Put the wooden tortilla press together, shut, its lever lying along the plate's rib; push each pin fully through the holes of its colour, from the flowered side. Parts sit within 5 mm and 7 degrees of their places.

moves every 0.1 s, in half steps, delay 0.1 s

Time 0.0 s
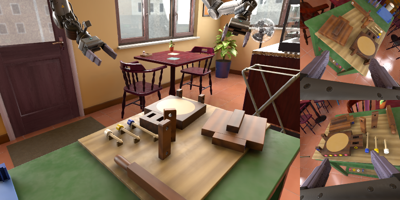C523 R456546468574557463451508413094e405435476 L603535502461564434408475530094e615495619

hold
B503499495
B510496484
B520492468
B530489454
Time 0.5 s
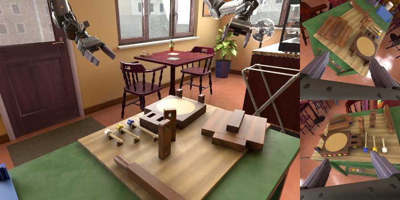C523 R452546467572557460446508416094e401435477 L601535493457564437410475535094e618495610

B536486443
B540484436
B542483432
B541483434
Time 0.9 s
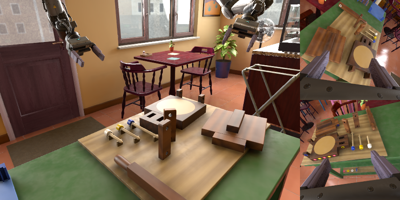C523 R437546461563557447431508428094e389435481 L588535459446564446418475552094e628495570

B538485440
B532487449
B524491461
B514494476
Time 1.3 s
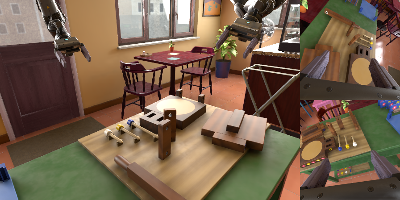C523 R424546459554556438421508439094e381435485 L574535434438564455427475563094e629495541

B505498491
hold
hold
hold
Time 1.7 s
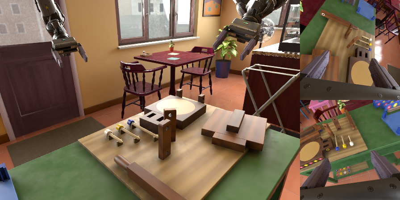C523 R422546459552557436420508441094e379435487 L571535430437564456429475565094e629495532

hold
hold
R503500500 L499502502
R511502496502502501500 L497508508500500497500
R523506490502504501495 L491516516499502492494
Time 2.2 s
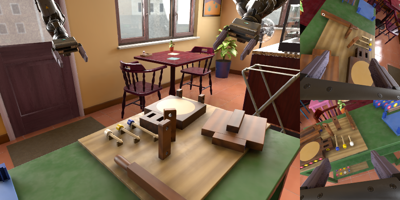C523 R422546459552557436419508441094e379435487 L570535430437564456429475565094e629495533

R543510480503506502500 L485524526497502488500
R561516469505510506491 L480532535497502488488
R576518463505512506500 L477540540497502485500
R585520462506512505496 L474544543498502483495
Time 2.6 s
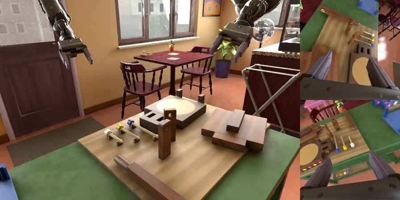C523 R433549453546560435416507447085e379439487 L567541437443569456428483567082e628497539

R585520462508512506500 L475544546498502486500
R586520460508514506496 L476544545498502486495
R586520460508514506500 L476544545498500486500
R586520460508512506496 L473544545500500487494
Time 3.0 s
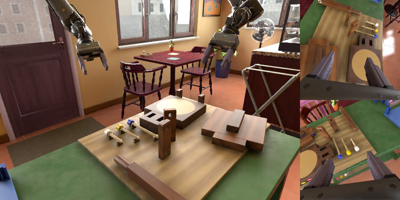C523 R452554444537565434410506456077e381452488 L561551446451575455427492568072e627499547

R586520460508512506500 L472544547501500488500e482516534
R587520458508514506500 L474542543503498490496
R586520460508514506500 L477540543503496490500
R585520462509514504496 L479534537502496491500
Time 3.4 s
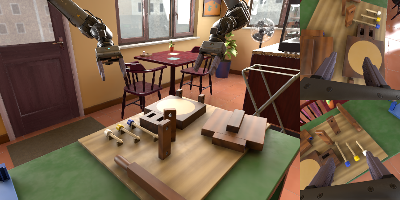C523 R472558435527571435406504466073e389471487 L555561457458579456426498567062e623502554

R585520462508514503500 L483528529502498494500
R586520460506512505500 L490520520502498497500
R588520461509512504500 L497510510
R588520461509514504500 L499502502501500498497
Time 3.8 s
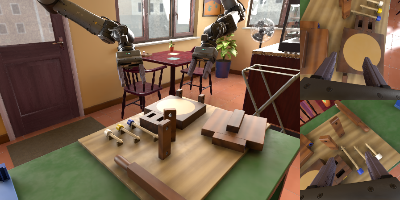C523 R491563426518575437403502476069e405490484 L552567463462582457425500566062e622503557

R585520462509514504500 L500500500500500500497
R585520462508514503497 L500500500
R576520463508512503500
R566522467508510503500
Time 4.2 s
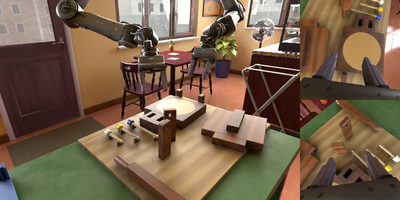C523 R508567419510579440401501485069e421500481 L552567463462582457425500566059e622503557

R539522475
R515518484
R499512492500500500500
R500504497
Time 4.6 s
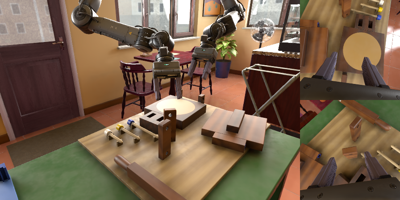C523 R518572413506581442401500490066e434505479 L552567462462582457425500566059e622503557

hold
hold
hold
hold
R501506496500500500497
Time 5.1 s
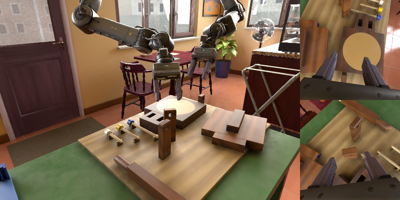C523 R518572413506581442401500490066e434505479 L552567462462582457425500566059e622503557

R500514490
R501524483
R501532478
R501534476
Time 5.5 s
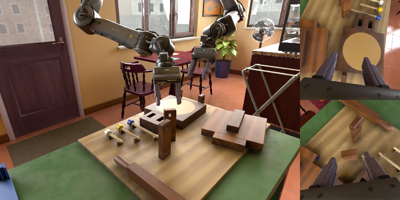C523 R518577409506582442401500490063e437506478 L552567462462582457425500566059e622503557

R503530477501500498483
R502524481
R501516488
R500508493
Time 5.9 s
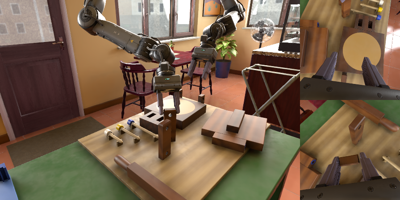C523 R518583405506582443401500490046e441506478 L552567462462582457425500566059e622503557

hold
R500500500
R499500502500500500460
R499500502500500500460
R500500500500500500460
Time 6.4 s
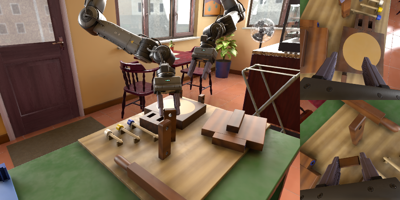C523 R518583405506582443401500490046e441506478 L552567462462582457425500566059e622503557

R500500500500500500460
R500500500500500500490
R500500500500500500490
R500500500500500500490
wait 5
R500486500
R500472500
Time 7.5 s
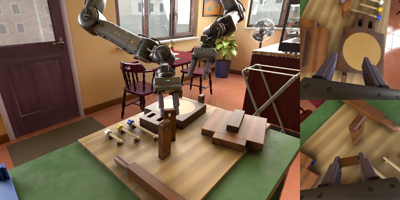C523 R518583405506582443401500490041e441506478 L552567462462582457425500566059e622503557

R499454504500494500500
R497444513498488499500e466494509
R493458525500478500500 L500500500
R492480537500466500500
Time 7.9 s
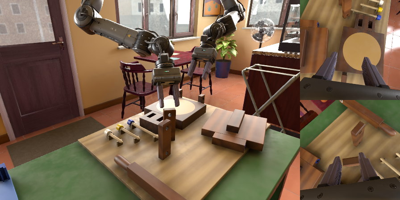C523 R518573407510582443401501483038e433505480 L552566462462582457425500566059e622503557

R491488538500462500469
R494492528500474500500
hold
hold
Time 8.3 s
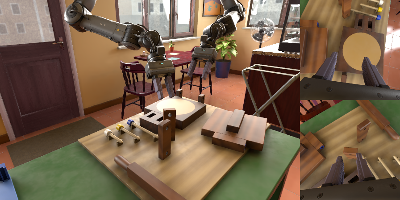C523 R516570414522582446407500463027e425503482 L552567462462582457425500566059e622503557

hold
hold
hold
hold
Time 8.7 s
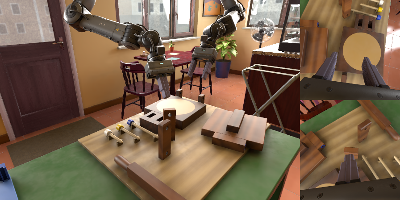C523 R516570414522582446407500462000e425503482 L552567462462582457425500566059e622503557

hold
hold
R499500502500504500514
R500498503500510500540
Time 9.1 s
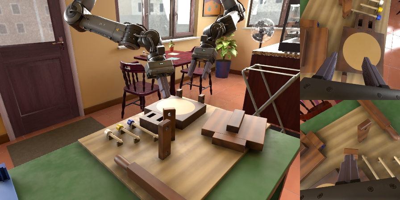C523 R516570414522582446407500463000e425503482 L552567462462582457425500566059e622503557

R502496504500518500540
R502496504500524500540
R502498504500526500540
R502502504499526502540
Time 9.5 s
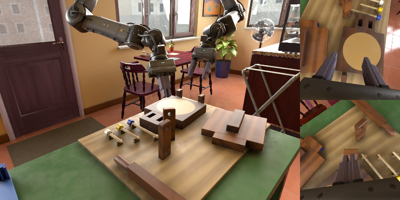C523 R516570414514582444403501477019e429504481 L552567462462582457425500566059e622503557

R502510497499518502540
R501516488500508500500
R500512490
hold
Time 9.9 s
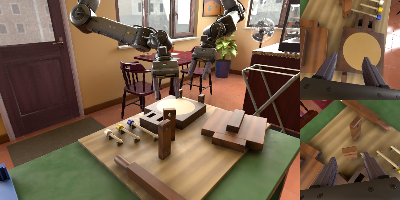C523 R517572414507581442401500488066e432504479 L552567462462582457425500566059e622503557

R500500500
hold
hold
hold
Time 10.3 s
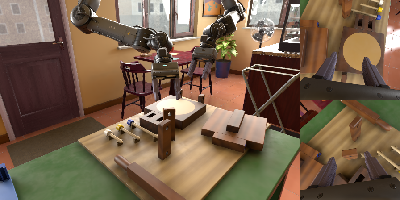C523 R517572413507581442401500488066e433505479 L552567462462582457425500566059e622503557

R501506496500500500497
R500516490500500500495
R503524482
R503532477
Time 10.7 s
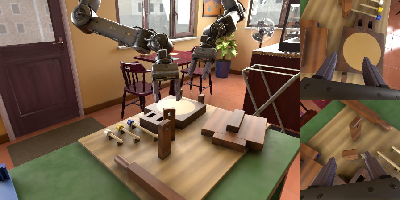C523 R517574412507581442401500488064e434505479 L552567462462582457425500566059e622503557

R504534475500498500500
R501532478502498501485
R502524484
R503516490
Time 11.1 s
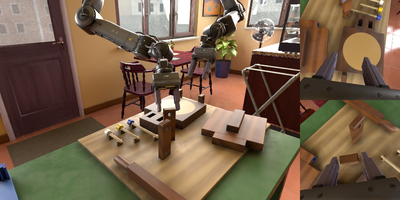C523 R518582407507582443401500487046e439506478 L552567462462582457425500566059e622503557

R502508494
hold
hold
R500500500500500500460
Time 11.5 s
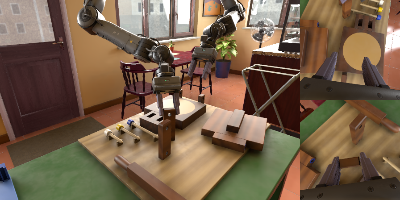C523 R518583405507582443401500487046e440506478 L552567462462582457425500566059e622503557

R498500499500500500460
R500500500500500500460
hold
hold
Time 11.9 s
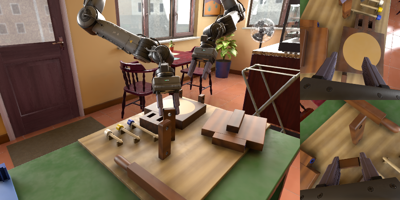C523 R518583405507582443401500487043e440506478 L552567462462582457425500566059e622503557

R500500500500500500490
R500500500500500500490
R500500500500500500490
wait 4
R500486500e496502505
R499472502e491500506
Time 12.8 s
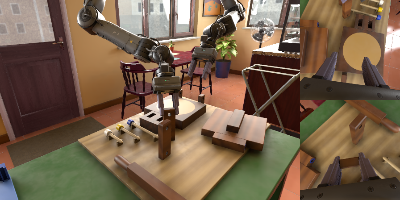C523 R518583406507582443401499487041e440506478 L552567462462582457425500566059e622503557

R498456503500496500500e478494503
R497446510500490500500e466492504
R495458524500478500500e454490510
R493476535498468499500e448488516
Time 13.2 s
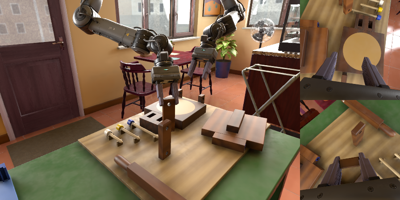C523 R517572408512582444402500478041e433505480 L552567462462582457425500566059e622503557

R491484538498464499500
R490486540500464500500
R492486540500464500500
R492486540500462500500
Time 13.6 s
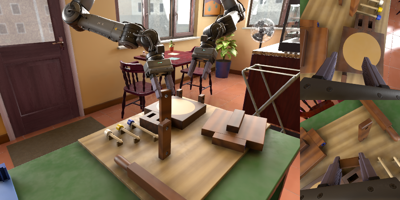C523 R515569417527581449412499452041e421501482 L552567462462582457425500566059e622503557

R491488541500462500500
R490488540501464498500
R491496538501468498500
R493506532500472500500
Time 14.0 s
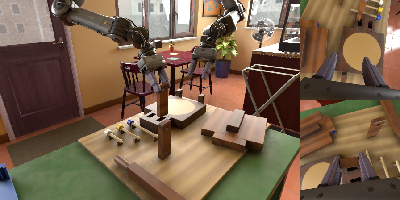C523 R513567426541581458429500430041e412495482 L552567462462582457425500566059e622503557

R495516519500482500500
R500522507500492500500
R499516502
hold
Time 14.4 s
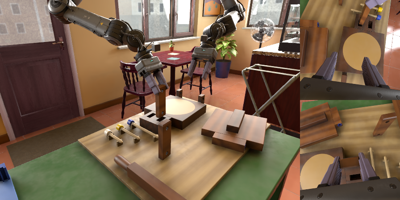C523 R513570429544581462435500424041e411494482 L552567463462582457425500566059e622503557

R498500499
hold
R501502498
R501508498
R501514498
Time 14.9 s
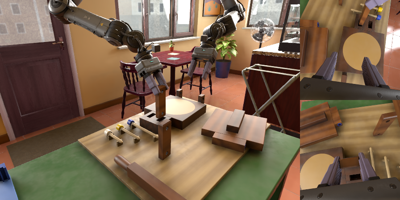C523 R513571429544581462435500424041e411494482 L552567462462582457425500566059e622503557

R500518500
R502522501e510512507
R500526503502500501500e511512509
R498534503
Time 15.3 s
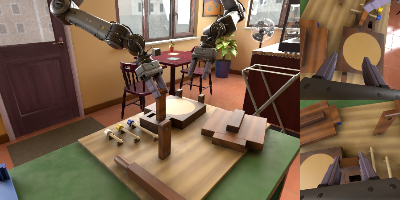C523 R513574428544581462435500424041e413496483 L552567462462582457425500566059e622503557

R498542503
R496544505
R498540506
R498536506
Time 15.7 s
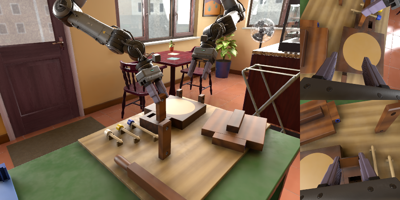C523 R513580428544581462435500424041e415498484 L552567462462582457425500566059e622503557

R496526505
hold
R496518505
hold
R496516505
R498510503
R499502502502500501516
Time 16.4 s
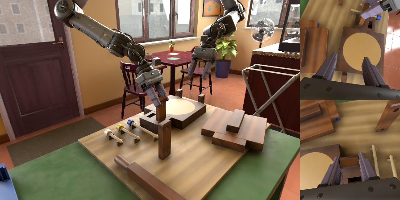C523 R513582429544581462435500424041e415498484 L552567462462582457425500566059e622503557

hold
hold
R499500502
hold
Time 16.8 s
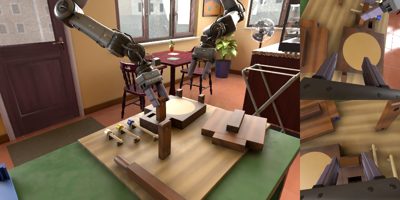C523 R513583429544582462435500424057e415498484 L552567462462582457425500566059e622503557

hold
hold
R496488502
R492474507
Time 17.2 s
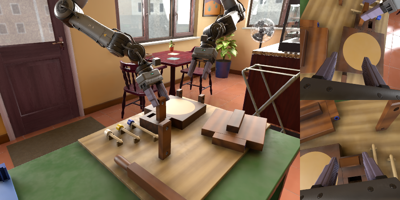C523 R513582429544582462435500424057e415498484 L552566462462582457425500566059e622503557

R487458510
R485448506500500500503
R485454471
R488468430500500500507
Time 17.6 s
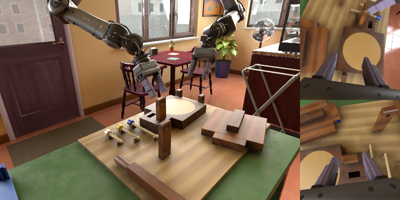C523 R509571428544582462435500424057e409493483 L552567463462582457425500566059e622503557

R490478404
R492486398500502500509
R491492397e534502463
R491494397
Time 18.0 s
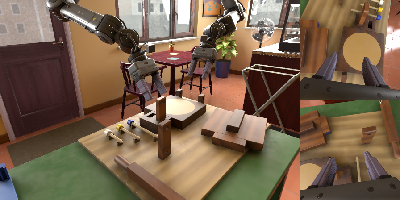C523 R507568406543581462434500425066e415492474 L552567462462582457425500566059e622503557

R495502408
R500510422498500499500
R502520451
R506524479
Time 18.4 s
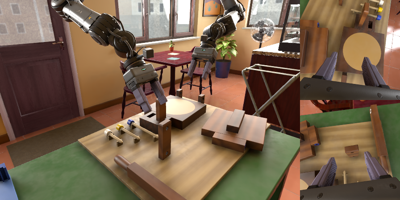C523 R507570389544581461434500425066e423492466 L552566462462582457425500566059e622503557

R505516494
hold
hold
hold
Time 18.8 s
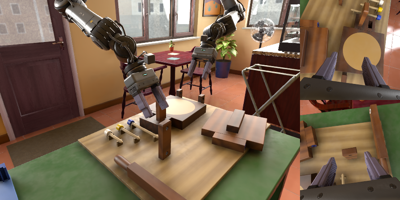C523 R507572388544581461434500425066e425493466 L552567462462582457425500566059e622503557

R503508500500500500497
R506516495502502501495
R516524489
R519532485
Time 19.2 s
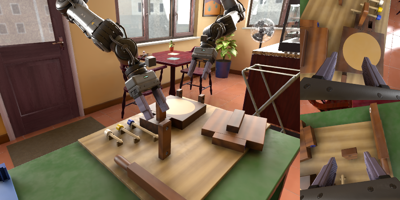C523 R509575387543582462434500425061e428494465 L552567462462582457425500566059e622503557

R519536485
R517532485500500500484
R513526490
R509516492
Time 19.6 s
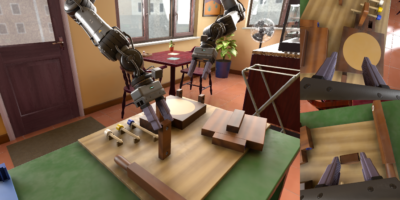C523 R513582384543582462434500425045e436495462 L552567462462582457425500566059e622503557

R504508495
hold
R500500500
R500500500500500500460
R500500500500500500460
R500500500500500500460
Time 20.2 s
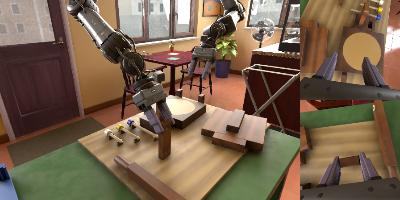C523 R514583383543582462434500425045e438495462 L552567462462582457425500566059e622503557

hold
R500500500500500500490
R500500500500500500490
R500500500500500500490
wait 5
R500488500
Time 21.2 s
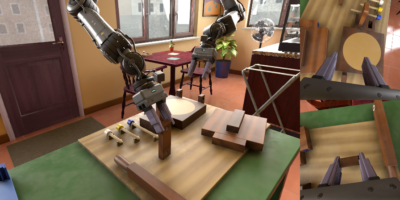C523 R514583383543582462434500425041e438495462 L552567462462582457425500566059e622503557

R498474503
R493462520
R488460541
R478470569e433500542
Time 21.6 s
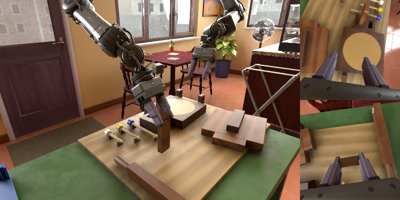C523 R512576388543582462434500425041e430494464 L552567462462582457425500566059e622503557

R467478586
R452478589
R439476579498498499500
R437476575
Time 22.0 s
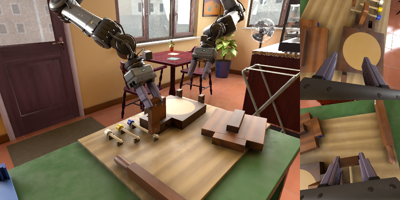C523 R504571404543581461434500425041e417493473 L552567463462582457425500566059e622503557

R448478581
R480486588
R514494594
R536500588500498500500
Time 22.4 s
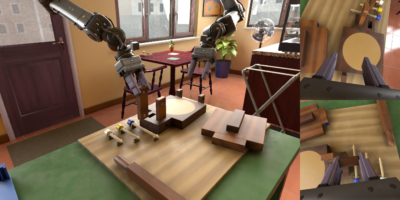C523 R497567426544581461434500425041e400484484 L552567462462582457425500566059e622503557

R540506573e507522530
R528514546
R513520523
R504514505
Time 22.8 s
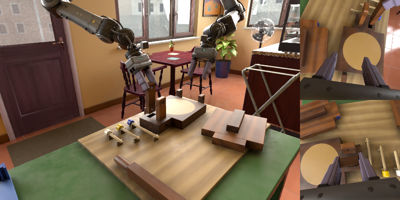C523 R503569437544581462435500424041e401488488 L552567463462582457425500566059e622503557

hold
hold
R498500499
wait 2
R500508500
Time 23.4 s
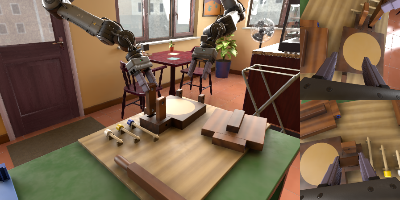C523 R503571437544581462435500424041e402489489 L552567462462582457425500566059e622503557

R500516500503502500500
R502520501
R500522500
R499526502
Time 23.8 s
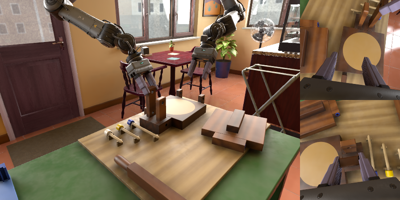C523 R503574437544582462434501425041e403490489 L552567462462582457425500566059e622503557

R499534502
R498538503
R498538503
R498534503
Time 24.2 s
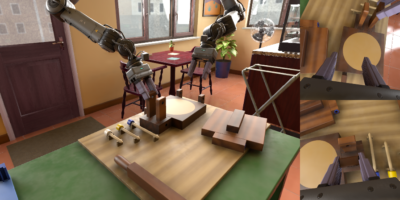C523 R503580437545581462434501425041e405493490 L552567462462582457425500566059e622503557

R498530503
R498522503
hold
hold
R499508502
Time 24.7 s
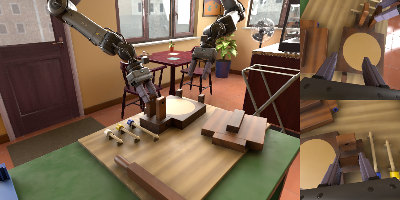C523 R503582437545581462434501425041e406493490 L552567462462582457425500566059e621503557

R500502500500500503516
hold
hold
R500500500500500500500
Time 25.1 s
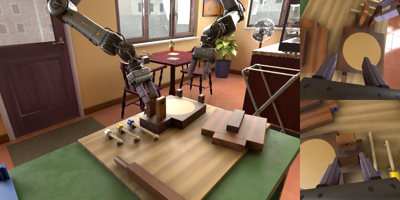C523 R503583437544582462434500425057e406494490 L552567462462582457425500566059e622503557

R500498500
hold
hold
hold
R498490503 L493506492500500500496
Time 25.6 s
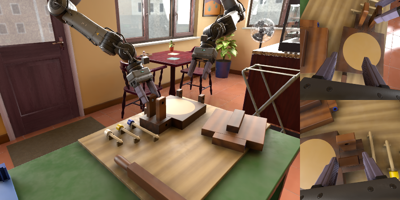C523 R503582437544581462434500425057e406493490 L552567462462582457425500566059e622503557

R494478505 L486512482500500500482
R487466507 L474520468
R483458509500500500497 L465530453500500500463
R464466500500502500500 L457536442
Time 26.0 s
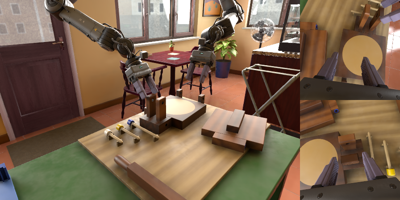C523 R500575439544581462434500425057e401489490 L547571456462582457425500566041e616506550

R443482486502504501492 L449540436500500500469
R428504475502504501500 L448542433
R420524469502504501489 L448542433500500500488
R417532467502504501500 L449542436e452498421
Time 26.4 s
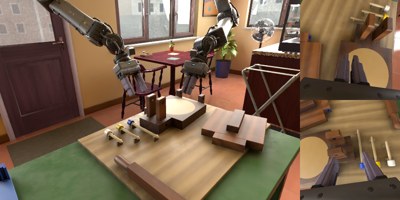C523 R485575434542582462432501427057e394481489 L535581441462582457425500566000e603510535

R417534467500504503500 L451542435e453490416
R424542467500506503493 L458538440e451486425
R436552471 L462534451e455482433
R463562482502502501500 L477530470e470486454
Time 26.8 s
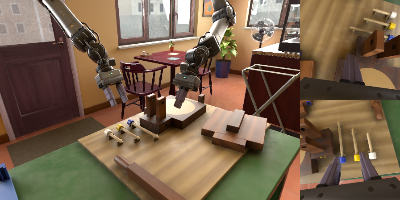C523 R470583428540583461429500429045e393478489 L526589429462582457425500566000e595508521

R489566491 L494522488
R503550500 L503514500
R502530501
R498514499
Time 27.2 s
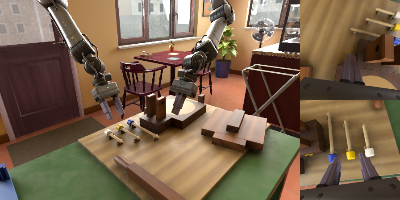C523 R467595426539583461429500429045e397484489 L525593426462582457425500566000e590506515

hold
hold
hold
R501510498500500500497
R504522495500500500495
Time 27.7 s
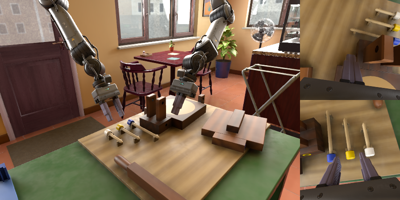C523 R467597426539583461429500429045e399486489 L524593426462582457425500566000e590506515

R508534493
R509542492
R508536493
R505524496500502500490
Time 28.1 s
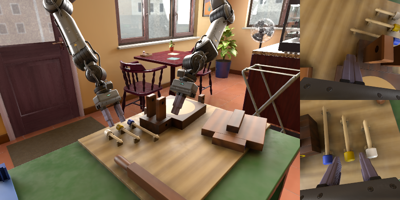C523 R469605425539583461429500429040e405492488 L524593426462582457425500566000e590506515

R501512498
R500504500
hold
R498500499499500502470
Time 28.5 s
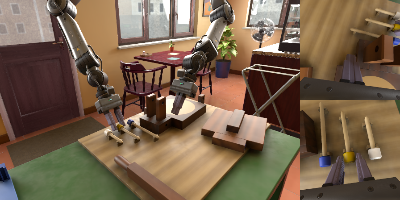C523 R469607424539583461429500430030e406493488 L524593426462582457425500566000e590506515

R500500500
R500500500500500500500
hold
hold
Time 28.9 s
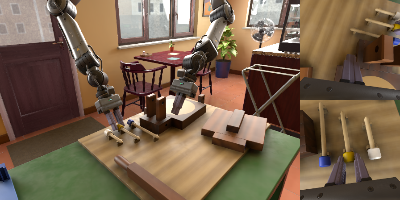C523 R469607424539583460429500430024e406493489 L524593426462582457425500566000e590506515

hold
R500488500 L497508498
R500472503 L492518497
R498458519500498500500 L486528495
R500452540 L486536492e468488473
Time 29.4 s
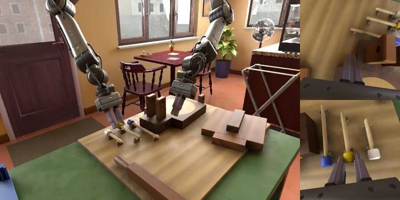C523 R469604424538583460429500430024e404491489 L524595425462582457425500566000e588506514

R497464570500496500500e459468531 L485534493498498499500e463488472
R494480594501494498500 L485528496e463492482
R491488604501494498500 L486518505e475498493
R491488601498494499500 L491506506e490502500
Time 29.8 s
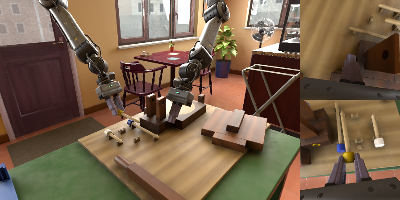C523 R468596442540584462431500427024e393482496 L520602424463582456424500565000e580504509

R503492601498494499500 Le499502502
R516502595500494500500 L500502503
R521534561
R519562525500498500500
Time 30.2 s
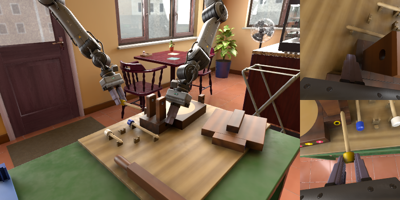C523 R469596463542583464434500424024e392482503 L519603425463582456424501565000e579504509

R514556505
R504536498
R500516497
R500504500
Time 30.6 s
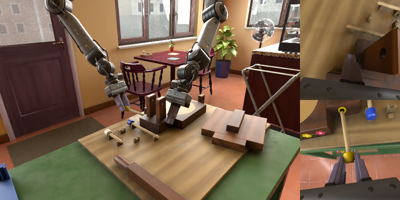C523 R472606464542583464435500424024e397489504 L519603425463582456424500565000e579504509

R500500500
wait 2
R504500498
R508500496500502500500
R510502493
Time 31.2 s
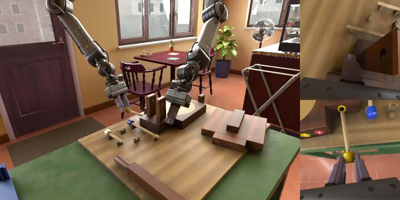C523 R472606464542583464435500424024e398489504 L519603425463582456424500565000e579504509

R512500491
R511498489 L496500502
R511498489498500499500 L495500504
R513498490 L492500507
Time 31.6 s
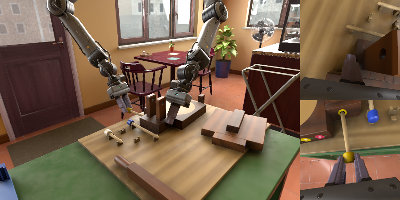C523 R474606462541583464434500425024e399490504 L519603425463582456424501565000e579504509

R519496485497500498500 L491500508
R522496481
R522496481
R518498483
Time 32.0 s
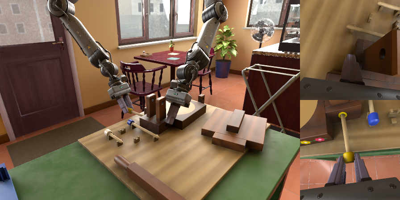C523 R476606461541583463434499425024e400491503 L519603425464582455424501565000e580504509

R514498488498500496500
hold
hold
R518496486
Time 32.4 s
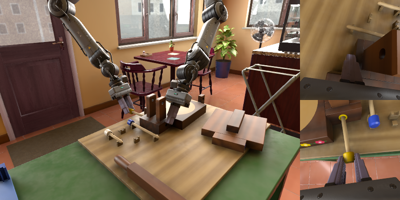C523 R477606460542583463434500425024e400492503 L519603425464582455424501565000e580504509

R526496479500500497500
R532496474
R536498470
R537498468
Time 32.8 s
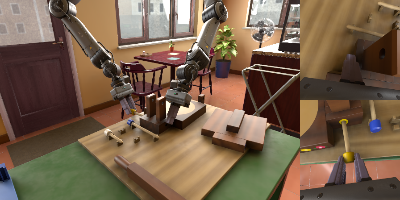C523 R481606457542583464434500425024e403493502 L519603425464582455424501565000e580504509

R537496468
R537496468
R537496468
R537498468
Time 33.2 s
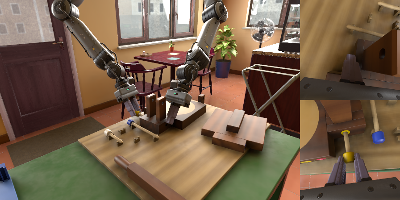C523 R486606452542583464434500425024e406496500 L519603425464582455424501565000e580504509

R537498468
R537496468
R537496468
R535496471
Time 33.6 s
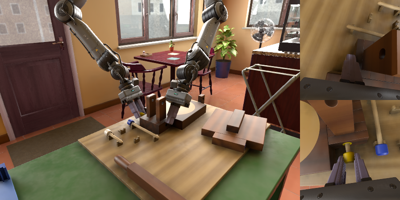C523 R492606447542583464434500425024e410499497 L519603425464582455424501565000e580504509

R529496475
R522498481
hold
hold
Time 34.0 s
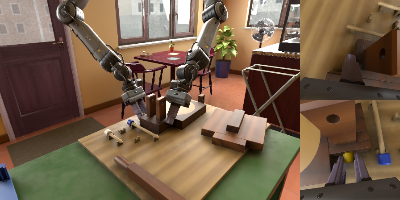C523 R494606445542583464434500425024e412500496 L519603425464582455424501565000e580504509

R506498495498500499500 L495500504
R501500498500500500510 L497498500
R500500500500500500509 L499498502500500500500
hold
hold
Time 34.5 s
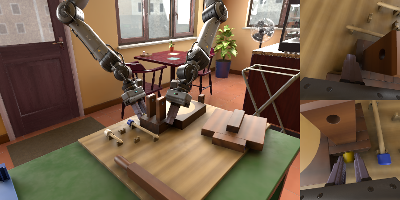C523 R494606445542583464434500425029e412499496 L519602425463582456424501565000e580504509

hold
hold
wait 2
R496490505 L503492502
R492478507 L509480504
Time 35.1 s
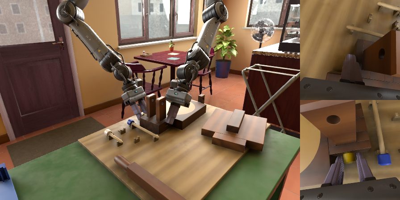C523 R494605445542583464434500425033e411499496 L519602425463582456424501565000e581504509

R488466509 L516464505
R480458510500500500509 L526454502500500500510
R456462502500504500500 L543450500504498498500
R430470489500508500513 L560452501510496493528
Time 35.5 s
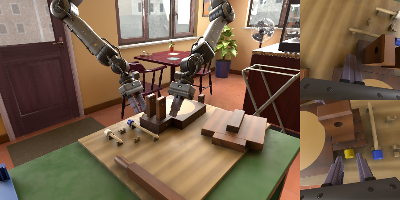C523 R488597447541583463433500426033e403493496 L525592426464583456424501565003e592504513

R424480485500510500500 L579468495514494488500e544490501
R431490482500510500500 L593486493518494486530e532488491
R454506490 L599494495521494486500
R479514494500502500500 L600492494521492486516
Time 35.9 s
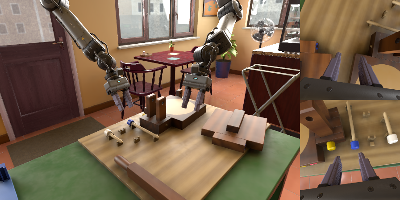C523 R473595444539583461429500430046e396485496 L545588425475591466421501561048e601501511

R494512498 L602494495521492486500
L602494495521492486509
L600492494521492486500
L596492496521492486500
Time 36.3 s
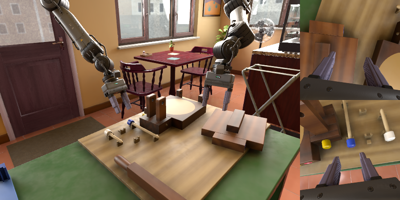C523 R473597443538584461428500430046e396486496 L568586424486597480417500556067e605495505

L588496497521494486500
L574502496519494489500e486474462
L544510496510496493500e484484475
L517520501e487492485
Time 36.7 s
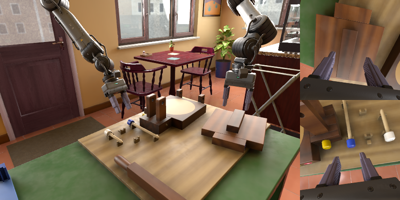C523 R473597443538583461428500430046e396486496 L583586423495600492415500552067e603490497

L506514499501500498500e490496493
L501504498
hold
hold
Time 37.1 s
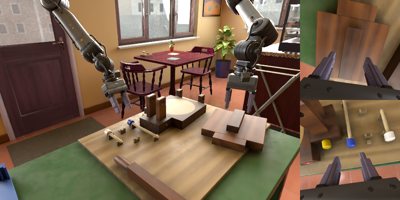C523 R473597443538584461428500430046e396486496 L584588423495600492415500552067e602489496

L500508500500500500497
L500518500500500500495
L498532496
L498540496
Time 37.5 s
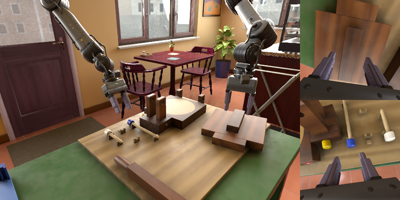C523 R473597443538584461428500430046e396486496 L584591423495600492415500552067e601489496

L496542495
L499538494e440484469
L500528493e448486476
L498522499
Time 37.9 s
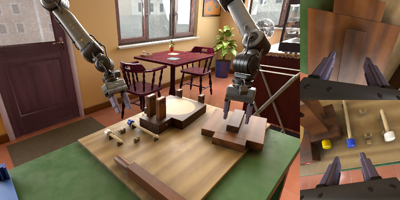C523 R473597443538584461428500430046e396486496 L584600421495600492415500552062e587486488

L499514504500500500484
hold
hold
L501500498500500500460
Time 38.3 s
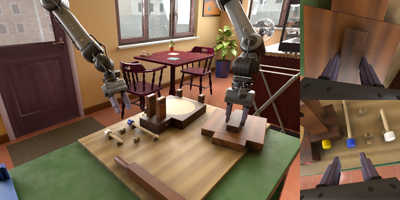C523 R473597443538584461428500430046e396486496 L584602422495600492415500552046e585485488

L500500500500500500460
L499500502500500500490
L500500500500500500490
L500500500500500500490
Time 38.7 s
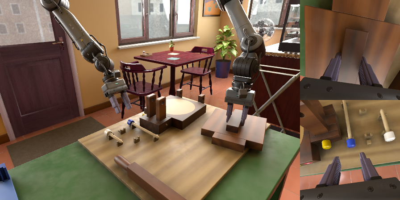C523 R473597443538584461428500430046e396486496 L584602422495600492415500552042e585485488

hold
hold
L498490499e493488490
L497480498e489478481
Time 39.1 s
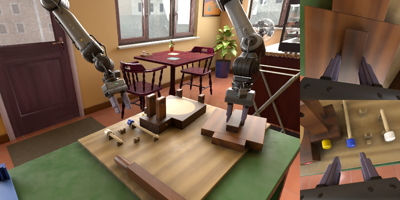C523 R473597443538584461428500430046e396486496 L584602422495600492415500552042e585485488

L504460478496500499500e510482487
L505458484498500499500e549490502
L503464510506500499500e568496509
L500470520e563498510
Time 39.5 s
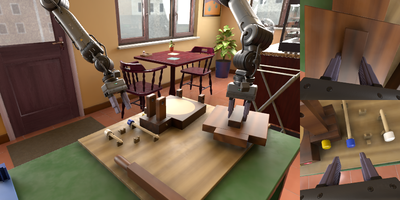C523 R473597443538584461428500430046e396486496 L584595421496600493414500552042e593482487

L499468504e551496509
L499456494e550492508
L501426496499498502500e566484510
L498404499499492502500e570476513
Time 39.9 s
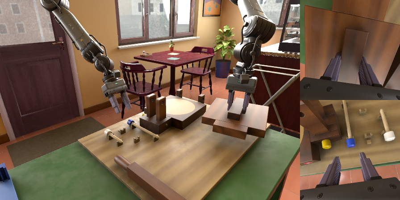C523 R472597444538584461428500430046e396486496 L583585422495600493414500551042e605480490

L492412504500482500500e553482516
L481436511500472500500e532494514
L476464515500466500500e516506512
L479482514500464500500e504512511
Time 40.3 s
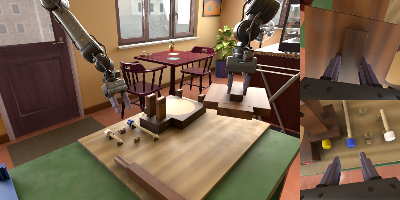C523 R473597443538584461428500430046e396486496 L580571425497600492406500533042e613479493

L478490516499464502500e500514510
L476488515499464502500
L478488516500464500500
L478488516500466500500
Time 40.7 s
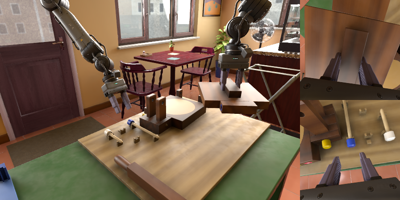C523 R473597443538584461428500430046e396486496 L575569429500600491400500504042e613482495

L479488514500466500500
L478490516500464500500
L476488515500464500500
L479490517502466501500
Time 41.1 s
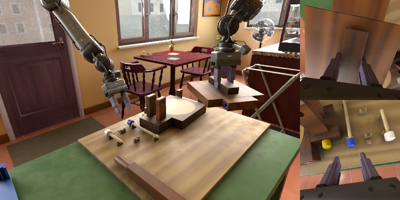C523 R473597443538584461428500430046e396486496 L570568432502600491403500476042e611485497

L479488514500466500500
L478488516500464500500e495496494
L477490517500464500500e501484486
L481488515500464500500e502480481
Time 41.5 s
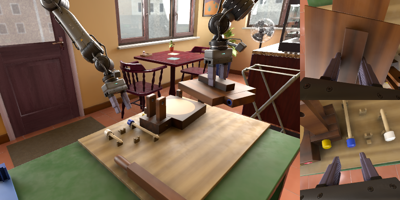C523 R473597443538584461428500430046e396486496 L565566436505600492414500450042e609485496

L478488516500466500500e499480482
L478488516500466500500e497478480
L478488516500464500500e497478480
L478488516502464501500e496478479
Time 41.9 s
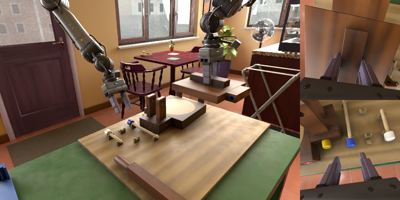C523 R473597443538584461428500430046e396486496 L561565440506600494428500430042e609482493

L477488517502464501500e495476481
L478488516500464500500e493476480
L479488514500466500500e493474480
L479488517500466500500e491474478
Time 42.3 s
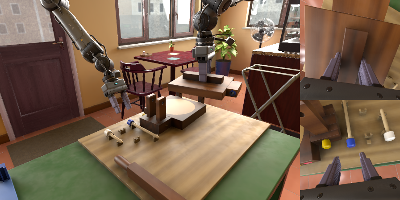C523 R473597443538584461428500430046e396486496 L556563444507600496451500413042e607477488

L477486517500464500500e490472477
L477488517500464500500e489474479
L478488516500464500500e486472479
L478488516500464500500e486472479
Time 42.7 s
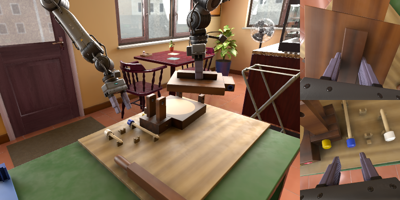C523 R473597443538584461428500430046e396486496 L550561448508600499481500402042e604470483

L478488516500466500500e486470479
L478488516500466500500e483470479
L477486517500464500500e483470479
L477488517500464500500e482470481
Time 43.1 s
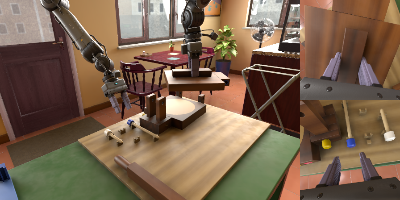C523 R473597443538584461428500430046e396486496 L545560452509600501510500400042e601464478

L478488516500464500500e481472483
L478486516500466500500e481468483
L477488517500466500500e481468483
L478488516500464500500e479468484
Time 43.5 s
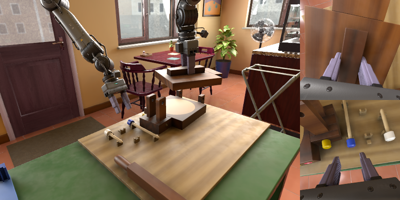C523 R473597443538584461428500430046e396486496 L540558456508600503537500407042e596458475

L477488517500464500500e478472486
L478490516500466500500e483486492
L477498517500466500500e488506499
L478514516500466500500e489522504
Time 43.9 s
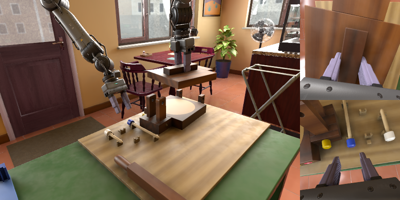C523 R473597443538584461428500430046e396486496 L535558460507600505561500421042e593455473

L479546514502470501500e483540509
L483572512502476501500e476550515
L491582508499486502500e478556519
L496574502e480552520
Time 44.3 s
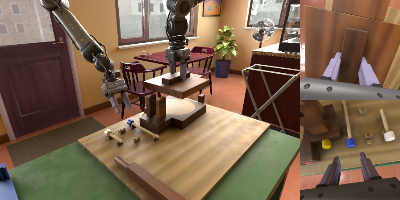C523 R473597443538584461428500430046e396486496 L531573463505600507575501434042e588466476

L501552498e485536513
L501528498500500500500e488518506
Le493506502
L498496499
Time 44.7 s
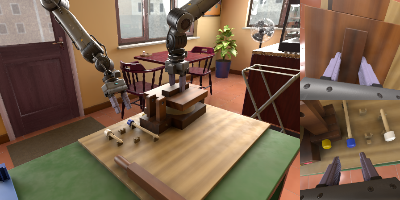C523 R473597443538584461428500430046e396486496 L531581463505600507575501434042e585471479

hold
hold
L501502498501498498500
L501510498
L501516498
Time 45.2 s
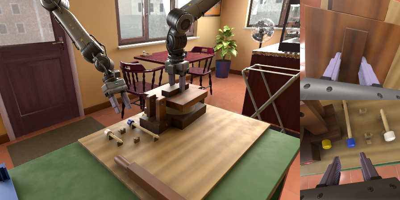C523 R473597443538584461428500430046e396486496 L532582463506600507576500434042e585472479

L501518498
L501520498
L498520499
L498520499
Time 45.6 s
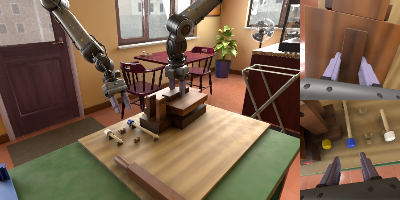C523 R473597443538584461428500430046e396486496 L532587463506600508576500435042e582475481

L500516500
L501512498
L501506498
hold
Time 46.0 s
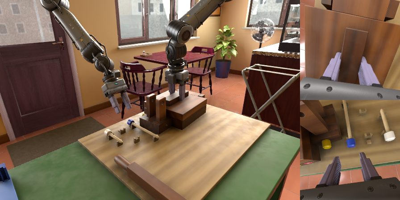C523 R473597443538584461428500430046e396486496 L532592463506600507576500435042e580477482

L500500500
hold
hold
L500496500
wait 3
L500500500500500500516
hold
hold
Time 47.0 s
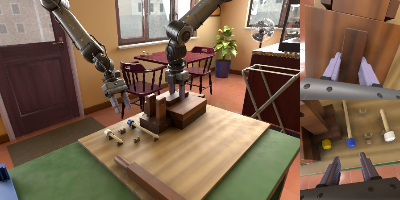C523 R473597443538584461428500430046e396486496 L532592463506600507576500435042e581477482

hold
hold
hold
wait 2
R504496491 L500490497
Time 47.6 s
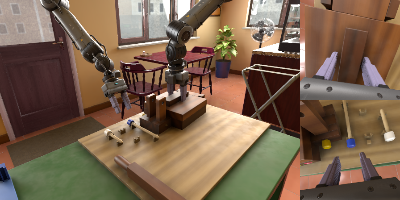C523 R473597443538584461428500430046e396486496 L532592463506600507576500435058e581477482

R509492482 L500476497500498500500
R519488469 L500456497
R524490463 L498446499502502501497
R516504472 L507452498501514498500
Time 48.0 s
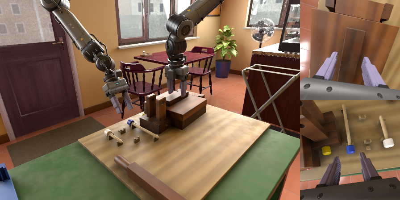C523 R476595437538583461428500430046e398487494 L531583462506600507576500435058e584473479

R507514488 L513468503502526494500
R502514501 L517486508502532494500
R500504500 L518496506502536494492
L522500504502536494500e493480490
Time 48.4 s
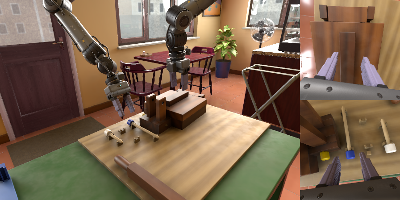C523 R477597436538584461428500430046e400489493 L535579463512599506558499419047e585469477

L520502503502536494496
L520502503502536494500
L519502505502536494496
L519500505502536494500
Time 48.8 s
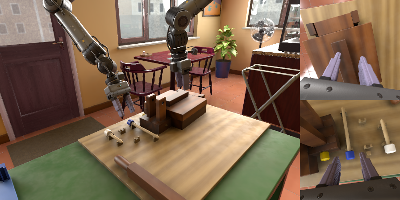C523 R477597436538584461428500430046e400489493 L540579464517598504533498406039e584466476

L519500505502536494496
L519502505502536494500e504502501
L520502503502536494496e508506503
L520502503500536493500
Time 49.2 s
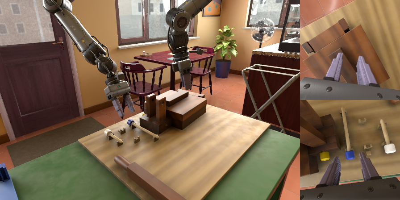C523 R477597436538584461428500430046e400489493 L544579465522597500505499400031e584465475

L518500503499536494497
L518500503499536494500e513502503
L520500503499536494496e516508505
L520502503499536494500
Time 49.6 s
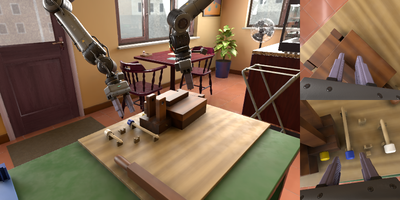C523 R477597436538584461428500430046e400489493 L548579466526596493477499403024e586465476

R500500500 L519500502498536493496e512498501
L519500502496536495500e519504505
L518502503496536495496e527508508
L519502502496536495500e528508509
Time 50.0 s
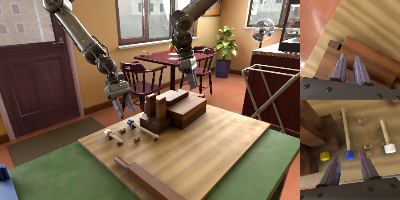C523 R477597436538584461428500430046e400489493 L553580466527595483451498413016e591466477

L516502502495536496496e533512513
L516502502495536496500e541516519
L516500502496536495500e543516520
L517500501496536495500e539506515
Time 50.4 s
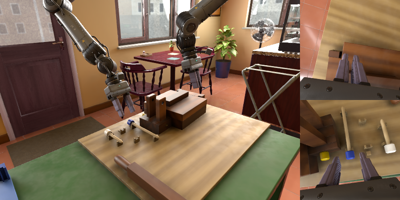C523 R477597436538584461428500430046e400489493 L556580466524593473428498430012e599469480

L518502503495536496497e542504517
L518502503495536496500e549504522
L516502505495536496500e550502523
L516500502494536498500e550494520
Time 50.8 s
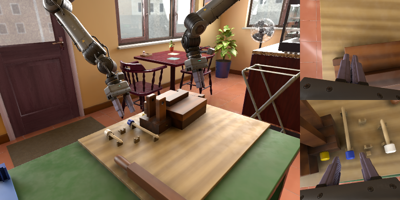C523 R477597436538584461428500430046e400489493 L560580467518592464412499453007e609469484

L514500501494536498500e548486516
L514500501494538498500e542480514
L513502503496538499493e538474509
L515502504494536501500e532474507
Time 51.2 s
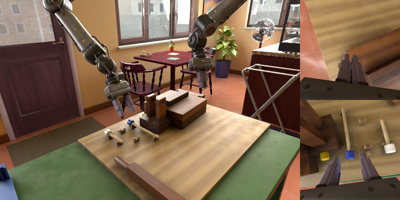C523 R477597436538584461428500430046e400489493 L563580468508590457402499479007e618465488

L513500503494536501500e531476509
L512498504494538501500e528478509
L512500504493538502500e537488524
L514500505493538502500e548502542
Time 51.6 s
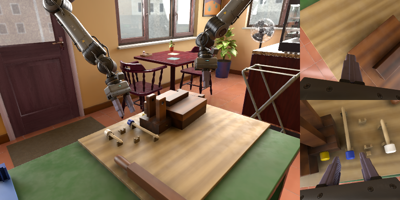C523 R477597436538584461428500430046e400489493 L566580468494588452400498508000e626461491

L514500505493538502500e551508549
L512502504493536502500e543508546
L512500504493536502500e537502541
L514500505493538502500e534502541
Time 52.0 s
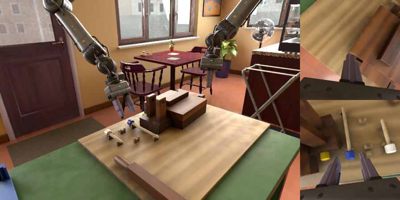C523 R477597436538584461428500430046e400489493 L569580469480585452406498535000e635462501

L514504508493538502500e534504544
L512514507493536500500e527512543
L512526504493534500500e517522541
L509552504496526502500e502544540
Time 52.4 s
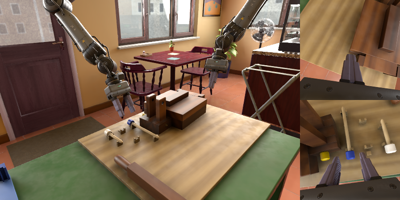C523 R477597436538584461428500430046e400489493 L572584471466583455420500560000e641465510

L506572505499516502500e490562540
L502562504499508502500e486556535
L502538501e489536524
L503518500e495518514
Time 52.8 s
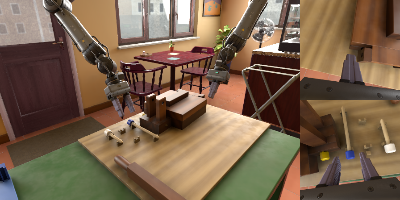C523 R477597436538584461428500430046e400489493 L573596472462582457425499566000e639475516

Le499506504
L500500500
hold
hold
hold
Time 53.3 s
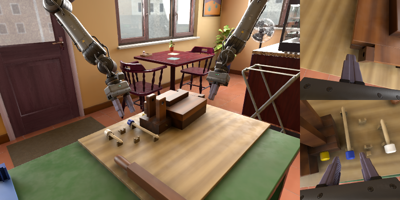C523 R477597436538584461428500430046e400489493 L573597472462582457425500566000e639477518

R501510498500500500497
R502522497
R509534494500500500495
R510542493
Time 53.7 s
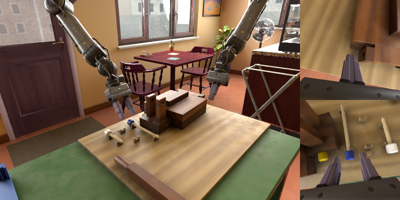C523 R478600435538584461428500430040e402491493 L573597472462582457425500566000e639477518

R508536493500500500489
R504524495
R500512500
R500504500
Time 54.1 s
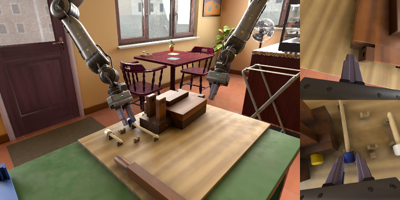C523 R479607434538584461428500430030e408496493 L573597472462582457425500566000e639477518

hold
R500500500500500500471
hold
hold
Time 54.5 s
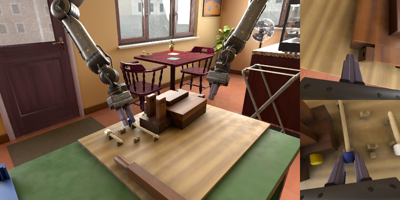C523 R479607434538584461428500430024e408496493 L573597472462582457425499566000e639477518

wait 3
R500486500 L497508498
R500470500 L494518495e490518507
R498446499 L486528492e483532512
R500424500 L484536495500500497500e476538515
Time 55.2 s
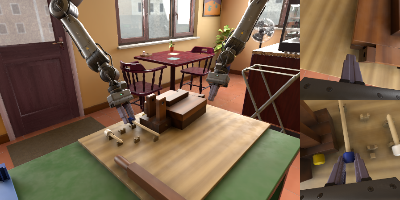C523 R479603434538584461428500430024e404492492 L572600471462582457424499566000e636481519

R499408502 L482534497e476536515
R501400506500500500500 L483528499
R506406525 L486516502
R512418547 L492506504
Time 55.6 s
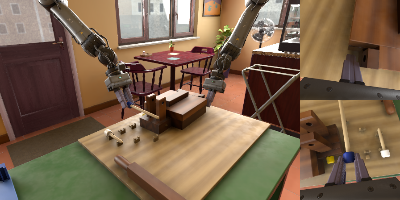C523 R479582435538584460428500430024e393480491 L568606470463582457425500566000e632487521

R519450575500498500500 L499502504
R525478592500496500500 L500500503
R526496601
R525502602500498500500
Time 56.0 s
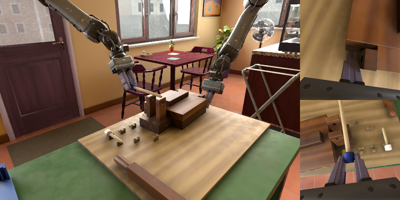C523 R484572452539584461430500429024e390477496 L567607471463582457425501566000e632487521

R523506601
R525506599498498499500
R525506602498496499500
R525506602500496500500
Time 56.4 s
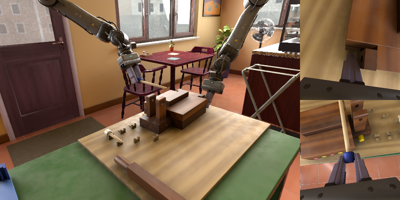C523 R489573475539584462431500428024e391482507 L567607471463582457425501566000e632487521

R523506601e519526567
R523506598500498500500e521524571
R522506593500496500500e521520561
R521504584e524526521
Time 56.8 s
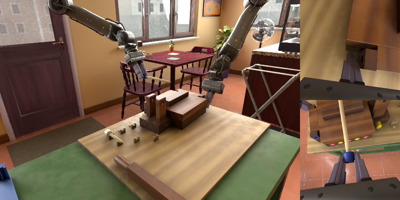C523 R494574498540584463432500426024e396487521 L567607471463582457425501566000e632487521

R521506584500498500500e533540473
R524512587e548552456
R521528584500498500500e555550477
R521554574e551542509
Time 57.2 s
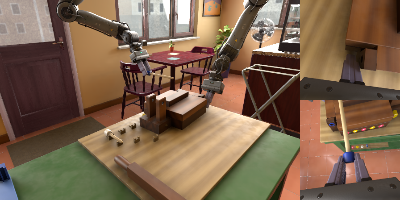C523 R499576517541583463434500425024e406497516 L567607470463582457425501566000e632487521

R518574552502498501500
R513582525
R506574505
R504552498
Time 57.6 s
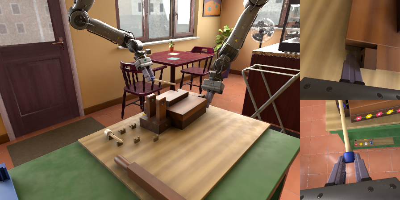C523 R502591526541584464434500425024e413503520 L568607471463582457425501566000e632487521

R503528500
hold
R498502499
hold
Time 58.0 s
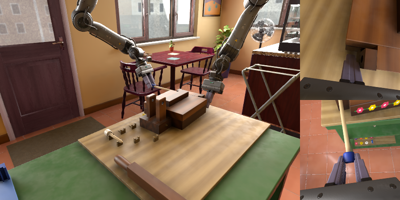C523 R503598526541584464435500424024e416504520 L567607471463582457425501566000e632487521

hold
R504498498
R509500494
R512500491
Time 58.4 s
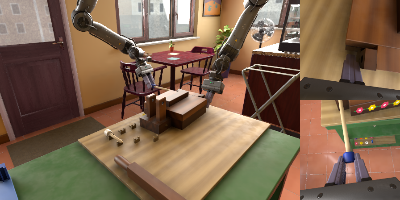C523 R503598525541584464435500424024e416505520 L567607471463582457425501566000e632487521

R512500491
R512498491498498499500 L498500503
R513498490 L496500505
R513498490498500499500 L494500505
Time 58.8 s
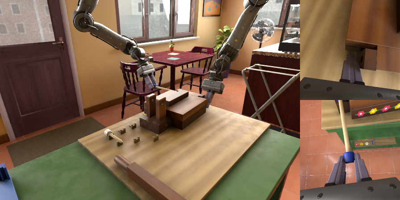C523 R506598523541584464435500424024e417505519 L567607471463582457425501566000e632487521

R519496485498500496500 L494500505
R522496481
R523498480
hold
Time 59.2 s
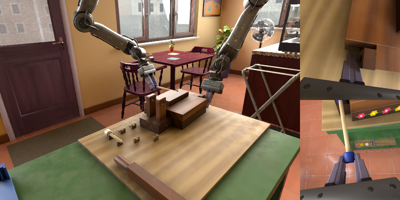C523 R507598522541584464435500424024e418506518 L567607471463582456424501565000e632487521

hold
hold
R519498485 L492500507
R527498478
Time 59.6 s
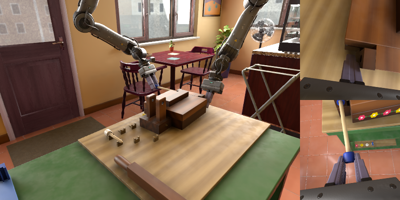C523 R508598521541584464435500424024e419506518 L567607471463582456424501565000e632487521

R532498471
R536498470
R537498468
R537498468
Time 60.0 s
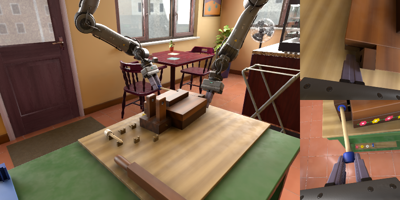C523 R512598518542584464435500424024e420507517 L567607471463582456424501565000e632487521

R537498468
R538498466
R538498466
R538498466
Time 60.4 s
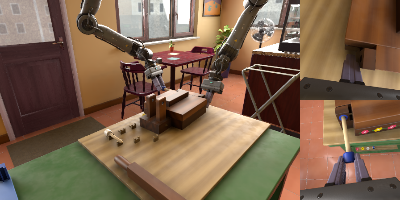C523 R518598513542583464435500424024e423509515 L567607471463582456424501565000e632487521

R537498468
R537498468
R537498468
R537498468
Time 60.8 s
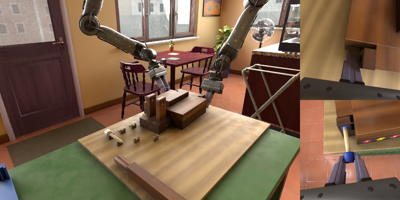C523 R524598508542583464435500424024e427510513 L567607471463582456424501565000e632487521

R533498470
R529498475
R522498481
hold
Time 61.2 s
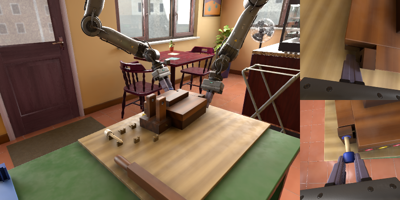C523 R527598505542583464435500424024e429511512 L567607471463582456424501565000e632487521

hold
R506498495498500499500 L495500504
R501498498500500500510 L498500499
R500498500500500500509
L501500498
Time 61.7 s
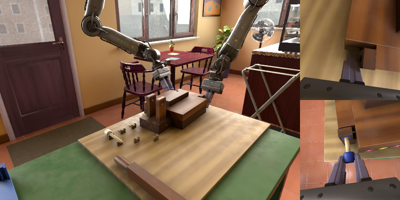C523 R527598505541584464435500424024e430511512 L567607471463582457425500566000e632487521

R500500500498500499500
hold
hold
R500500500
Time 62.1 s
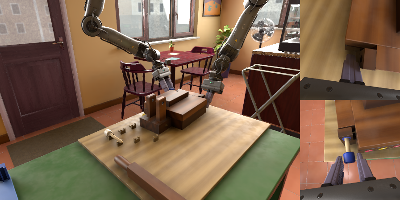C523 R527598505542583464435499424033e430511512 L567607471463582457425501566000e632487521

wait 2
R490500507
R481500515
R477502517
R481502515
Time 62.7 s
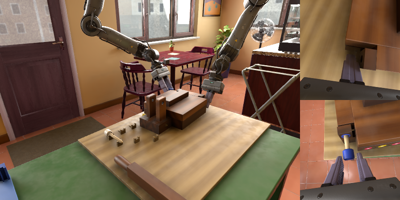C523 R525598506542583464435500424033e428511513 L567607471463582457425501566000e632487521

R488502509
hold
R500500500
R500500500500500500467
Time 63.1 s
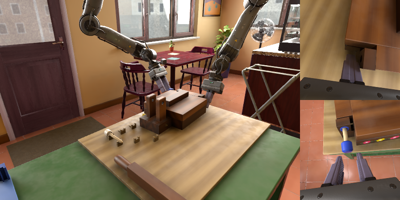C523 R523598508542583464435499424033e427510513 L567607471463582457425501566000e632487521

hold
hold
hold
hold
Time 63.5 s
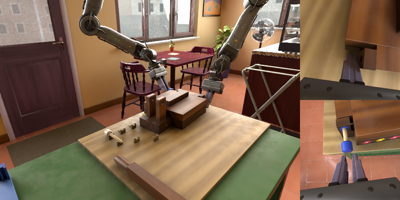C523 R523599509542583464435499424000e427510513 L567607471463582457425501566000e632487521

hold
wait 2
R505500496
R512498491
R514498488 L499500502
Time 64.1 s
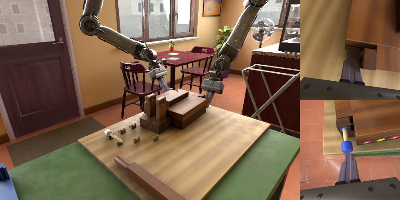C523 R523599508542583464435499424000e427510513 L567607471463582457425501566000e632487521

R515498487 L495500504
R524498478 L494500505
R532496471 L491500508
R533496467
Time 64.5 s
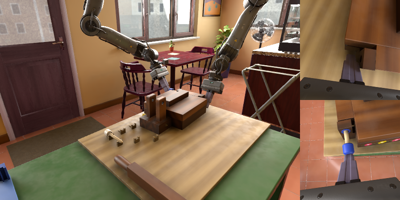C523 R526599507541584465435499424000e429511512 L567607471463582456424501565000e632487521

R531496469
R532496471
R527496475
R520496480498502496500
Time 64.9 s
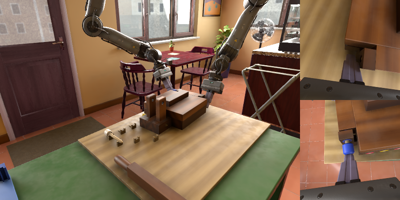C523 R530599503541584465435499424000e432512511 L567607471463582456424501565000e632487521

R515496484
hold
hold
R506490492 L496488509
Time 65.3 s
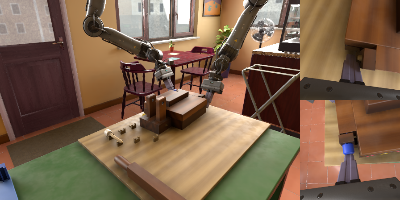C523 R530599503541584465435500424000e432512511 L567607471463582456424501565000e632487521

R495480496498500496510 L501476511
R479470494498500496506 L511462511
R461466485498502499509 L520450510
R452466458 L523432510
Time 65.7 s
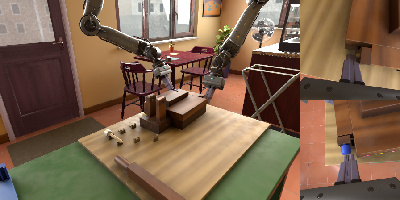C523 R526592501542583464435500424010e426510509 L570599473463582457425500566000e638482523

R449466428498502499503 L521414509
R448468413 L517404508
R450470414500500497514 L514402511
R452468415 L515404514
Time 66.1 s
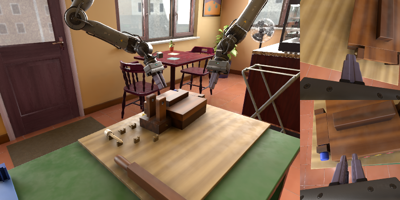C523 R514585483543583463434500425018e412501499 L574578476463582456424501565000e649468530

R454468415500502497506 L514404511e538436536
R460468411 L513404513e532436537
R465468408498502499506 L513404513
R470468404 L513412510
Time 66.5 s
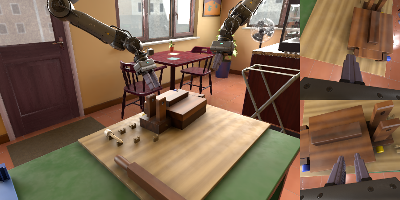C523 R506579466543582462433501426030e404492491 L576559478463582456424501566000e655457537

R477466405501500498506 L511424509
R484466402500502497500 L508444506
R490468402498502499505 L503466502
R498468403 L500486503
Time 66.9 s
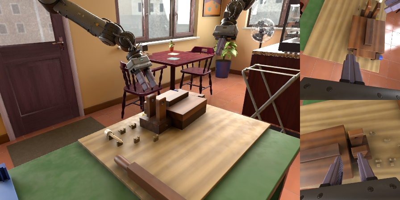C523 R502572445544581461432501426041e400483482 L579544480463582456424501566000e659448546

R504466400500500497500 L501496498
R505468401500502497500
R508468403500502500505
R508468403500502500500
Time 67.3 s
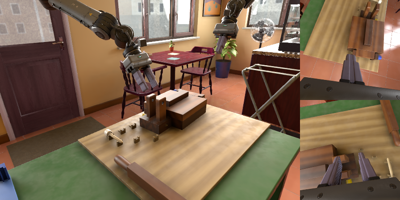C523 R503563420544580460432502427046e403480472 L579543480463582457425501566000e659447547

R505468401498502499503
R502468401
R502466401501500498503
R501466400500502497500
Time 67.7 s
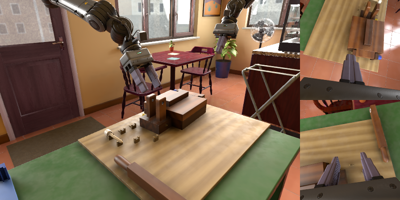C523 R504556398545580460431502428052e410479464 L579543480463582457425501566000e659447547

R497468402
R496468404
R494466402498502499500
R492466401
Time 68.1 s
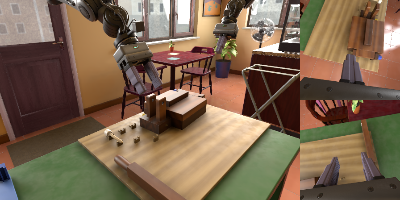C523 R503549375545579458430502429052e418477455 L579543480463582456425501566000e659447547

R493468404498502499503
R495468408
R494472420
R495480441
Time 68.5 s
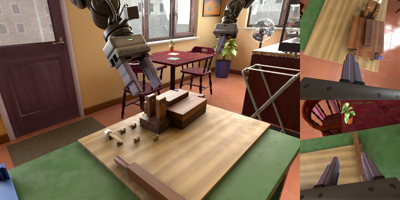C523 R501542355546578458430503429055e429472446 L579543480463582456425501566000e659447547

R497488465
R498496486500502500500
hold
hold
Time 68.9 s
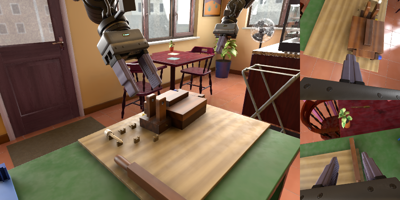C523 R501540351545578457429503430055e432470443 L579543480463582457425501566000e659447547

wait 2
R500502500 L500502500
R500510500e500512500 L500510500e501508498
R500520500e497522500 L500520500e501518498
R499530502e497532500 L499530502e502530501
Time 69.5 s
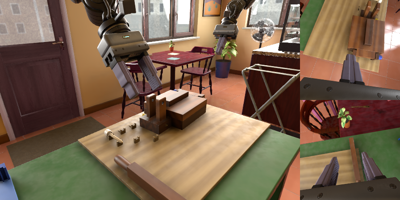C523 R501543351545578457429503430055e432473443 L579546480463582457425501566000e659449546

R500538500e500538500 L500538500e500538503
R500548500e503542500 L500546500e500542500
R500552500e504544501 L500550500e500544497
R500544500e502542501 L500546500e500542497
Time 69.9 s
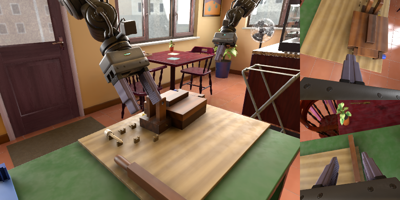C523 R501551351545578457429503430055e432480443 L579554480463582457425501566000e659456546

R500538500e500540500 L500540500e500538500
R500538500e500538500 L500538500e500538500
R500538500e500536500 L500536500e500536500
R500536500e498536499 L500536500e502536501
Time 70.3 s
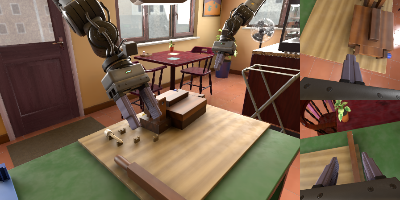C523 R501562351545578457429503430055e433491444 L579565480463582457425501566000e659467546

R500538500e500540500 L500538500e502540501
R498538499e500540500 L500538500e500538503
R500540500e500540500 L500540500e500538500
R500538500e498540499 L500538500e500538500
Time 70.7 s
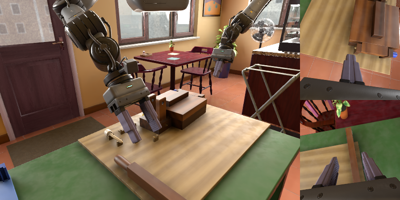C523 R501571351545578457429503430055e433500444 L579573480463582457425501566000e659476546

R500542500e500542500 L500540500e500540500
R500542500e500542500 L500542500e500542500
R500540500e500540500 L500540500e499542502
R500536500e500538500 L500538500e500538503
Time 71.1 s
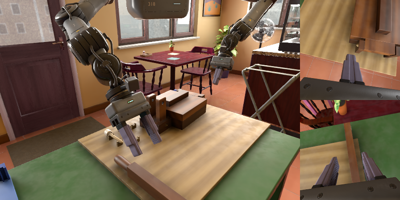C523 R501580351545578457429503430055e433509444 L579582480463582457425501566000e659485546

R500536500e500536500 L500536500e500536500
R500536500e500536500 L500536500e500536500
R500536500e500536500 L500538500e500536500
R500536500e500536500 L500536500e500536500
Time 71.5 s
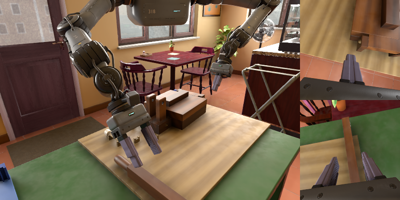C523 R501587351545578457429503430055e433515444 L579590480463582457425501566000e659491546

R500534500e498536499 L500532500e502534501
R500526500e496536499 L500526500e502532504
R500518500e496526499 L500518500e502524504
hold
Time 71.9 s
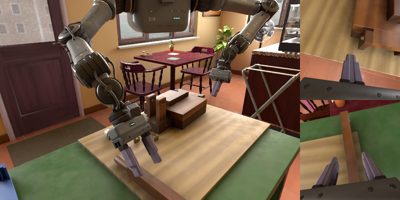C523 R501594351545578457429503430055e432524443 L579597480463582457425501566000e659500547

hold
hold
hold
hold
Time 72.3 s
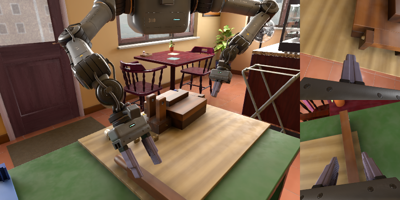C523 R501594351545578457429503430055e432524443 L579597480463582457425501566000e659500547

R500500500503498502500
R501496498506498505500
R502492497511500511500
R502492497517500518500
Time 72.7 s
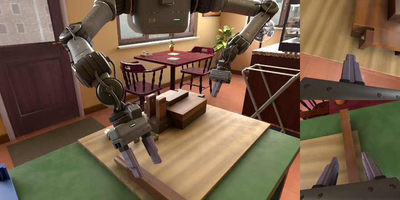C523 R501593351542582462429503429055e436522441 L579597480463582457425501566000e659500547

R506492495520498520500
R506494495519498517500
R506504495513500513500
R505516496
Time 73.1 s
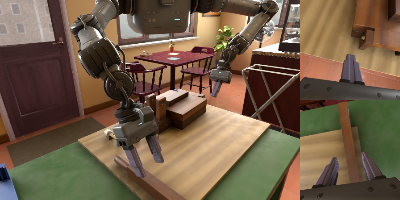C523 R502592349532591472430504429055e448515435 L579597480463582456425501566000e659500547

R503514500
hold
hold
R501500498
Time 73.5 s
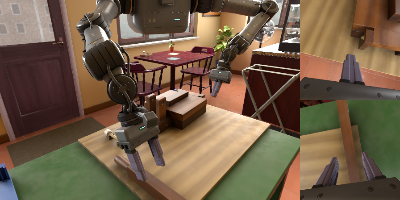C523 R503594349531591474429503429055e454514434 L579597480463582457425501566000e659500547

hold
R501502498500500500497
R502508497502500501500
R506514495503500500494
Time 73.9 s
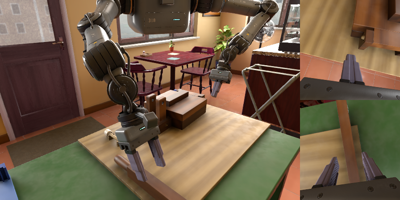C523 R503595349530592474429503429055e456513434 L579597480463582457425501566000e659500547

R509516494
R507514498502500501500
R507514498
R511516496499502502500e537494501
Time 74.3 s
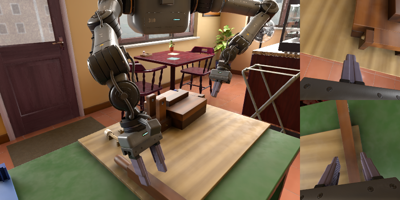C523 R504598348530592475429504429049e467511433 L579597480463582457425501566000e659500547

R509516494e522496501
R500516497e528498503
R499516494e538506509
R504522491e530516510
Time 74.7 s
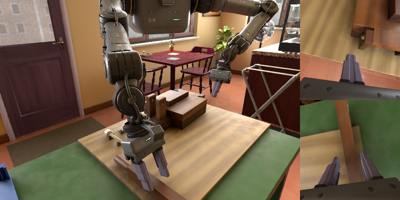C523 R505602347530592475429504430049e474511434 L579597480463582457425501566000e659500547

R509524492500500500484e516518509
R506524495e510520510
R502518497502500501500
hold
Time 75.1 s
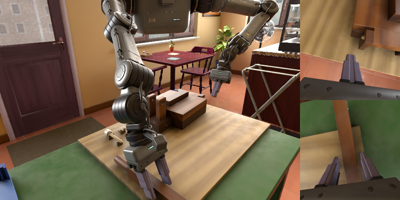C523 R507606345530592475429504430034e477515436 L579597480463582457425501566000e659500547

hold
hold
R500502500500500500467
hold
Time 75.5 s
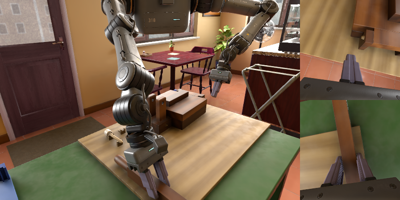C523 R507606345530592475429504430030e477516436 L579597480463582457425501566000e659500547

hold
R500504503
hold
hold
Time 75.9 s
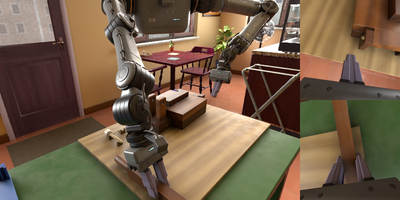C523 R507606345530592475429504430029e477515436 L579597480463582457425501566000e659500547

R500492503e481480488 L500494490500498500500
R500476503 L499486474500494500500
R498444496 L500474450500488500500
R498418496 L501462430500482500500
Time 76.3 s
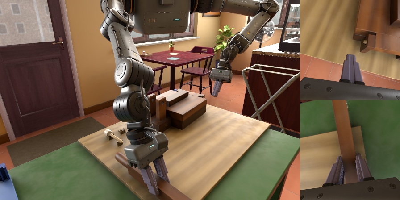C523 R507603346530592476429504430029e474512434 L579595476464582455422500563000e659500545

R500404510500506500500 L501458423500480500500
R503406530500512500500e400420486 L500462427500480500500
R505424556500520500500e401434498 L500472447500486500500
R505446579500528500500e408454505 L500480467500492500500
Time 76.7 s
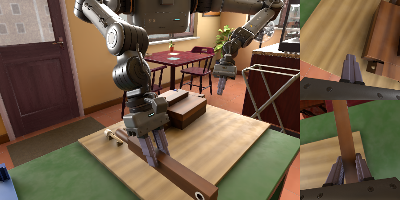C523 R507582352526592472422503437029e449491430 L579585459471582450414500550000e658498533

R508456592501534498500 L501490486
R507460596503536500500 L501498496500498500500
R508458594502536501500
R510460596502536501500
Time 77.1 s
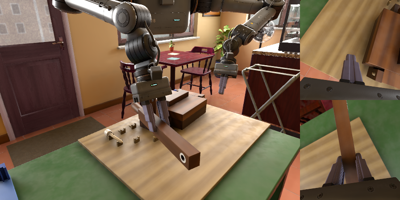C523 R509572373518592466408503461029e436486432 L579584457472582450413500549000e657497531

R510460596502536501500
R507462596502536501500e506474499
R509462597502536501500e524454495
R509462597502536501500e542436494
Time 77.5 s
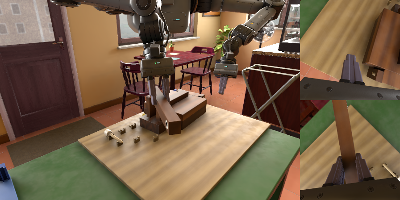C523 R510563394507592462401503488029e436479432 L579584457472582450413500549000e657497531

R509462597503538502500e555420497
R506462598503538502500e563412503
R506460598503536502500e573404513
R505462599503538502500e583402523
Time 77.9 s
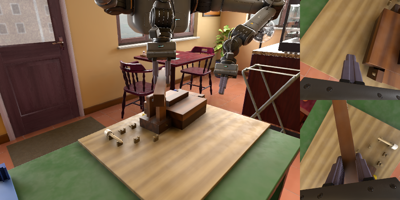C523 R512554415496593462401502517029e449460433 L579584457472582450413500549000e657497531

R505466599503538502500e586406533
R506476598503536502500e590416541
R504510581502530504500e589442535
R502546560502522504500e582486518
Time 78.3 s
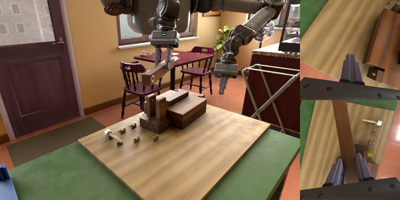C523 R513550435485593465409501542029e467443441 L579584457472582450413500549000e657497531

R502554534502514501500e556516500
R500540513e526522492
R499520502e509512494
hold
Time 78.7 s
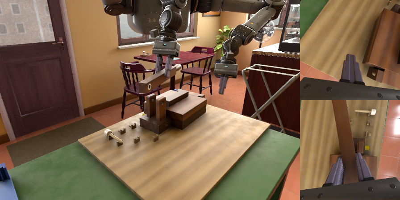C523 R513559440482593467412500548029e475446440 L579584457472582450413500549000e657497531

hold
hold
B499506495
B496519485
B494534474
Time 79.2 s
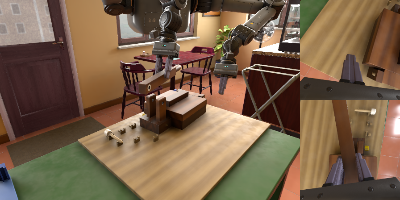C523 R513559440482593467412500548029e476446441 L579584457472582450413500549000e658497531

B492546465
B491553460
B491554459
B492549462
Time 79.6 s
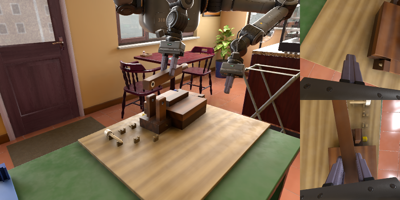C523 R521559451479593469418500558029e485446458 L589584460467582454419500559000e677497523

B493540468
B495528478
B498513490
hold
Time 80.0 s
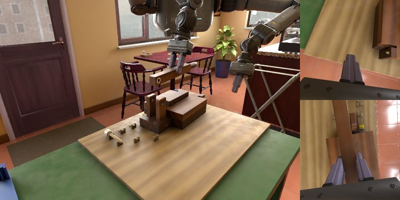C523 R528559459476593471424500565029e491446466 L596584462463582457425500566000e688497518

hold
hold
hold
hold
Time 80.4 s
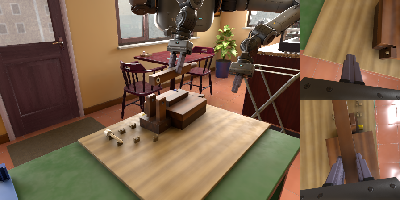C523 R527559458476593471424500565029e490446466 L595584462463582457425500566000e687497518

hold
R500506500
R502518501
R503532500
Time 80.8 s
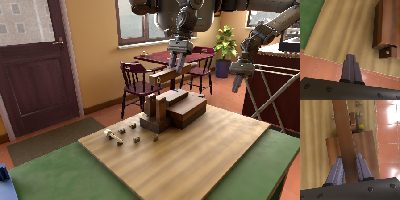C523 R527561458476593471424500565029e491448465 L596584462463582457424500566000e687497518

R503540500
R503532500
R502520501
R500510500
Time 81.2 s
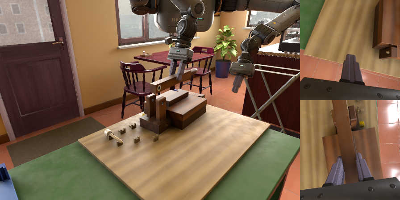C523 R528568458476593471424500565029e494454463 L596584462463582457424500566000e687497518

R500502500
hold
hold
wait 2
R502504504502500501500
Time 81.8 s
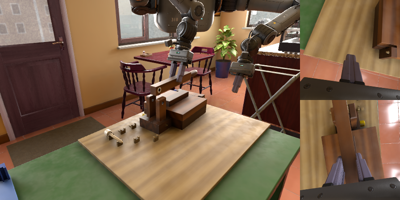C523 R528569458476593471424500565029e494454463 L596584462463582457425500566000e687497518

R504510508
R502516507502500501500
R500522503
R500524500
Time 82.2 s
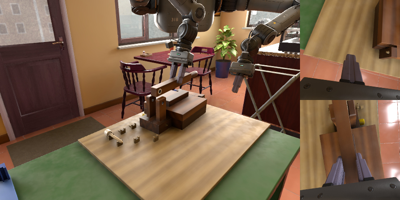C523 R528572460475593472424499565029e496457462 L596584462463582457424500566000e687497518

R500524500
R502526501e515516497
R502524501
R500516500
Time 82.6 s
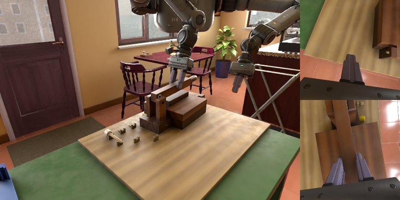C523 R528578460475593472424499565029e499461461 L596584462463582457424500566000e687497518

R500510500
hold
hold
hold
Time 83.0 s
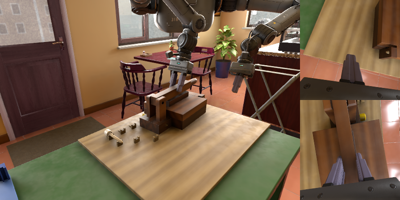C523 R528581460475593472424499565029e499463460 L596584462463582457425500566000e687497518

R496494495
R494492491
R494498491502502501500
R496504495
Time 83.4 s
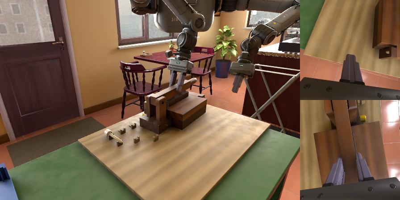C523 R527580458475593473424498565029e498462460 L596584462463582457425500566000e687497518

R498504499500500500500
hold
hold
hold
R500500500500500500516
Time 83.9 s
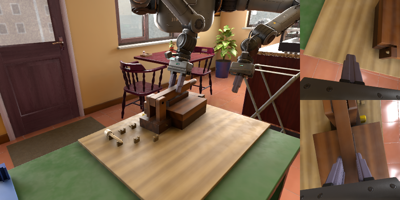C523 R527581458475593473424498565029e498463460 L596584462463582457425500566000e687497518

hold
hold
hold
hold
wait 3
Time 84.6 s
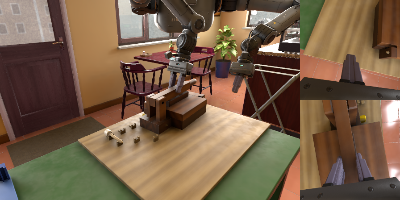C523 R527581458475593473424498565033e498463460 L596584462463582457425500566000e687497518

hold
R500500500
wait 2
R502488501
R504472505
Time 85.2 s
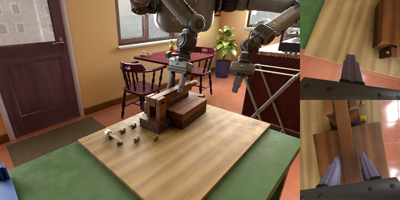C523 R527581458475593473424498565045e498463460 L596584462463582457425500566000e687497518

R505454506
R505440506 L498500499
R498426499499494502500 L488498496
R484422488499488502500e462434526 L473494489
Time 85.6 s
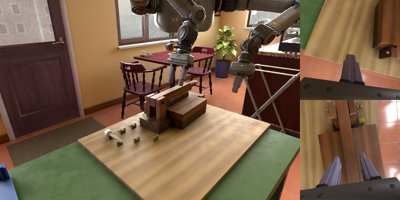C523 R528569459475593473424499565045e494452463 L595584461463582457424500566000e687497517

R465454473497478500500 L450488477
R448492460496468502500 L430484467
R440512454495464504500 L415480463
R440516454493464502500e409522504 L408478460
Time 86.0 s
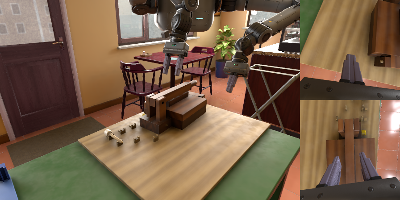C523 R520561452480592466413499548045e480447466 L583581456462582457425500566000e676498502

R440518457493464502500e387544507 L408478460
R439518458493464502500e368560518 L408478460e415490427
R438516463493462500500e355570535 L406478458e411488429
R437516464493462500500e353572557 L406476458
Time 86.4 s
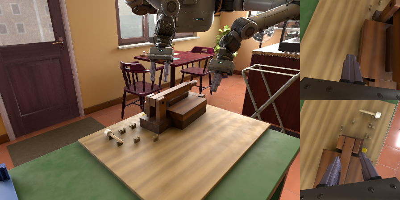C523 R508565444488590458403499526045e460455468 L565577448463582457425500566000e663497489

R437516467493464500500e359580576 L406478461
R437518470493462500500e366586596 L408478460
R435518470493462500500e385580608 L408478460
R435516470494462498500e408566611 L408478460
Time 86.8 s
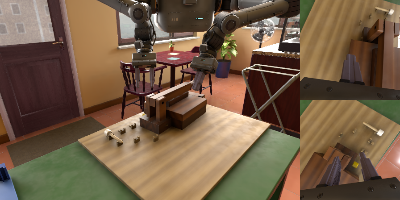C523 R492569435503588452400500494045e423477490 L541572437463582457425500566000e637495475

R436516471494462498500e431550603 L414480462
R436516469494462498500e450536585 L426484466
R439516468492462497500e467524570 L451498478
R440514467492462497500 L477510490
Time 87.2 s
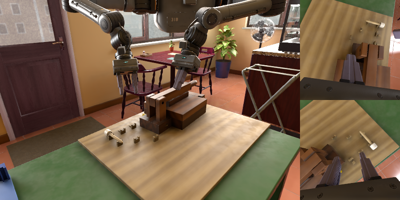C523 R477573429517585451406500467045e411485509 L523568429463582457425500566000e620494472

R443514466492462497500 L494512498
R441522468494464495500
R443540466495464496500
R450558470495468496500
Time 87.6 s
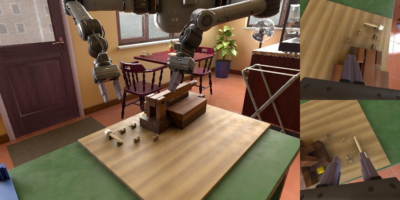C523 R464578421534582454419501442045e410487512 L521570429463582457425500566000e619495472

R467572477497478498500
R484580488498488499500 L500500500
R496562495
R500538497
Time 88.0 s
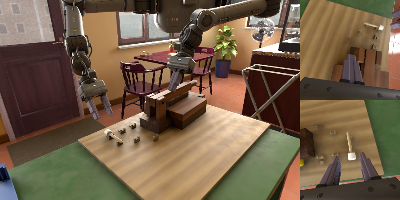C523 R457594417542581459429501430045e414491504 L521570428463582457425500566000e619495472

R498518499499500502500
hold
R502500501
hold
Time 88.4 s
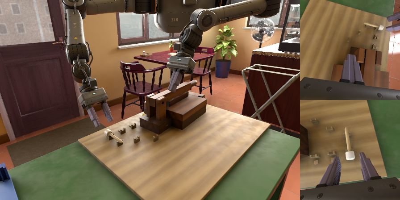C523 R457597417541581458429500430045e415492503 L521570429463582457425500566000e619495472

R500500500500500500497 L500500500500498500500
R501508498
R505520496
R509532494e510520487
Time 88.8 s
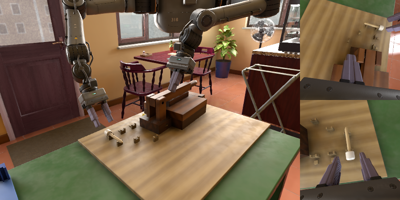C523 R458598416541581458429500430045e416493501 L521570429463582456424500565000e619495472

R509540492500502500488e513526483
R508536493e513522483
R505522494
R501510498
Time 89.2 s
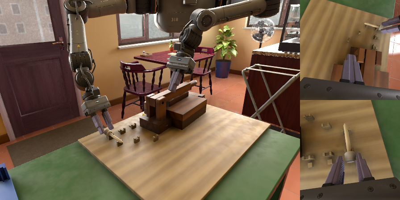C523 R460606415541581458428500430030e418497498 L521570429463582456424500565000e619495472

hold
hold
R500500500500500500470
hold
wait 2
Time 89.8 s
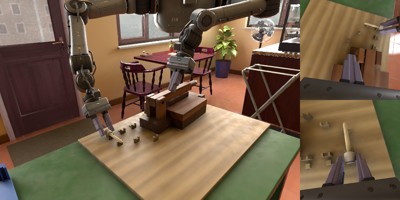C523 R460607415541581458428500430030e418497498 L521570429463582456424500565000e619495472

hold
hold
hold
hold
R500486500 L497508498
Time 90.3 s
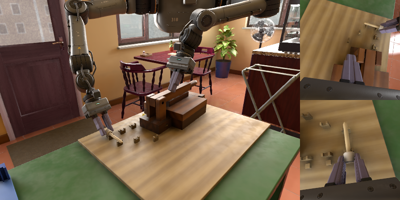C523 R460607415541581458428500430023e418497498 L521570428463582456424500565000e619495472

R502470501 L494518495
R507452518500498500500 L489528494
R516440538 L486534492
R522434557502496501500 L484534495500502503500
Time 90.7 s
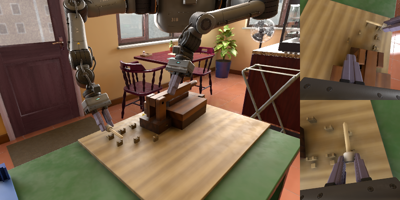C523 R461599418541581458429500430023e414493505 L520574427463582456424500565000e616498472

R529436570 L486530499
R538454582501494498500 L488516503500500500500
R541474592501494498500 L490506507
R542480593500494500500
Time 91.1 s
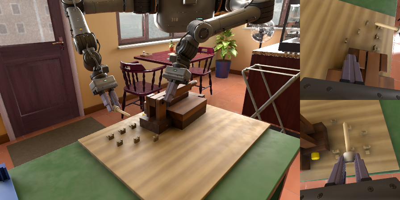C523 R468587434542581460431500428023e408490520 L516579427462582457424500566000e613501473

R541480592500494500500
R540476583500494500500
R537478571501494498500
R528494539
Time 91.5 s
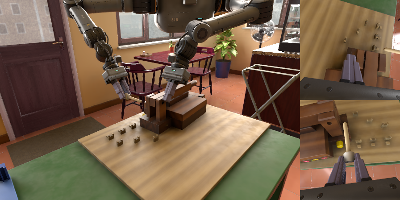C523 R477582454544581461434500425023e405489533 L516580428462582457424500565000e613501473

R518512509
R511512499
hold
hold
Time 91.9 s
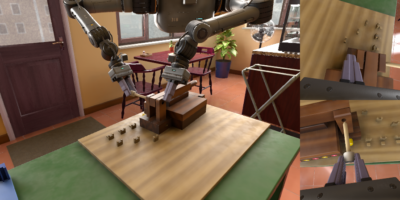C523 R481583457545581462435500424023e406489532 L516579427462582457424500565000e613501473

hold
R505500494497498500500
R509500489
R511500489500498500500 L497500500
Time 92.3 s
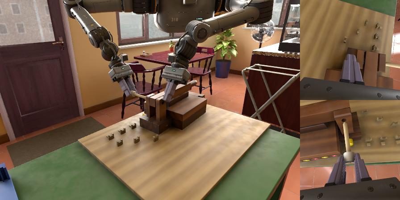C523 R481583456545581462435500424023e406489531 L516579427462582457424500565000e613501473

R514498488 L495500504
R515498487498500499500 L494500505
R517496485497500498500 L494500505
R518496483 L494500505
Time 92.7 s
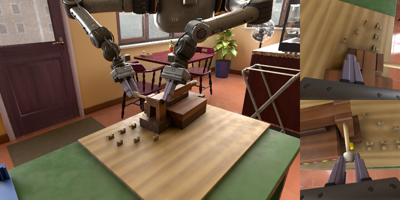C523 R484583454545581462436500423023e406489527 L516579428463582456424500565000e612501473

R523496480
R523496480
hold
R518494483
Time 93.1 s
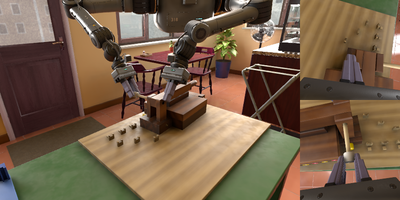C523 R484583453545581462436500423023e407490526 L516579427464582455423501564000e612500473

hold
R518494483
R523494477496498495500 L487500510
R530494470
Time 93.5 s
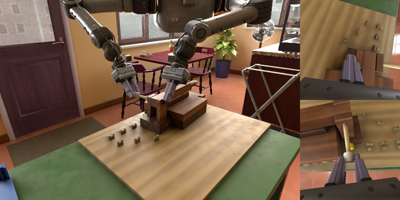C523 R485583453545581462436500423023e407490524 L516579427464582455423501564000e612500473

R537494465496498495500 L486500512
R542494462
R546494460
R546494460e514500448
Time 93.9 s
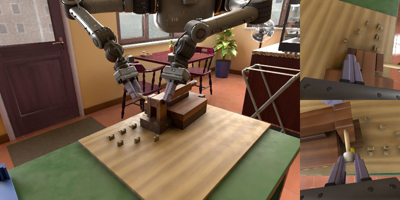C523 R489583449546581463437501423023e409491517 L516579427464582455423501564000e612500473

R545494461e517496448
R542494462e520500450
R541494463
R537494468
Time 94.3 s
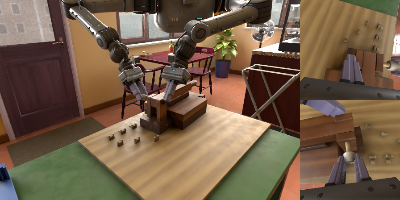C523 R495583444546581463437501423023e412490509 L516579427464582455423501564000e612500473

R529494475
hold
hold
hold
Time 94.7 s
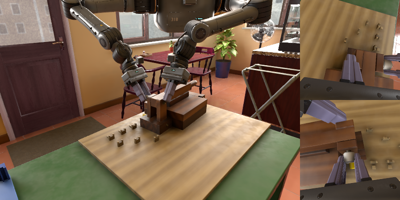C523 R497583442546581463437501423023e413490507 L516579427464582455423501564000e612500473

R509498492497500498500 L492500507502502501500
R501500498500500500510 L499500502500500500500
R498500499500500500509 L500500500
hold
hold
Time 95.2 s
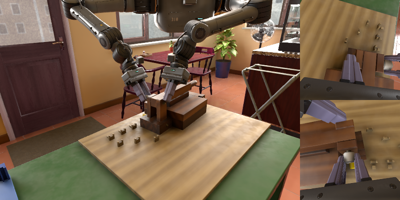C523 R497583442545581463437501423033e413490507 L516579427464582455423502564000e612500473

hold
hold
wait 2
R498492503 L503490502
R494482505 L509480504
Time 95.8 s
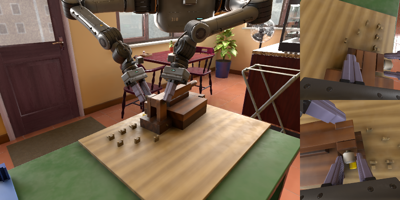C523 R497583442546581463437501423032e412490508 L517579427464582455423501564000e613500472

R491472508 L515470504
R487460510500500500534 L522460504500500500540
R479446517 L535446504500500500540
R476438525500500500540 L544438501500500500540
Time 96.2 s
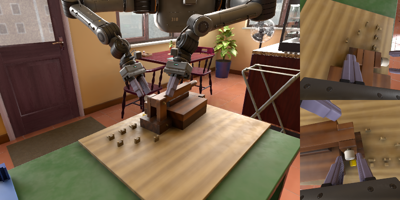C523 R495575444546581463437501423032e409488515 L521571428464582455423502564000e619495472

R478440526500500500540 L546440500500500500540
R480448523500500500540 L543450500500500500540
R485464513500500500540 L531464499500500500540
R491478508502500501533 L518478499501500498540
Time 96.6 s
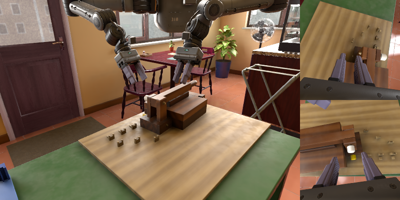C523 R490563449546581463436500423068e406487527 L530559428464581455423502564038e628489473

R495490504 L507490498501500498540
L501498498500500500535
hold
hold
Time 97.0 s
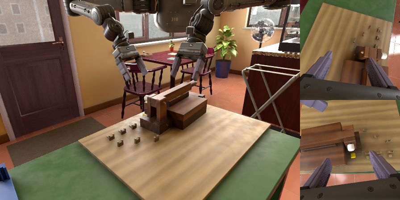C523 R489561450545581463436500423094e406487527 L532557428464582455423502564094e629488473

hold
hold
hold
hold
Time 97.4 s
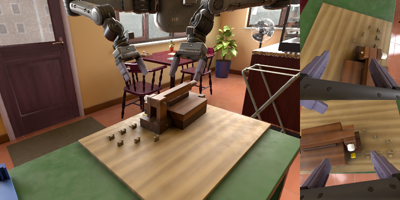C523 R489561450545581463436500423094e406487527 L532557428464582455423502564094e629488473

hold
hold
hold
hold
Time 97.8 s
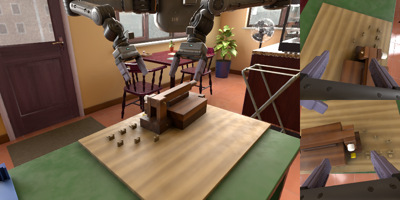C523 R489561450545581463436500423094e406487527 L532557428464582455423502564094e629488473

done
